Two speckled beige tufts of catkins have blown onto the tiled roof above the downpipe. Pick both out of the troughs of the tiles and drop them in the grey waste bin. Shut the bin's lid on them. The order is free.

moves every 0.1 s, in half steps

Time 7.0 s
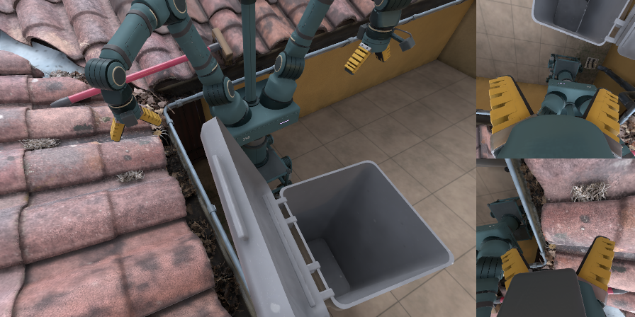C553 R415628377500600500411500454087e439574458 L590611421500600500411500454087e577574504

R500500500500500500478
R496512485498500504500
R490528463495500511500
R483546444493500516500
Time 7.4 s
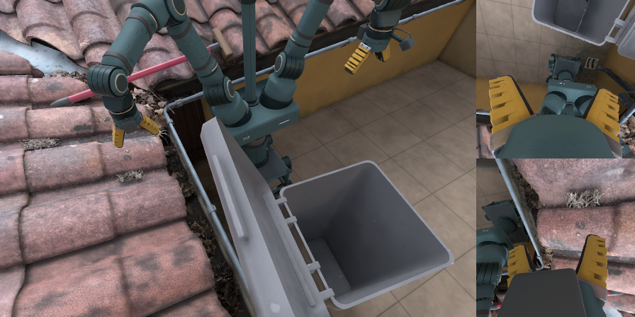C553 R414632372495600498411494454067e439574455 L590611421500600500411500454087e577574504

R477556433489500519500
R470558439489500519500
R466556448489500519500
R465550460490500517500
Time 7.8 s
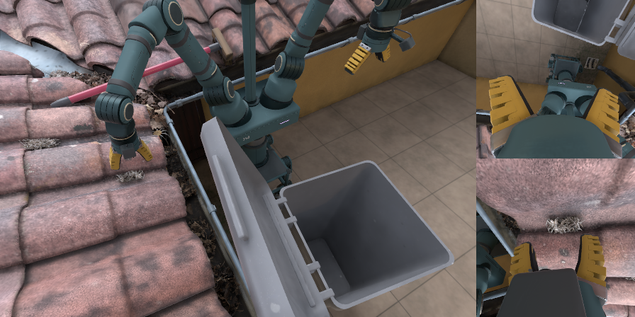C553 R408643360483598492413481455066e438576444 L590611421500600500411500454087e577574504

R469540471492500514500
R479524484494500508500
R490510493
hold
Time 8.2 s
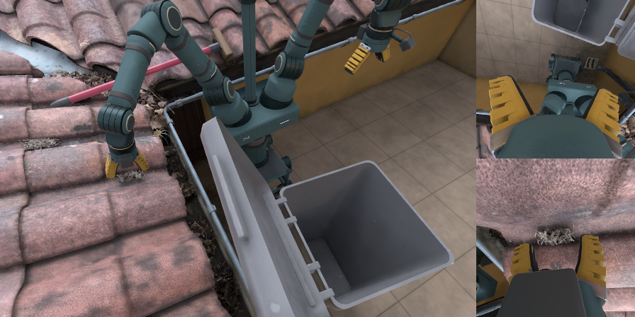C553 R404649356476596488414473456066e437577440 L590611421500600500411500454087e577574504

hold
R500502500
R494514499499498502500
R488526497
R489532495
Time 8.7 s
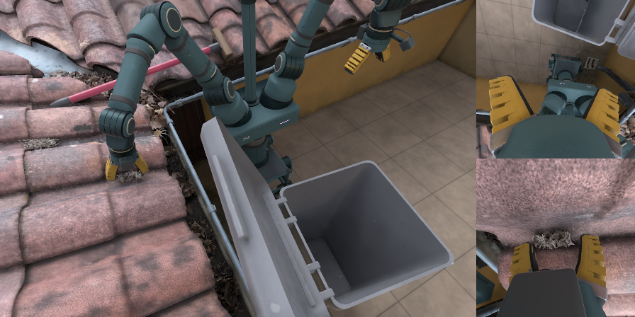C553 R402652356476596487415472455066e437578439 L590611421500600500411500454087e577574504

R491532496
R496526498
R505520502
R519516511
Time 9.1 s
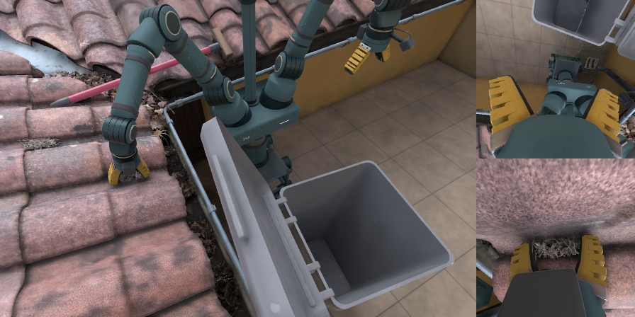C553 R402658356475596487415472455067e436578437 L590611421500600500411500454087e577574504

R530514516
R538514519
R539516520
R538516519
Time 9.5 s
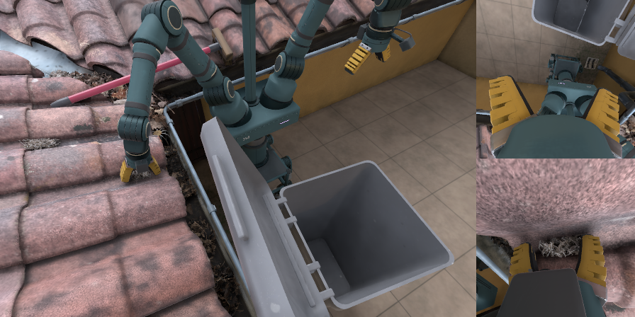C553 R410661360475596487415472455067e437577440 L590611421500600500411500454087e577574504

R538516519
R540518518
R536518518500500500500
R525516513495500511500
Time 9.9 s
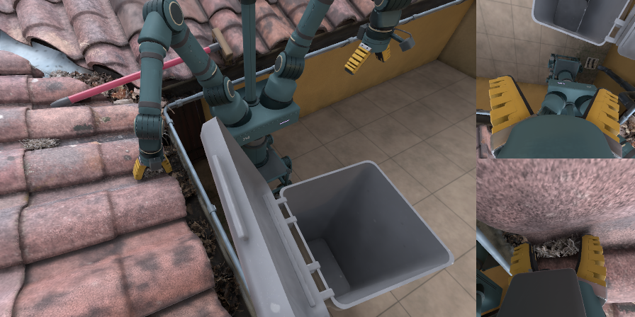C553 R417664364474595486415470456066e438576444 L590611421500600500411500454087e577574504

R517518510489500524500
R514518508486498531500
R513516506484498532500
R509516504484498530500
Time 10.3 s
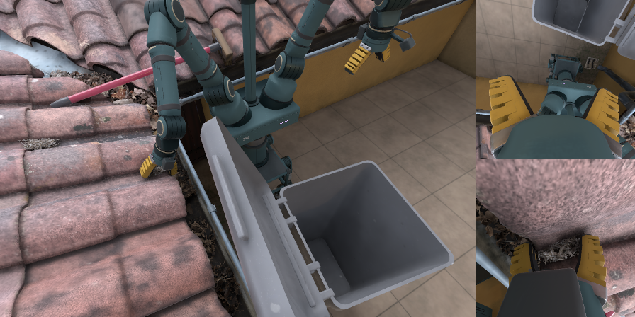C553 R420668365453585475425447459066e439575445 L590611421500600500411500454087e577574504

R508516506484498530500
R506516505484498530500
R505516502484498532500
R502514501484498530500
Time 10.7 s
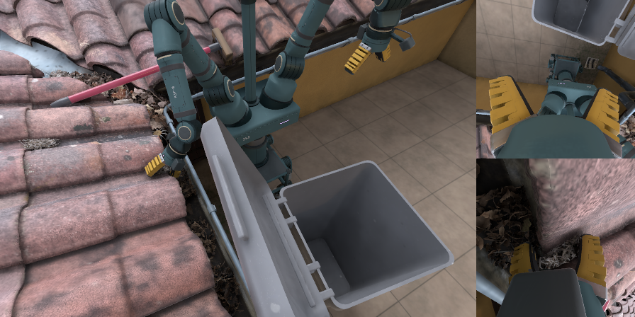C553 R422671366436568465441427466066e439576441 L590611421500600500411500454087e577574504

R500510500485498528492
R502498501490500517500
R505486502496500505485
R505480502
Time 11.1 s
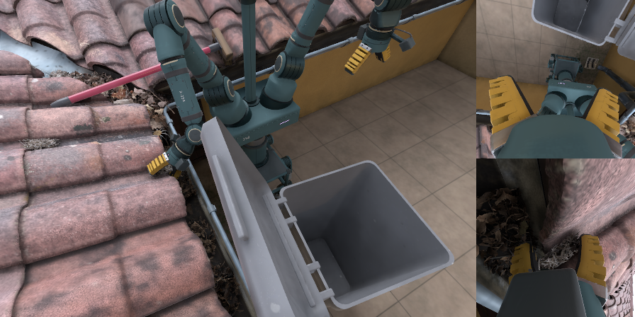C553 R422670366430559460449419470065e440577438 L590611421500600500411500454087e577574504

R505482502500500500478
R505484502
R505482504502500501490
R505480504502500501490
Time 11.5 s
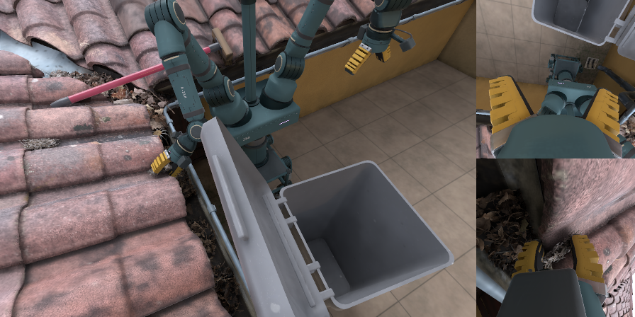C553 R425667367430559460449419471043e440576441 L591611421500600500411500454087e577574504

R502478505502500501490
R498474504500500500490
R494470499500500500473
R493474497
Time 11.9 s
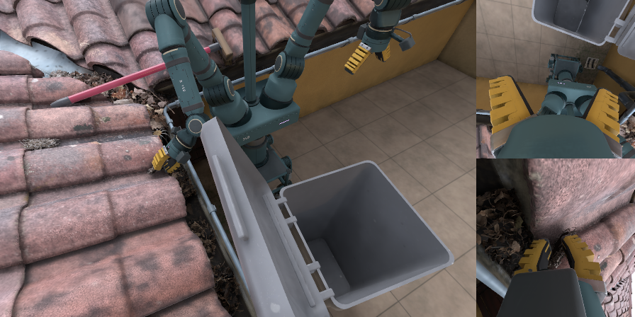C553 R425662368430559460449419470013e440575445 L590611421500600500411500454087e577574504

R495480496
hold
hold
hold
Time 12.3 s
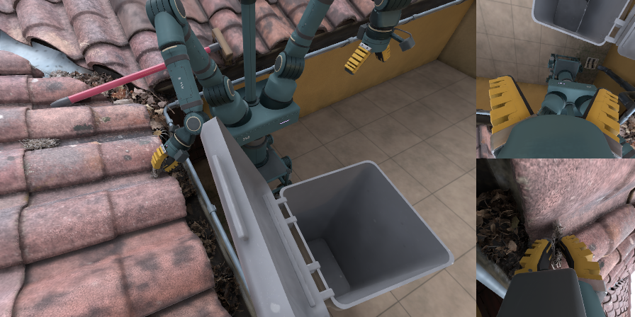C553 R424660367430559461449419470012e440575447 L590611421500600500411500454087e577574504

R498494499500500500488
R498486499
R500482500500502500500
R504482502
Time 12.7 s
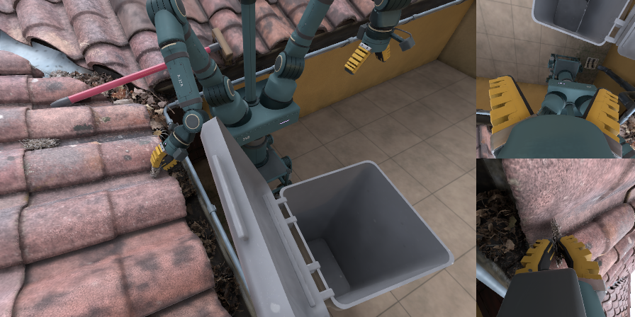C553 R424657367429559461449419471006e440574448 L590611421500600500411500454087e577574504

R509474504
R516464507
R525454513
R530450516
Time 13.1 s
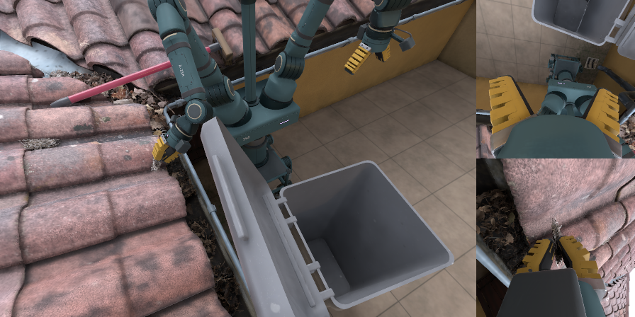C553 R428648369429559461449419471005e440574454 L590611421500600500411500454087e577574504

R520466509
R505488502
hold
hold
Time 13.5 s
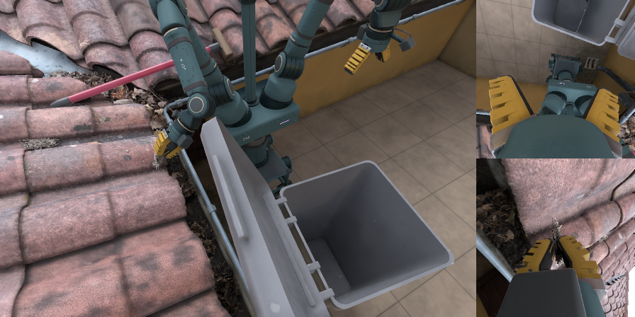C553 R430646370429559461449419471005e440573458 L590611421500600500411500454087e577574504

R530498516503498488500
R560494531508498477500
R577492539509498469500
R584492542511498465500
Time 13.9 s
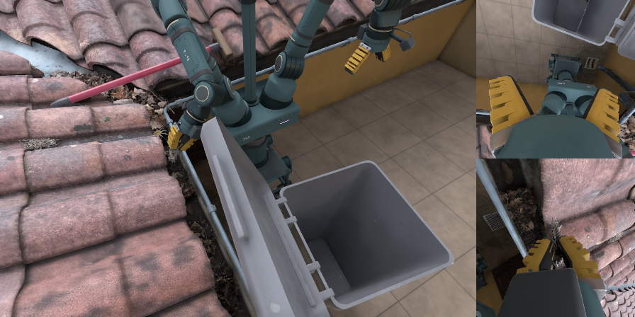C553 R443644377441572464436431466005e439573463 L590611421500600500411500454087e577574504

R586492543511498465500
R589494542512498464500
R591496541512498464500
R592498539512498464500
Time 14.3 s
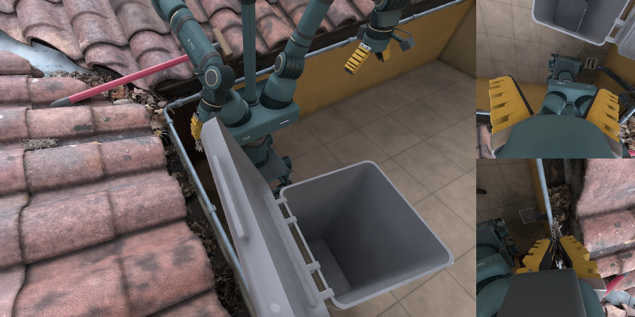C553 R460643385459586469423449460005e437574468 L590611421500600500411500454087e577574504

R594504535512500464500
R596508530512498464500
R599512524513498462500
R596514521512498464500
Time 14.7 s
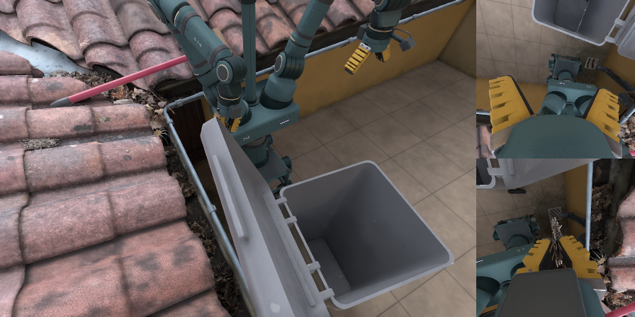C553 R483645393487597477413478456005e436575466 L590611421500600500411500454087e577574504

R596520514512498464500
R599526509511498465500
R598534500507498475500
R598538496500500485500
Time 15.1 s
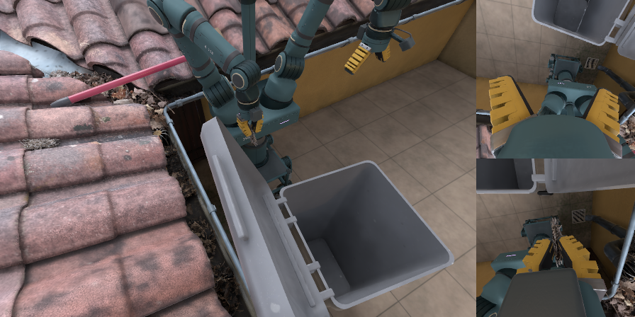C553 R503651394507598483411498454005e439574456 L590611421500600500411500454087e577574504

R597544488497500492500
R594548481495500496500
R588552474495500496500
R586558470495500496500
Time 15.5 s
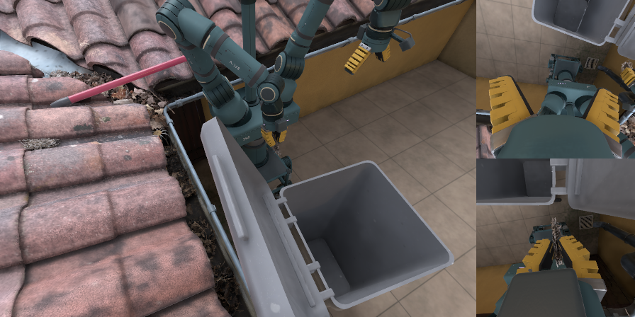C553 R523661390510598481411500454005e450575437 L590611421500600500411500454087e577574504

R582560464494500495500
R577562460493500497500
R574566456495500498500
R569566452495500498500
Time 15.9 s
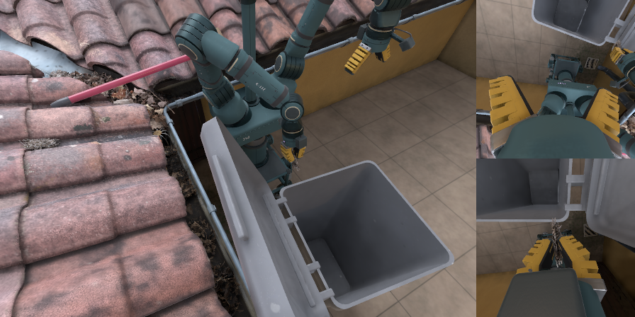C553 R540675382512597477411500454005e465581418 L590611421500600500411500454087e577574504

R568568449494500495500
R567568449494500495500
R567568449493500497500
R567568449
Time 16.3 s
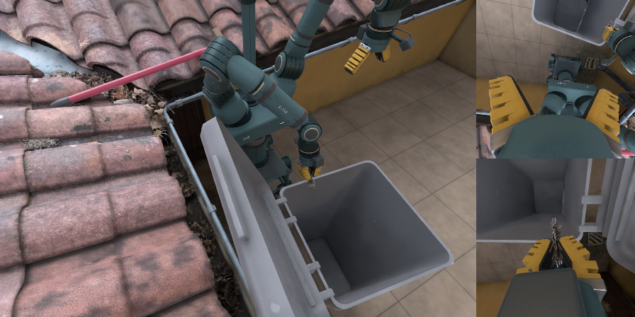C553 R555689371514595473411500454005e481590406 L590611421500600500411500454087e577574504

R563564452495500498500
R557560455493500497500
R550552461
R538540469496500498500
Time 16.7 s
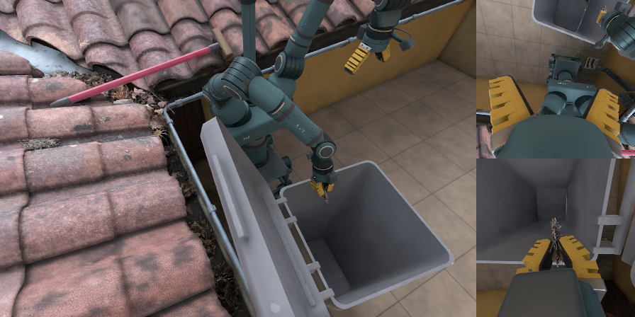C553 R567701363515594471411500454005e495602399 L590611421500600500411500454087e577574504

R522522481e517526486
hold
hold
R500500500
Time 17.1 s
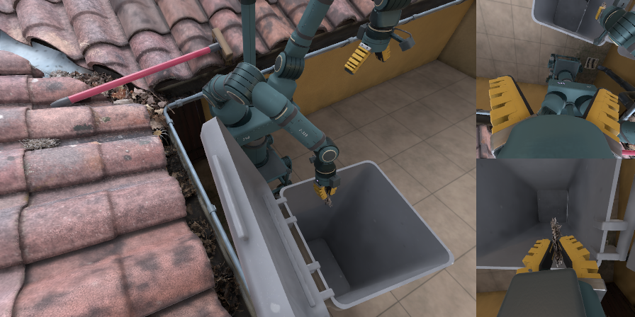C553 R568703361516594470411500454005e497605397 L590611421500600500411500454087e577574504

R500502500500500500540
R500502500500500500540
R500500500500500500540
R500500500500500500540
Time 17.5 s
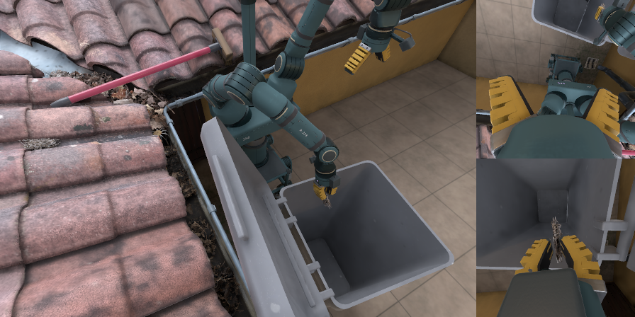C553 R568703361516594470411500454024e498605397 L590611421500600500411500454087e577574504

R500500500500500500540
R500500500500500500515
R500498500500500500536
R500496500
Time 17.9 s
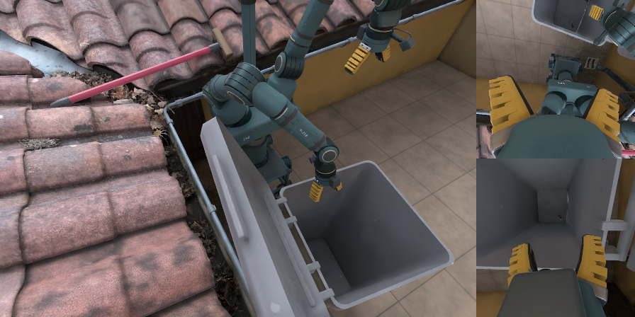C553 R568703361516594470411500454081e497605397 L590611421500600500411500454087e577574504

R497492503500500500516
R480478515
R463460529502500501500
R447446540504500502500
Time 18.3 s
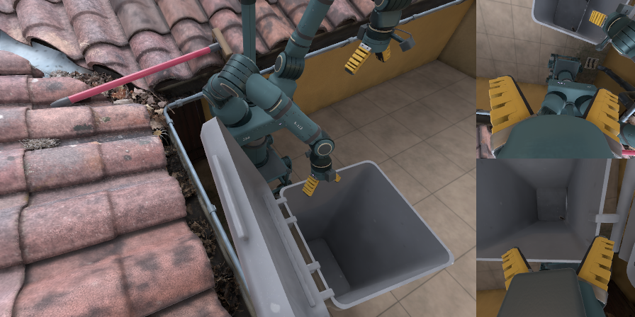C553 R563697365515594470411500454086e493600399 L590611421500600500411500454087e577574504

R438440545505500502500
R432436549505500502500
R432434551505500502500
R430432550506500505500
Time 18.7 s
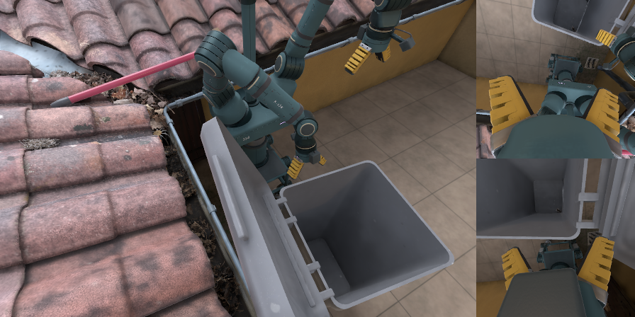C553 R548682376514595474411500454086e478588409 L590611421500600500411500454087e577574504

R432434551506500505500
R431436548507500503500
R431436548505500502500
R427436546505500502500
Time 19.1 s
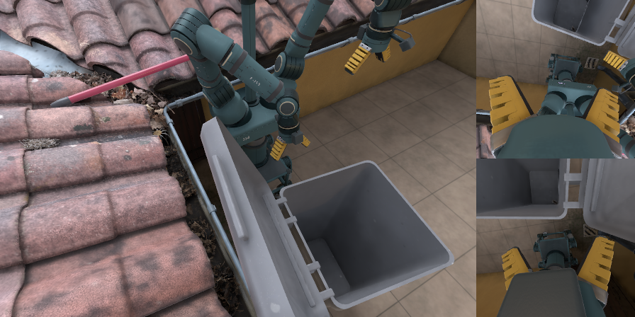C553 R533668386512597477411500453086e462579423 L590611421500600500411500454087e577574504

R421436544506500505500
R419438540506500505500
R416442537505500502500
R416446532505500502500
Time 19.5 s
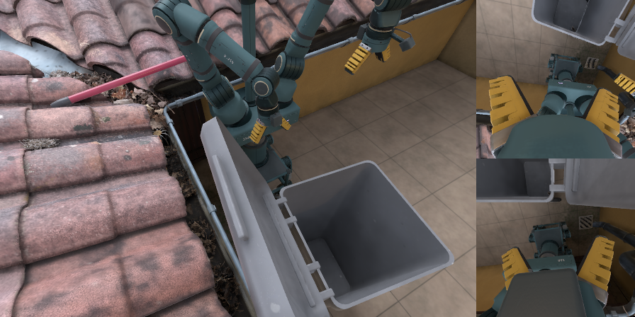C553 R515655395511598481412500453086e446574443 L590611421500600500411500454087e577574504

R410446530506502505500
R407448527506502505500
R404452523505500504500
R404456519504500506500
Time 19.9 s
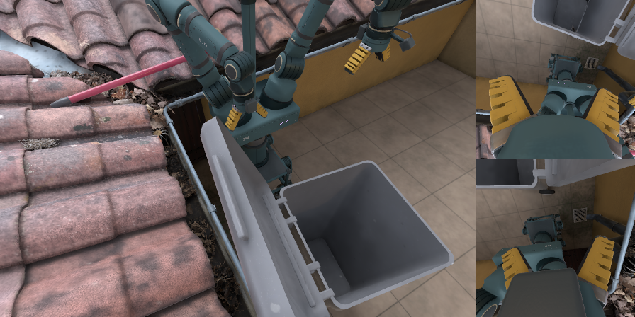C553 R498646400508598483411500454086e435575464 L590611421500600500411500454087e577574504

R402458513503500508500
R400460508502502510500
R395464506500502511500e486516566
R394468503500500511500
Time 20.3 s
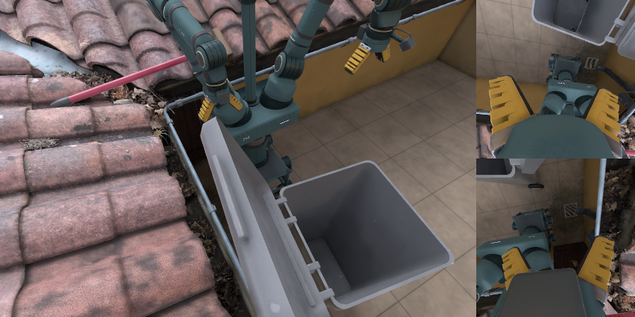C553 R473637402502599484411494454086e429579480 L590611421500600500411500454087e577574504

R393470499500500509500
R393474494500502509500
R392478491502502510500
R391480489501502512500
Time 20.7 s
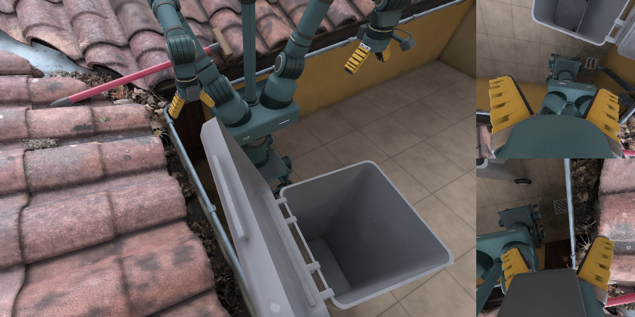C553 R451631401496599485411489455086e427582488 L590611421500600500411500454087e577574504

R393482485500502511500
R391484484500500511500
R391486484500500509500
R391486484500502509500
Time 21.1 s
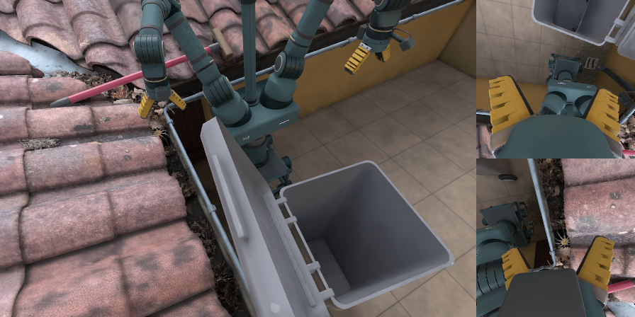C553 R427628397490598484412484455086e427583489 L590611421500600500411500454087e577574504

R392486482500502511500
R389484483500500511500
R391484484500500511500
R391484484500502511500
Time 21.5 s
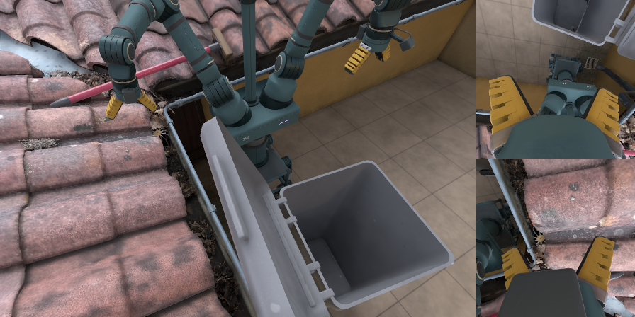C553 R404625394484597484413478455086e426582485 L590611421500600500411500454087e577574504

R392484482500502511500
R390484482500502509500
R394486483500500509500
R393486485500500511500e491498452
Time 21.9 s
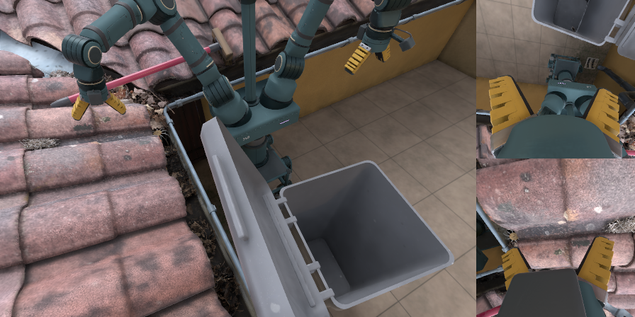C553 R381622390478596485414473456086e426580476 L590611421500600500411500454087e577574504

R393486485500502511500
R390492482498502510500
R394500481499500508500
R423504486499500506500
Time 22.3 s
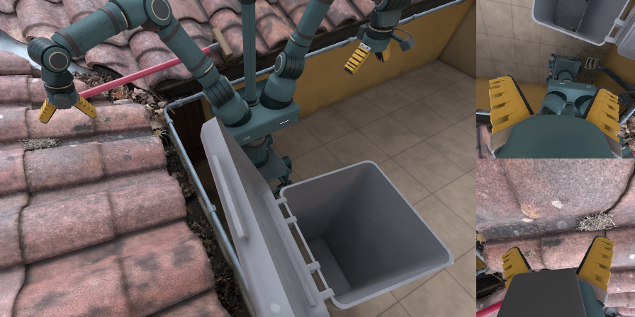C553 R359621386473595485416469456086e425580462 L590611421500600500411500454087e577574504

R452506490e514496445
R468508494500500504500e521494448
R469514495502500501500e540492419
R468508492499500502500e558494390
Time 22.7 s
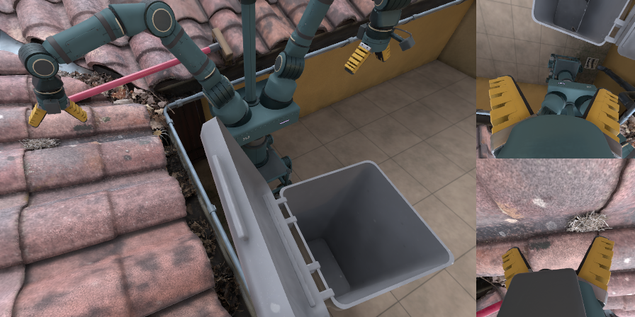C553 R352623385472595485416468456086e430578448 L590611421500600500411500454087e577574504

R469498491498500505500e551506389
R466510492e523524405
R457526489e496536415
R451538487e480540432
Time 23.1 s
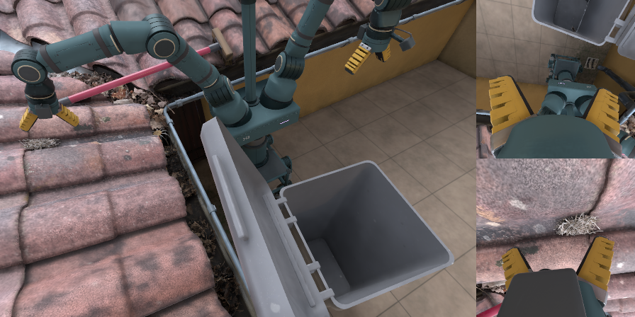C553 R344627383470594484417467456086e436583427 L590611421500600500411500454087e577574504

R455540489e472536455
R462536492e471530472
R476522496e481518485
R490510498
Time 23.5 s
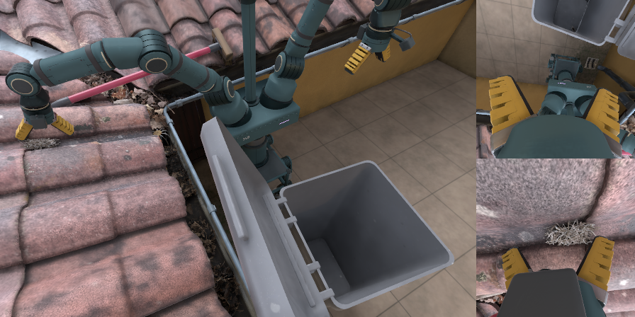C553 R337633381471594484416467456086e430589419 L590611421500600500411500454087e577574504

hold
hold
hold
hold
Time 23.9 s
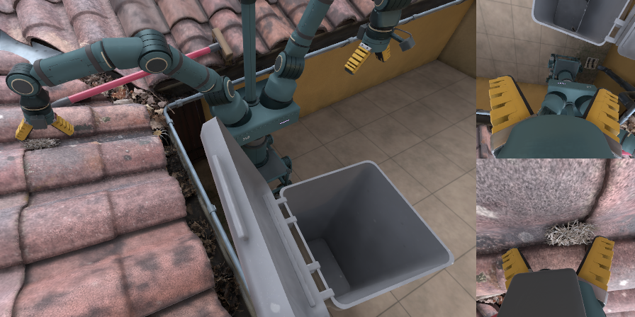C553 R337633381470594484416466456086e430589419 L590611421500600500411500454087e577574504

R496516498
R493530497502502501500
R491532496
R493524497
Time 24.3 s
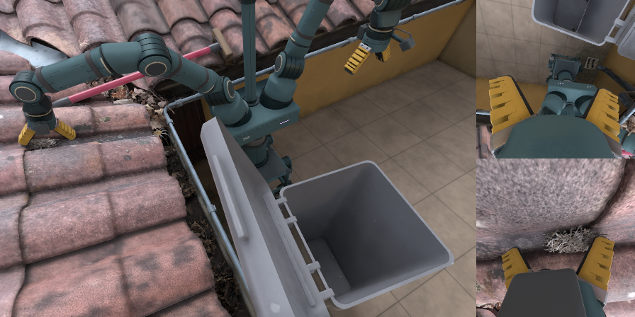C553 R335639380470594485416467457086e430591417 L590611421500600500411500454087e577574504

R495516498
R496510498
R500506500
R502504501
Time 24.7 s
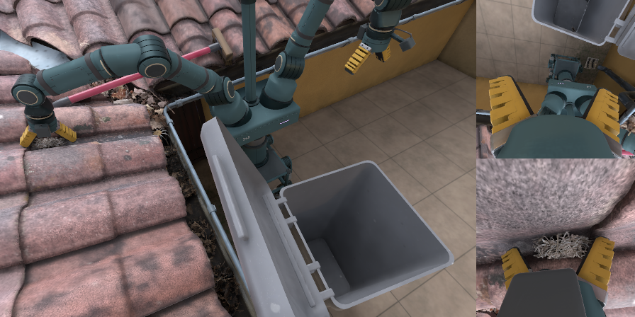C553 R335641380470594485416466457086e429592416 L590611421500600500411500454087e577574504

R505506502
R511508505
R515512507
R515514507
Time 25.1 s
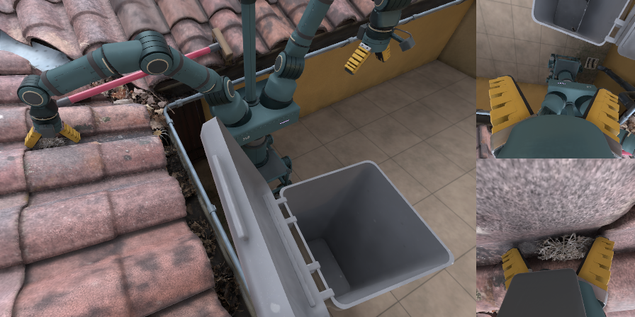C553 R337643381470594485416466457086e431590418 L590611421500600500411500454087e577574504

R512512508500500500500
R512510508
R509506504
R504502502
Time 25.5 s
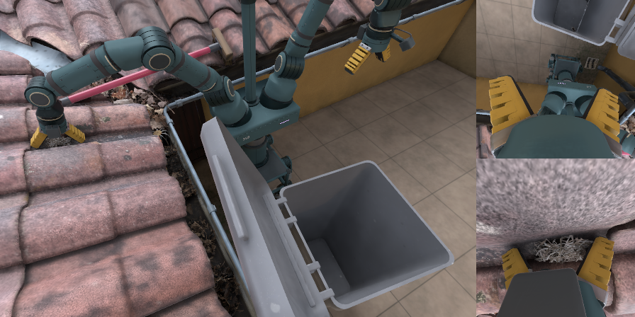C553 R339644382470594485416466457086e433588420 L590611421500600500411500454087e577574504

hold
hold
R504484502
R511468505
R526462511
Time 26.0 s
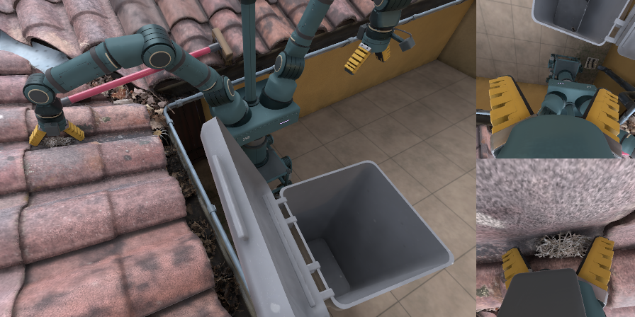C553 R340641383470594485416466457086e433586422 L590611421500600500411500454087e577574504

R532466516e522470540
R523480512
hold
hold
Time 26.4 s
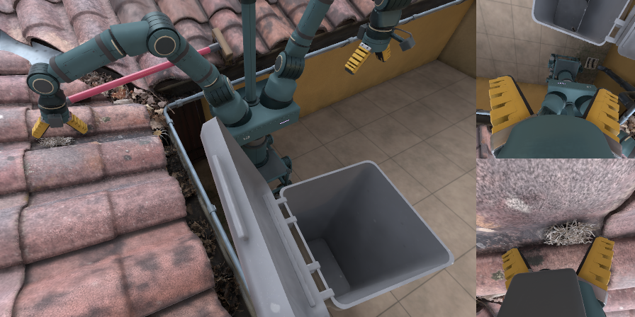C553 R345636385470594485416466457086e436582428 L591611421500600500411500454087e577574504

hold
R498514499
R495528498
R494532495
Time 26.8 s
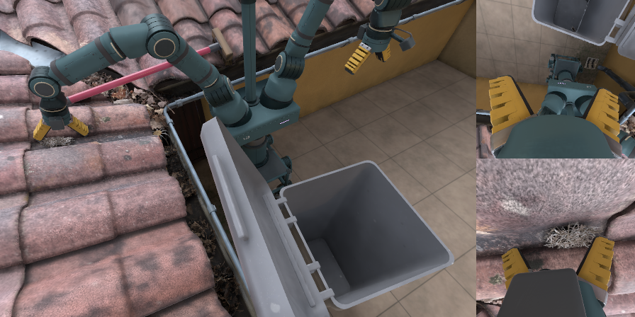C553 R344639385470594485416466457086e436583426 L591611421500600500411500454087e577574504

R493524497
R496516498500498500500
R498510499
hold
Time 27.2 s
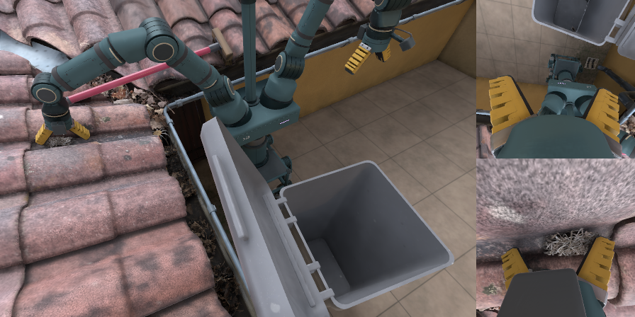C553 R343643385470594484417466456087e435584424 L591611421500600500411500454087e577574504

R500506500
R505508502
R511510505
R515514507
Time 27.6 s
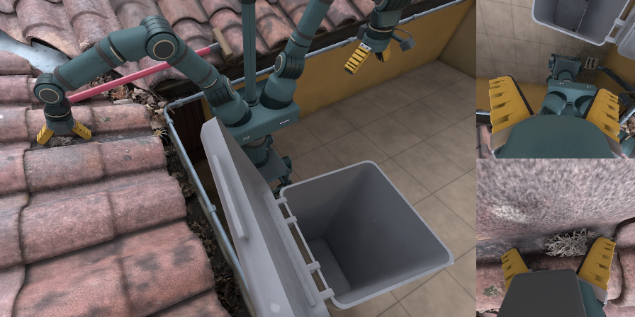C553 R344644385469594484417465456087e436583426 L590611421500600500411500454087e577574504

R515518507
R515518507
R515518507
R511516505
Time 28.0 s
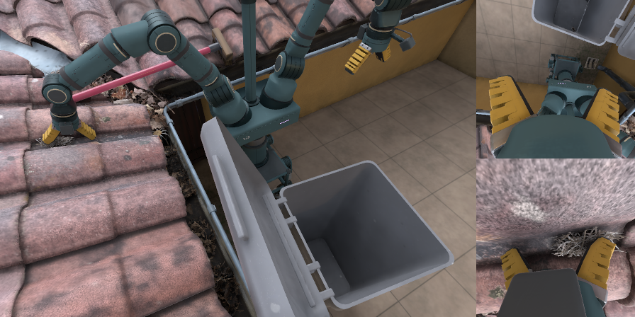C553 R347645387468593483417464457087e437581430 L591611421500600500411500454087e577574504

hold
R504512500
hold
hold
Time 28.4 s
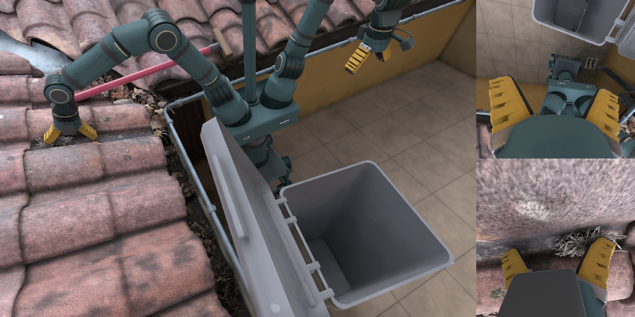C553 R347646387468593483418463457087e437580430 L591611421500600500411500454087e577574504

R501508498
R497506497
R494506495
R490506493
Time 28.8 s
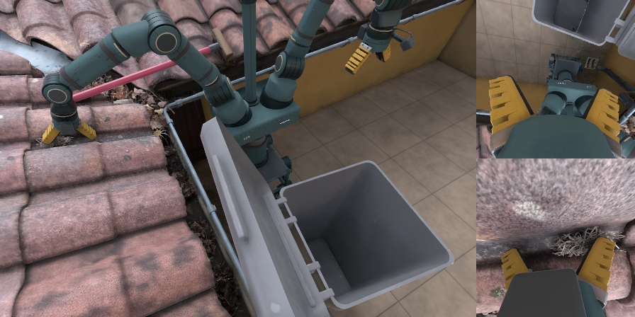C553 R347645386468593483417464457087e436581429 L591611421500600500411500454087e577574504

R488506492
R488508492
hold
R494512495
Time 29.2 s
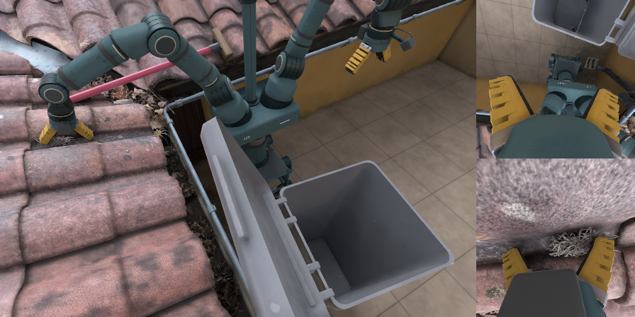C553 R345644386468593483418464457086e436582427 L591611421500600500411500454087e577574504

hold
hold
R494510495
R492508494
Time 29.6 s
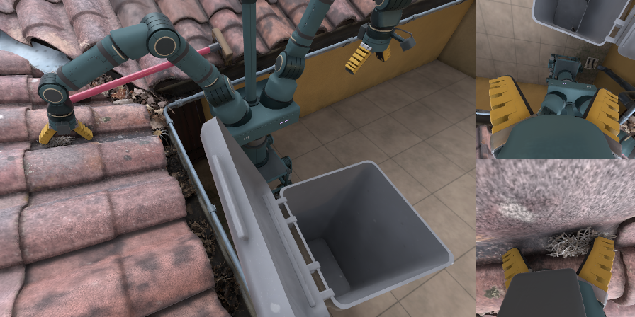C553 R345644385468593483418463457086e436582427 L591611421500600500411500454087e577574504

R490508493
R490508493
R492508494
hold
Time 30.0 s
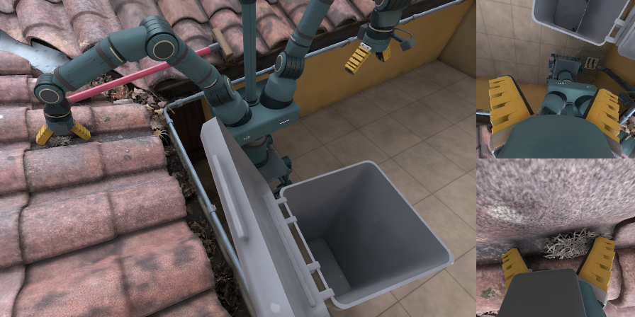C553 R343644385468593483417464457086e435583425 L591611421500600500411500454087e577574504

hold
hold
R497508497
R495508496
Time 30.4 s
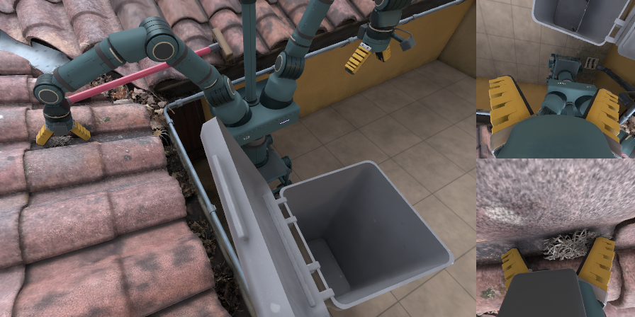C553 R343644385468593484417464457087e435584425 L591611421500600500411500454087e577574504

R494508495
hold
R497506497
hold
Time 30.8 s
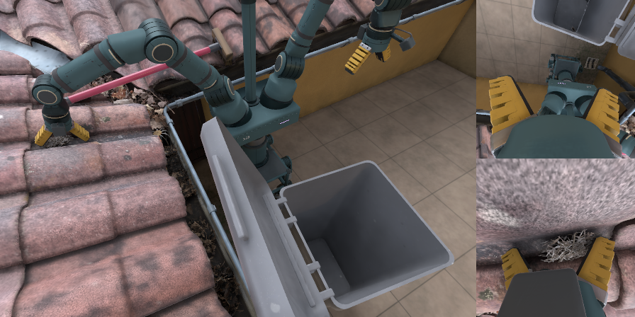C553 R342644384469594484417465457086e435584424 L591611421500600500411500454087e577574504

hold
R499506497502500496500
hold
hold
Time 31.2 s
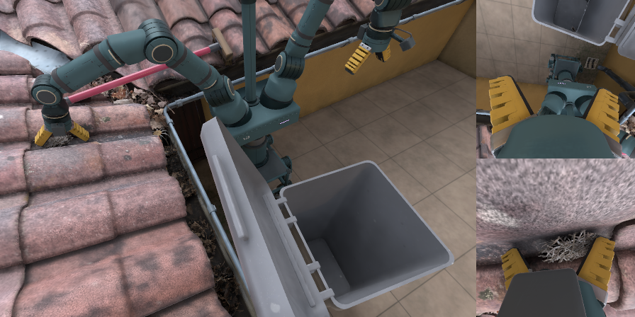C553 R342644384469594484417465457087e434585424 L591611421500600500411500454087e577574504

R494502495501500498486
R488496492500500500474
R484492491499500502500
R484486491498500504466
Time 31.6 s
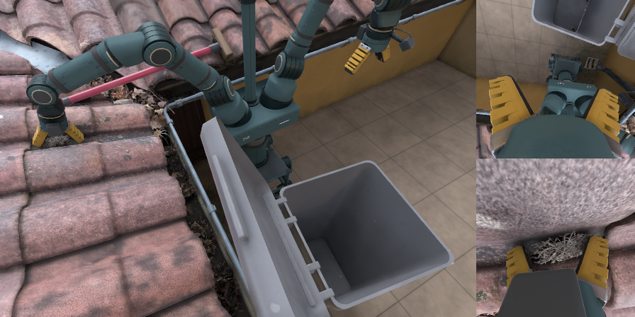C553 R339642382467593483418463457073e433586422 L590611421500600500411500454087e577574504

R489488495498500504500
R495498498498500505481
R487500490496500509500
R489500491496500509490
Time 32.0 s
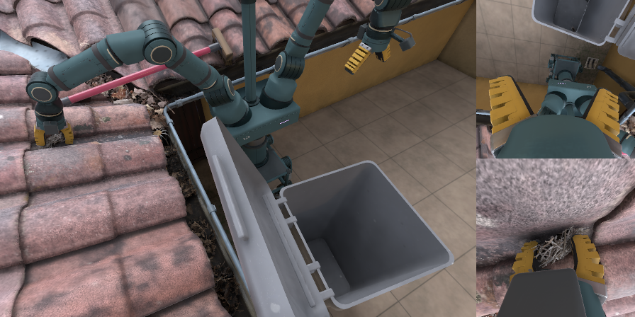C553 R338640382462590480420457459044e434585423 L591611421500600500411500454087e577574504

R491498491494500513490
R489502491493500515490e510494507
R490500493493500516490e513492510
R494498495493500515490e511488516
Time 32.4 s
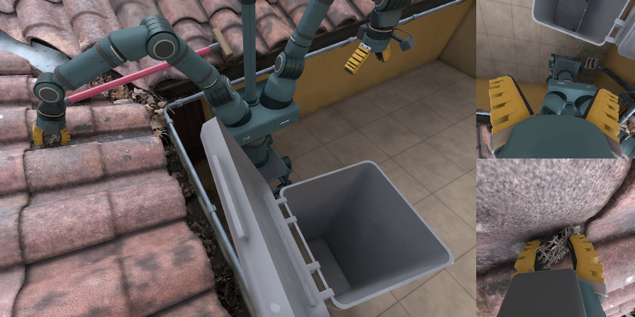C553 R336639381452584475426446461039e436583426 L590611421500600500411500454087e577574504

R497496497494500513490e508488517
R497492501496500509470
R500492500498500505500
R500492500499500502490
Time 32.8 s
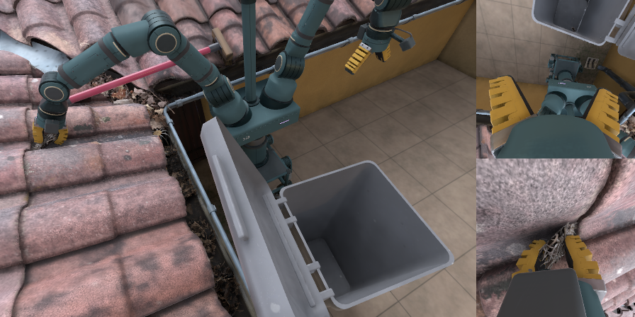C553 R336636381446579472430439463020e437581429 L591611421500600500411500454087e577574504

R503500499501500498490
R501498498502500496491
R503496499501500498490
R504496502501500498490
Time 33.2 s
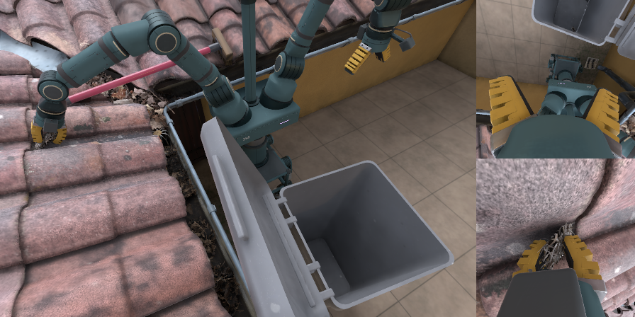C553 R336635380446579472429439464017e437581430 L590611421500600500411500454087e577574504

R507494503501498498491
R510488507503498497493
R518472508504500495492
R528456515505500494484e521488512
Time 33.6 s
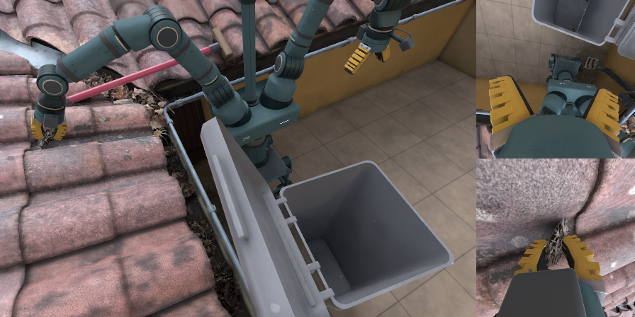C553 R339631382448581473428442462015e438579433 L590611421500600500411500454087e577574504

R539442520505500489500e537490497
R538446517506500487500
R522470510
hold
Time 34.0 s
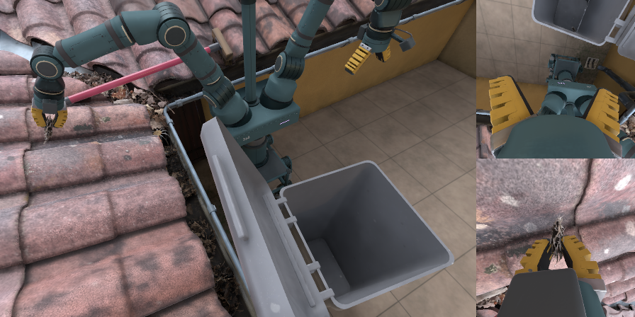C553 R345622385453585476425447461010e444578432 L591611421500600500411500454087e577574504

R497502501
hold
hold
R534500489502500490500
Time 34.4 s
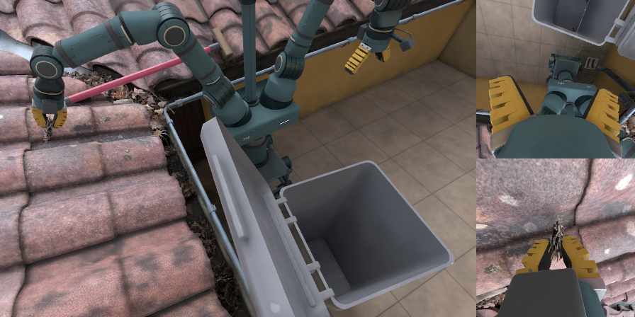C553 R345622385454586476424448460009e444578432 L590611421500600500411500454087e577574504

R568502475503498479500
R591504464505498474500
R600504463505498469500
R602506467506496468500
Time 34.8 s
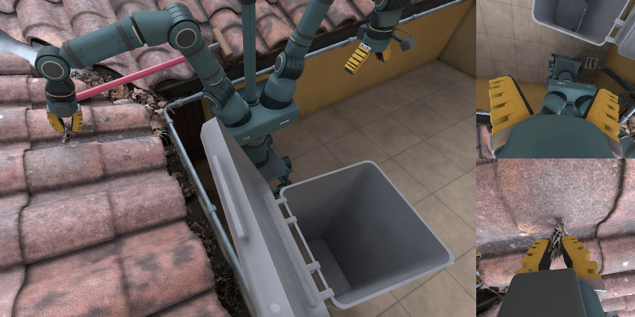C553 R365623378472593478416465458011e452577428 L590611421500600500411500454087e577574504

R607508467505496465500
R609508472506496463500
R608510478507496464500
R607510486507496466500
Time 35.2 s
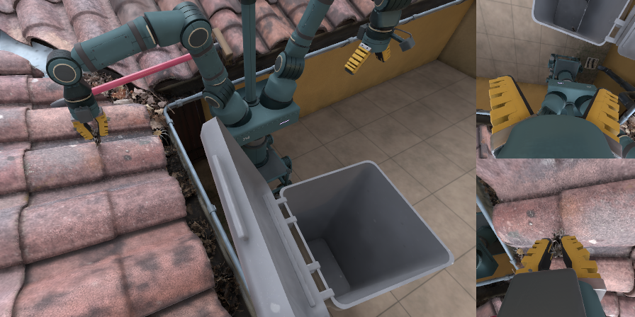C553 R388624373496598483412488455009e460577427 L590611421500600500411500454087e577574504

R608510493505498469500
R609510500503498479500
R609510505
R606510512
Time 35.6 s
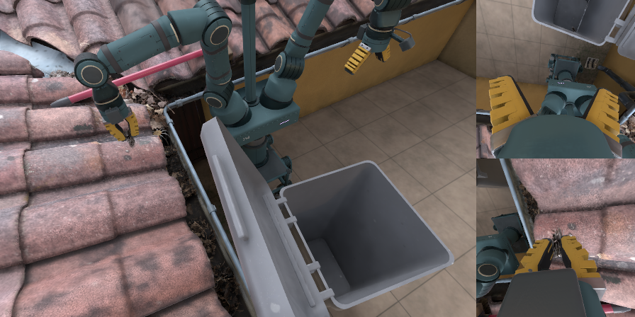C553 R411626374507598484411499454009e475576429 L590611421500600500411500454087e577574504

R606510519e605510514
R605512525e604516522
R603512530e597518532
R600512536e592520539
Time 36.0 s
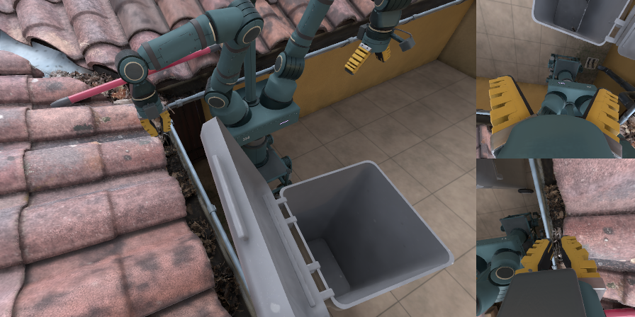C553 R434629380507598484411499454009e497579434 L590611421500600500411500454087e577574504

R601514538e592524545
R601514538e587530550
R597514539503500499500e581534554
R599516538e580540557
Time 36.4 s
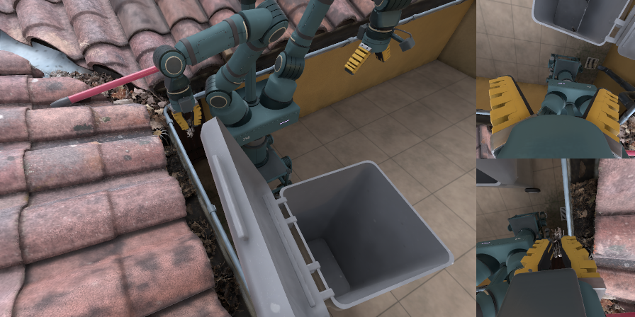C553 R455632389508598484411499454009e517585446 L590611421500600500411500454087e577574504

R601520534e576544560
R603524530e572550560
R603526524e565554560
R599530518e558556556
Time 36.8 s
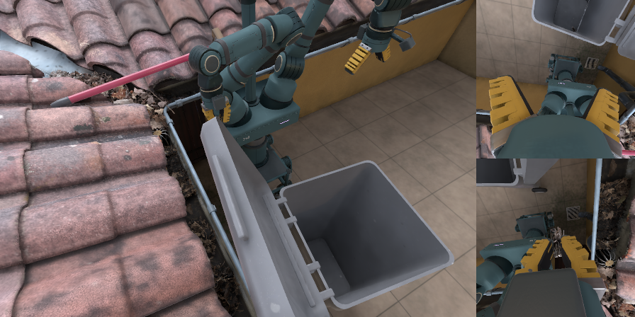C553 R477637395507599484411499454009e532596459 L590611421500600500411500454087e577574504

R601534514e554560555
R600538507e547560547
R596540501e540560542
R595546494499500497500e537562536
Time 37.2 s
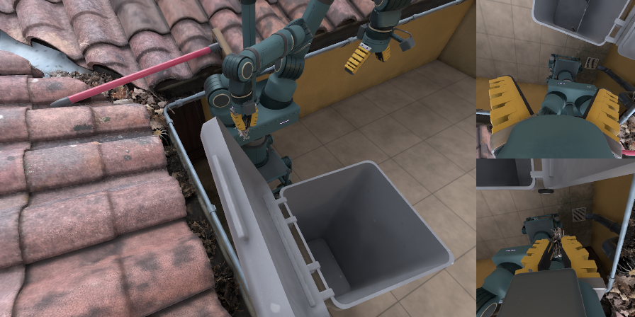C553 R499646396507599484411499454009e543610470 L590611421500600500411500454087e577574504

R595550488497500497500e534562533
R591552483495500496500e528558526
R589556476495500496500e528558521
R587560471495500496500e524556511
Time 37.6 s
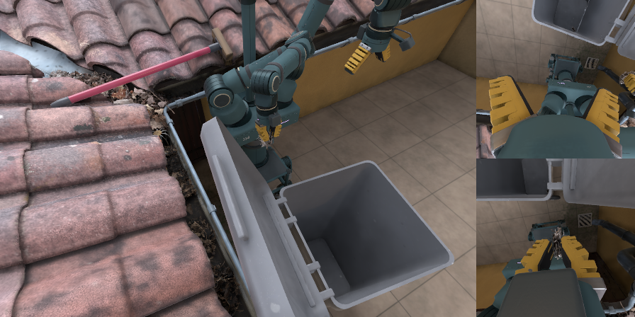C553 R518657393509598482411500454009e550623476 L590611421500600500411500454087e577574504

R585560466495500498500e522554505
R581562461493498497500e519552497
R575564459494498495500e517550490
R571566453495500496500e516548483
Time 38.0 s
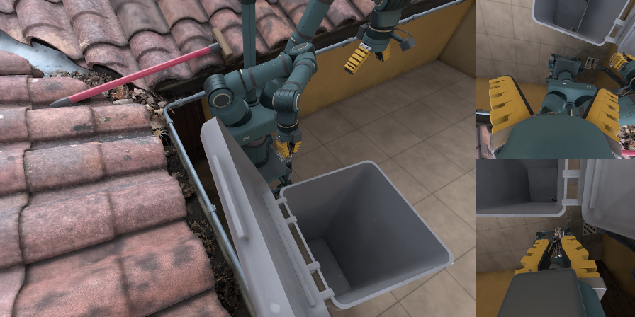C553 R536671385511597478411500454009e554635476 L590611421500600500411500454087e577574504

R571568448495500496500e514544478
R569568448494500495500e513546475
R569568448493500497500e511546470
R567566449495500498500e509536471
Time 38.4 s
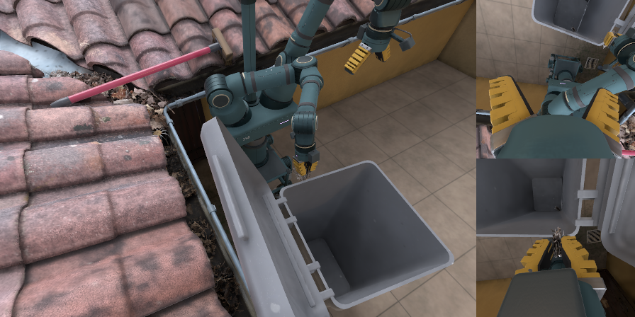C553 R551686374513596474411499454009e557646471 L590611421500600500411500454087e577574504

R567566449495498496500e504514467
R563564452495498496500e502508466
R561560453495500498500e503520464
R551550459495500498500e500506470
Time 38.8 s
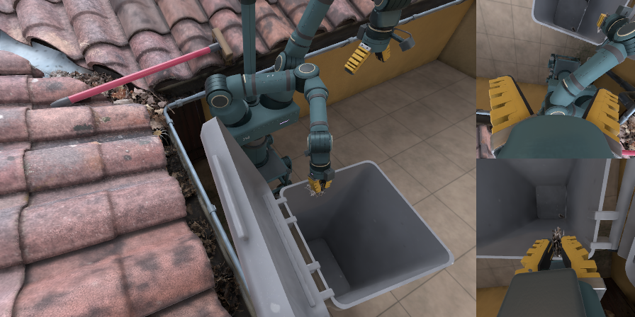C553 R564699365514595471411499454009e558650464 L590611421500600500411500454087e577574504

R540538470495500498500e499494473
R523520482
hold
hold
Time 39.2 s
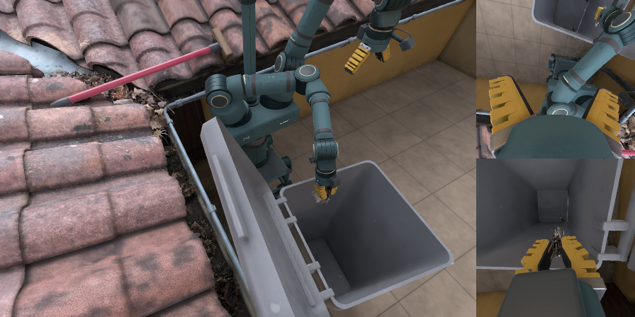C553 R568703361515594470411500454009e558650460 L590611421500600500411500454087e577574504

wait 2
R500500500500500500540
R500500500500500500540
R500500500500500500540
R500500500500500500538
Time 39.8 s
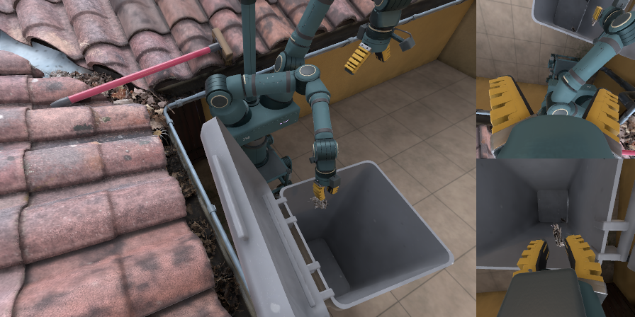C553 R568703361516594470411500454040e558650460 L590611421500600500411500454087e577574504

hold
hold
R500498500500500500534
R500496500
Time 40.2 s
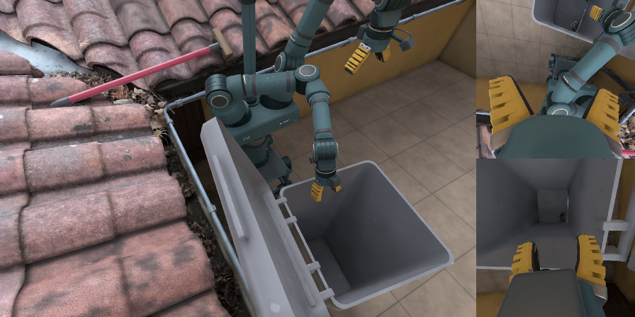C553 R568703361516594470411500454069e558649460 L590611421500600500411500454087e577574504

R497492501
R482476512501500498500
R466456522502502496500
R450442533502504496500e493460530
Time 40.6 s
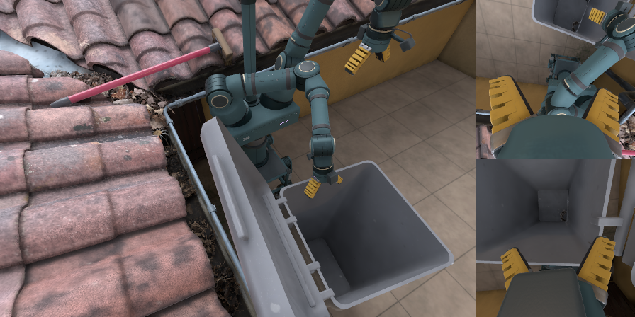C553 R565698364517594470411501454087e558645463 L590611421500600500411500454087e577574504

R444434538502504496500e492460534
R441430539502504495500e488452532
R438426540502504495500e484446530
R438426540503502497500e483448529
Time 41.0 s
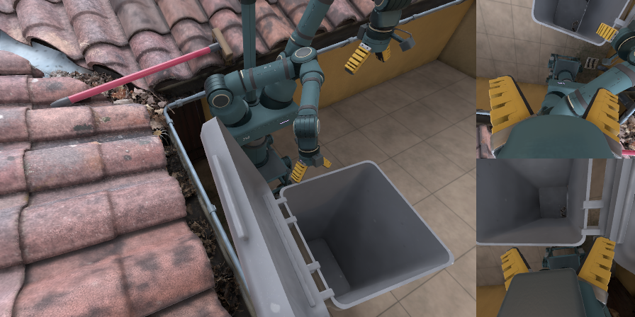C553 R552683372520593471410505457087e555635470 L590611421500600500411500454087e577574504

R437424542503502497500e479448528
R438426540502504495500e477448527
R436426540502504495500e475448526
R434426541503504497500e474448524
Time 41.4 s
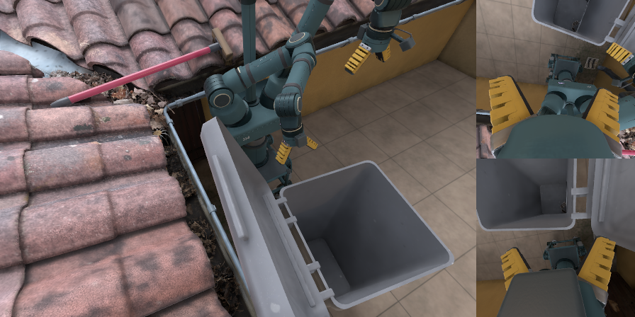C553 R538667381523593472409510459087e550623476 L590611421500600500411500454087e577574504

R435428539503504497500e473450521
R430428534502504496500e469450515
R426432528502504495500e468450508
R420436523504504495500e467448496
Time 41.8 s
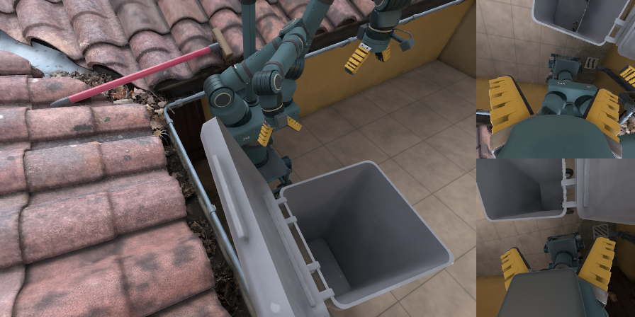C553 R523651389525593472409514462087e543612480 L591611421500600500411500454087e577574504

R416440517503504497500e466446487
R410446510e464446477
R407450502501502498500e461446470 L498500495
R404458494e459448460 L490494474494500499500
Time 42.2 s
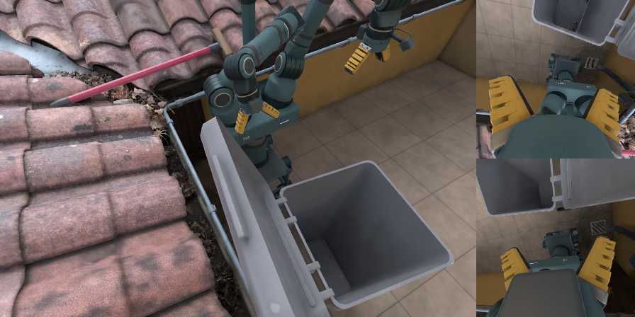C553 R507641391527593473408516463087e535601476 L590611421500600500411500454087e577574503

R398462488e454448451 L482488448486502498500
R401470482e452450446 L473484429482504496500
R401476478 L467482417477504497500
R399482470 L466482410475502498500
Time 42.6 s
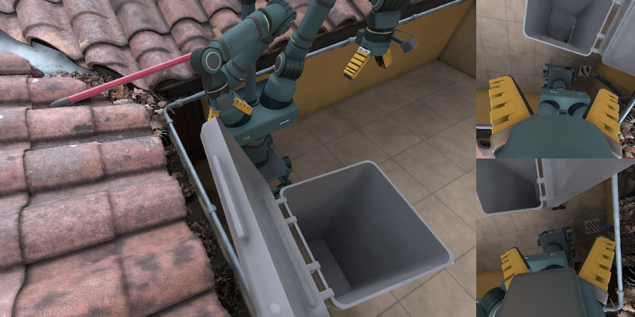C553 R483633387528592474408517464087e524589464 L585608406502599487410496456087e577574496

R401486467 L466480408475502498500
R402488465e434464436 L465480406476504496500
R404488464 L465480408476504496500
R404488460 L465480408475502498500
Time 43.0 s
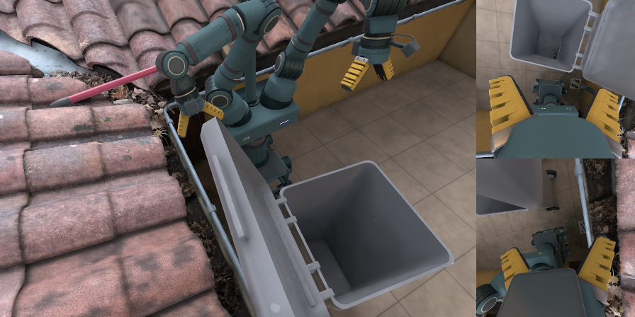C553 R461630380527593474408517464087e509580450 L578603386504595470409491459087e575576483

R410488451 L465478408475502498500
R427490433 L464478405473504497500
R451490414 L464480405474504495500
R484492403e452502441 L465480406476504496500
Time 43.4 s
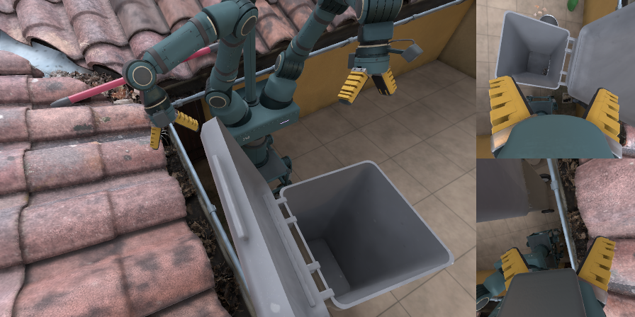C553 R445627365527593474408517464087e492576438 L570599366506588453408486463087e572579470

R513494401e474512445 L467480411475502498500
R532496403 L471482417477502498500
R536498413 L474484430479502497500
R533498425 L478486442484502497500
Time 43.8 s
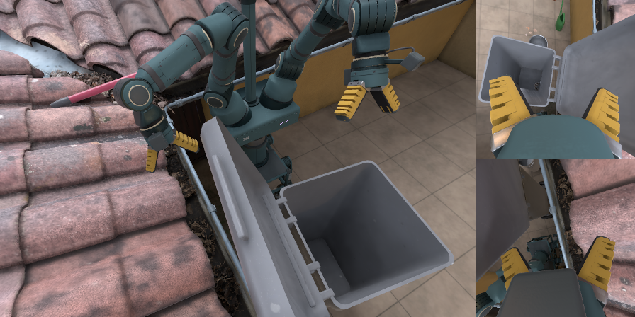C553 R450626345527593474408517464087e486579426 L564595348506579439407483468087e566585457

R528498442 L484490458488502497500
R519500467e508512477 L491494476492502499500
R509500489e509506491
hold
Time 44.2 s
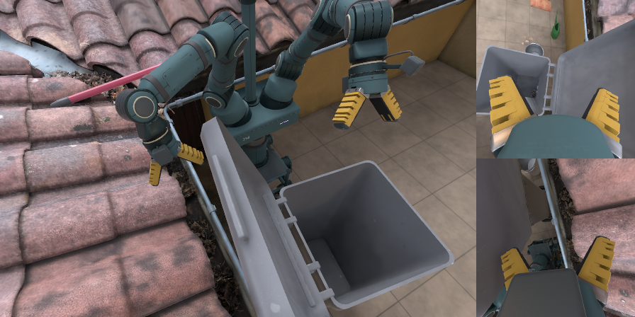C553 R454626337527593474408516464087e487582421 L562593342507575434406482470087e564587453

L501500503
R504500502
R521492507
R542482514
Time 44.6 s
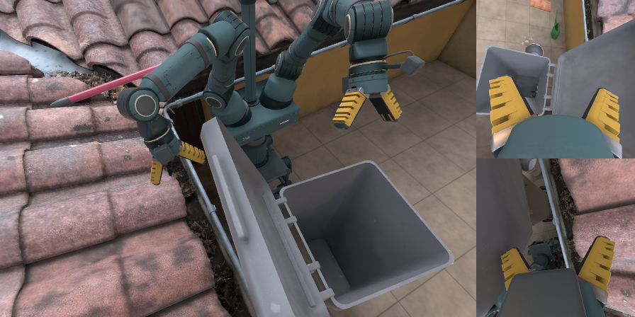C553 R455625338527593474408517464087e488581422 L562593342507575434406482470087e564587453

R562474519
R575470523e547498536
R589470526e556502542
R597472528e557502545
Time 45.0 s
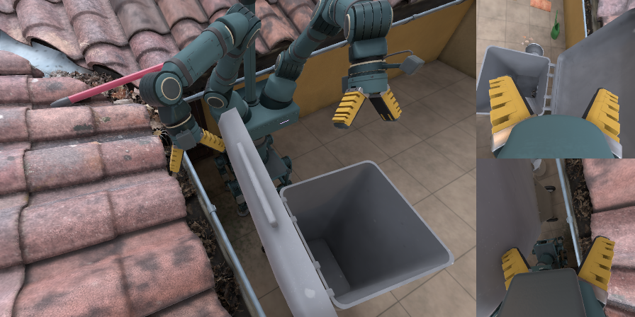C553 R470620343527592473408516464087e497580430 L562593342507575434406482470087e564587453

R597476528e554504546
R599480529e553508548
R591486527e547510543 L506502501
R587490526e544510539 L512502503
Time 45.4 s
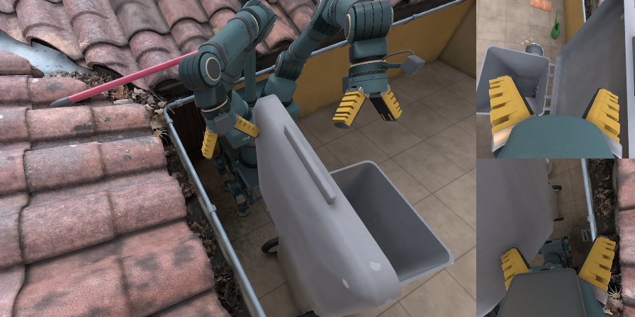C553 R491615349527592473408516464087e508582440 L562594342507575434406482470087e564587453

R579494524e539512535 L523504508502500501500
R573498524e536514533 L535508511
R567500521e531512529 L550512516502500501500
R564502520e530512526 L562516519504500502500
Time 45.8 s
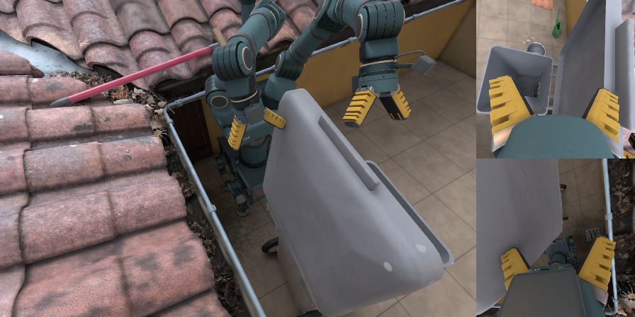C553 R507614355527593473408516464087e516584448 L569595345507576435406482469087e569586456

R552502516 L569520522503502503500
R532502512 L576526525505502504500
R487498505 L582530528505500502500
R444492503 L584534528505500502500
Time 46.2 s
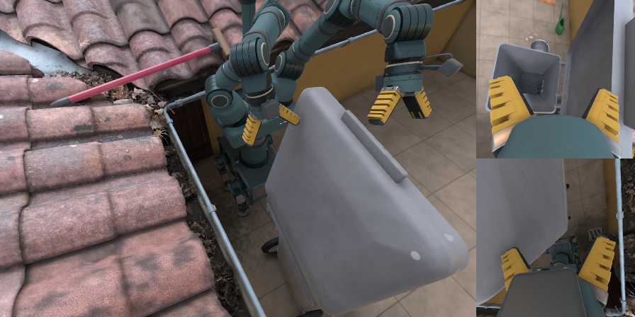C553 R513614357527593473408516464087e518585451 L586601350504578438407481469087e577585462

R422488509 L579536529505502502500
R422488518e472484503 L579538529504502502500
R439490519 L579544529504500502500
R457494514 L579548529505500502500
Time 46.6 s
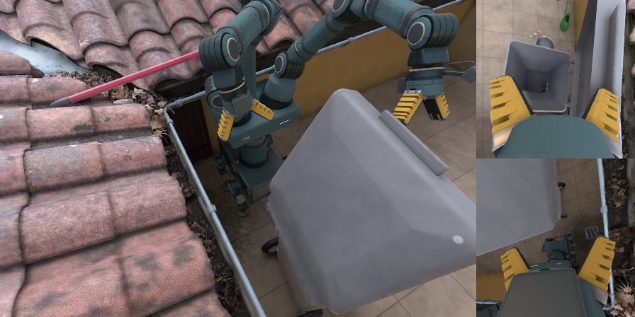C553 R498612360527592473408517464087e512582451 L601608356503580440407480470087e585586467

R475498506 L576552527505502502500
L571554527505502502500
L573558528505500502500
L569562526505502502500
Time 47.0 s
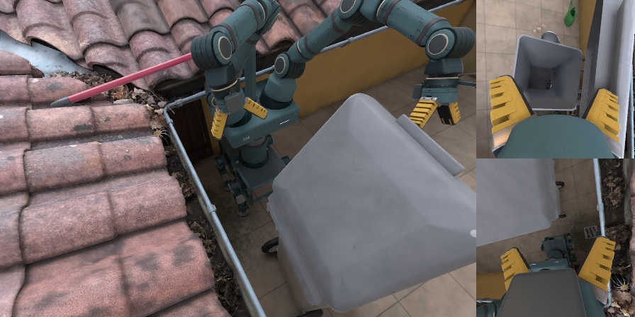C553 R494612361527593473408516464087e511581452 L620621363500582443407479469087e592589470

R498500499 L565564527505502502500
L562568528506502501500
L559572529506502501500
L558574528504502502500
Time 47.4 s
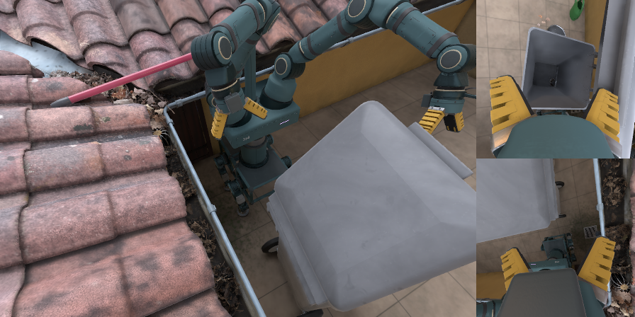C553 R494612361527593473408516464087e511581452 L634635370498584446407478469086e599593472

L553576528504502502500
L550576526505502502500
L549580524505502502500
L546580519504502502500
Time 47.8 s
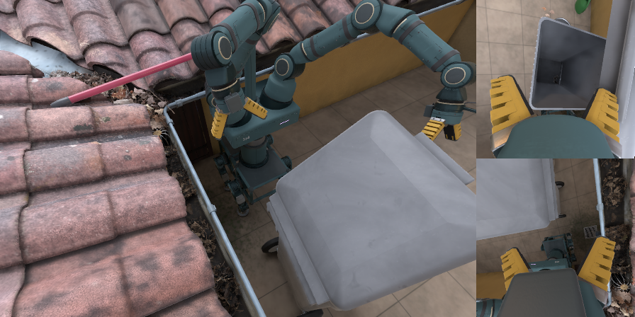C553 R494612361527593473408516464087e511581452 L646652376495586449408477469086e606598473

L544582515504502502500
L543584512505502502500
L539588511505502502500
L534586507504502502500
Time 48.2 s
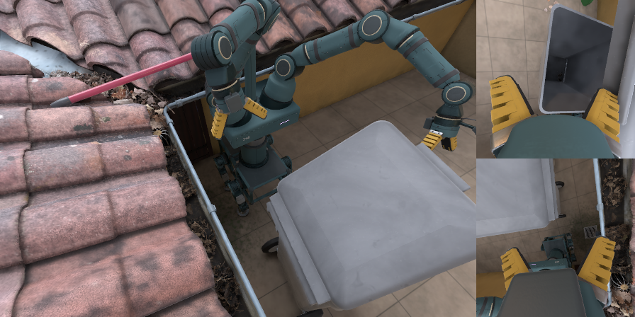C553 R494612361527593473408516464087e511581452 L656671379493588452408476470087e613608470

L531588505504502502500
L529590504504502500500
L525592502506502501500
L523596502505500502500
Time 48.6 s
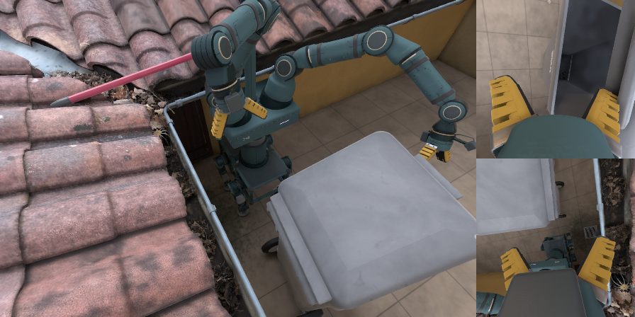C553 R494612361527593473408516464087e511581452 L663691381491589456408476470087e620619467

L519594502504500502500
L518596504504500502500
L513594501505502502500
L508594501505502502500
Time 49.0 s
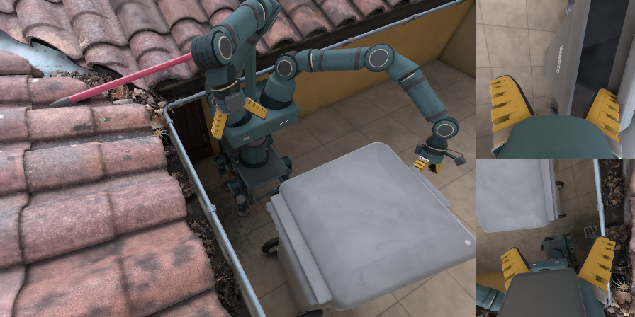C553 R494612361527593473408516464087e511581452 L668711383489590459408475470087e624634463

L506590501504502502500
L503580499504500502500
L499564497
L497548497502502501500
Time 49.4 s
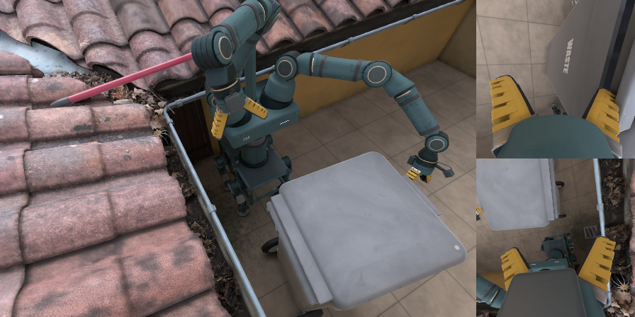C553 R494612361527593473408516464087e511581452 L669729383487591461408474470087e626647460

L497536497
L495526496
L495518496
L495514496503500499500
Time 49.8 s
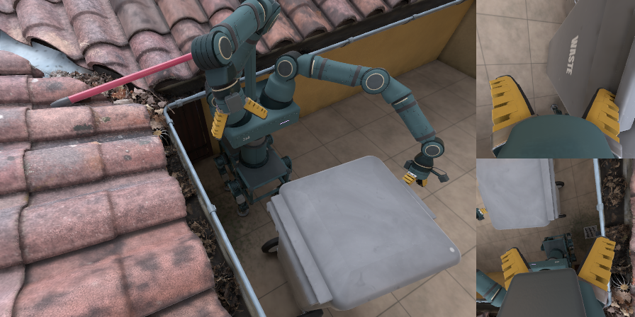C553 R494612361527593473408516464087e511581452 L669736383486591462408474470087e626653458

L495512496
L494512495
L494512493
L494514493502500501500
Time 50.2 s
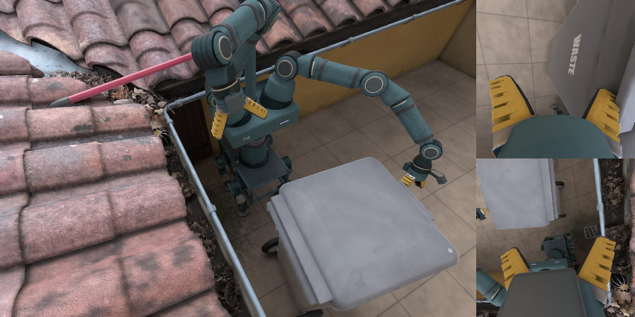C553 R494612361527593473408516464087e511581452 L669739383486592463408474470087e626656457

L494520495
L494524495
L505518502
L520512518
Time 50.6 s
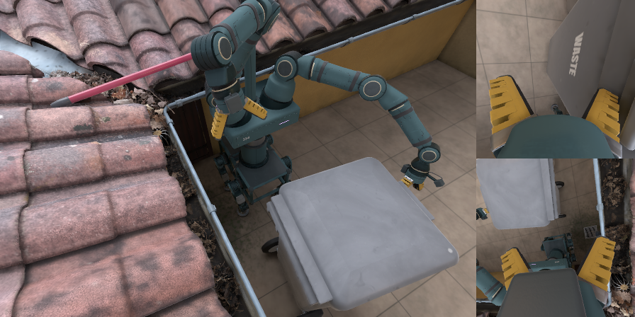C553 R494612361527593473408516464087e511581452 L669743383486592463408474470087e625660457

L535504540
L547496556
L551480573
L547468582
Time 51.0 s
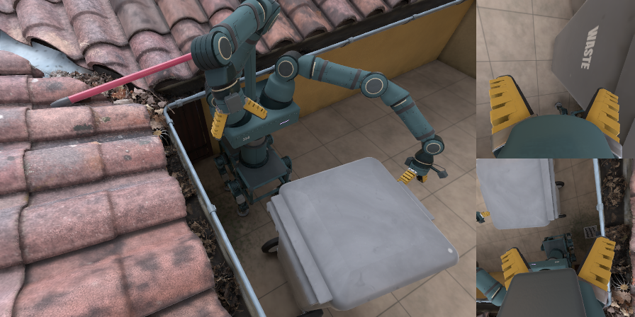C553 R494612361527593473408516464087e511581452 L678742395486592464408474470087e629659464

L534462581498500499500
L519464574
L506476544
hold
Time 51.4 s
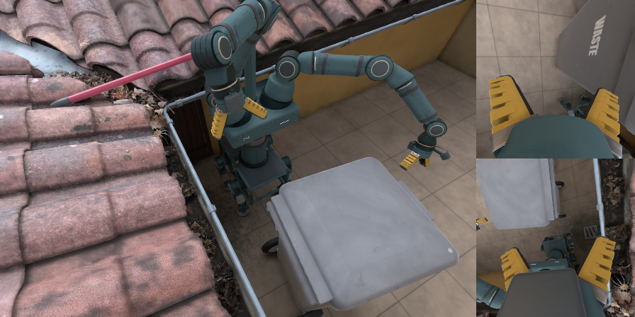C553 R494612361527593473408516464087e511581452 L683735410487592462408475470087e633649475

hold
hold
hold
hold
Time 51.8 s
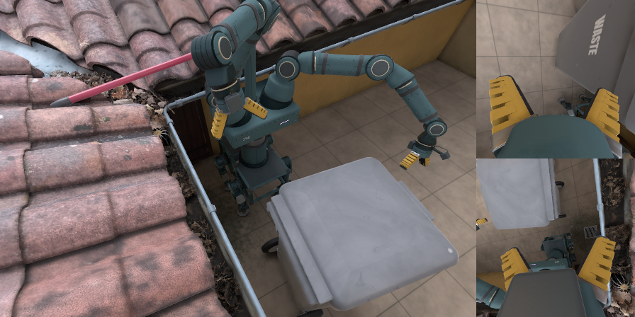C553 R494612361527593473408516464087e511581452 L683735410487592463408474470087e633649475

L500500500
hold
hold
hold
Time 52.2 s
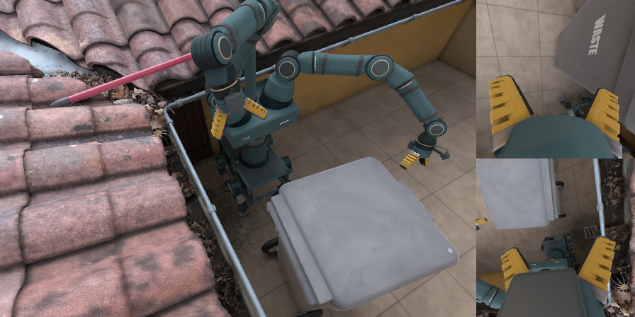C553 R494612361527593473408516464087e511581452 L683735410486592463408474470087e633649475

hold
hold
hold
hold
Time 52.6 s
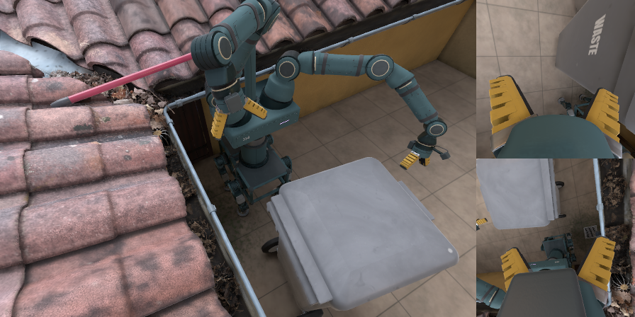C553 R494612361527593473408516464087e511581452 L683735410486592463408474470087e633649475

done
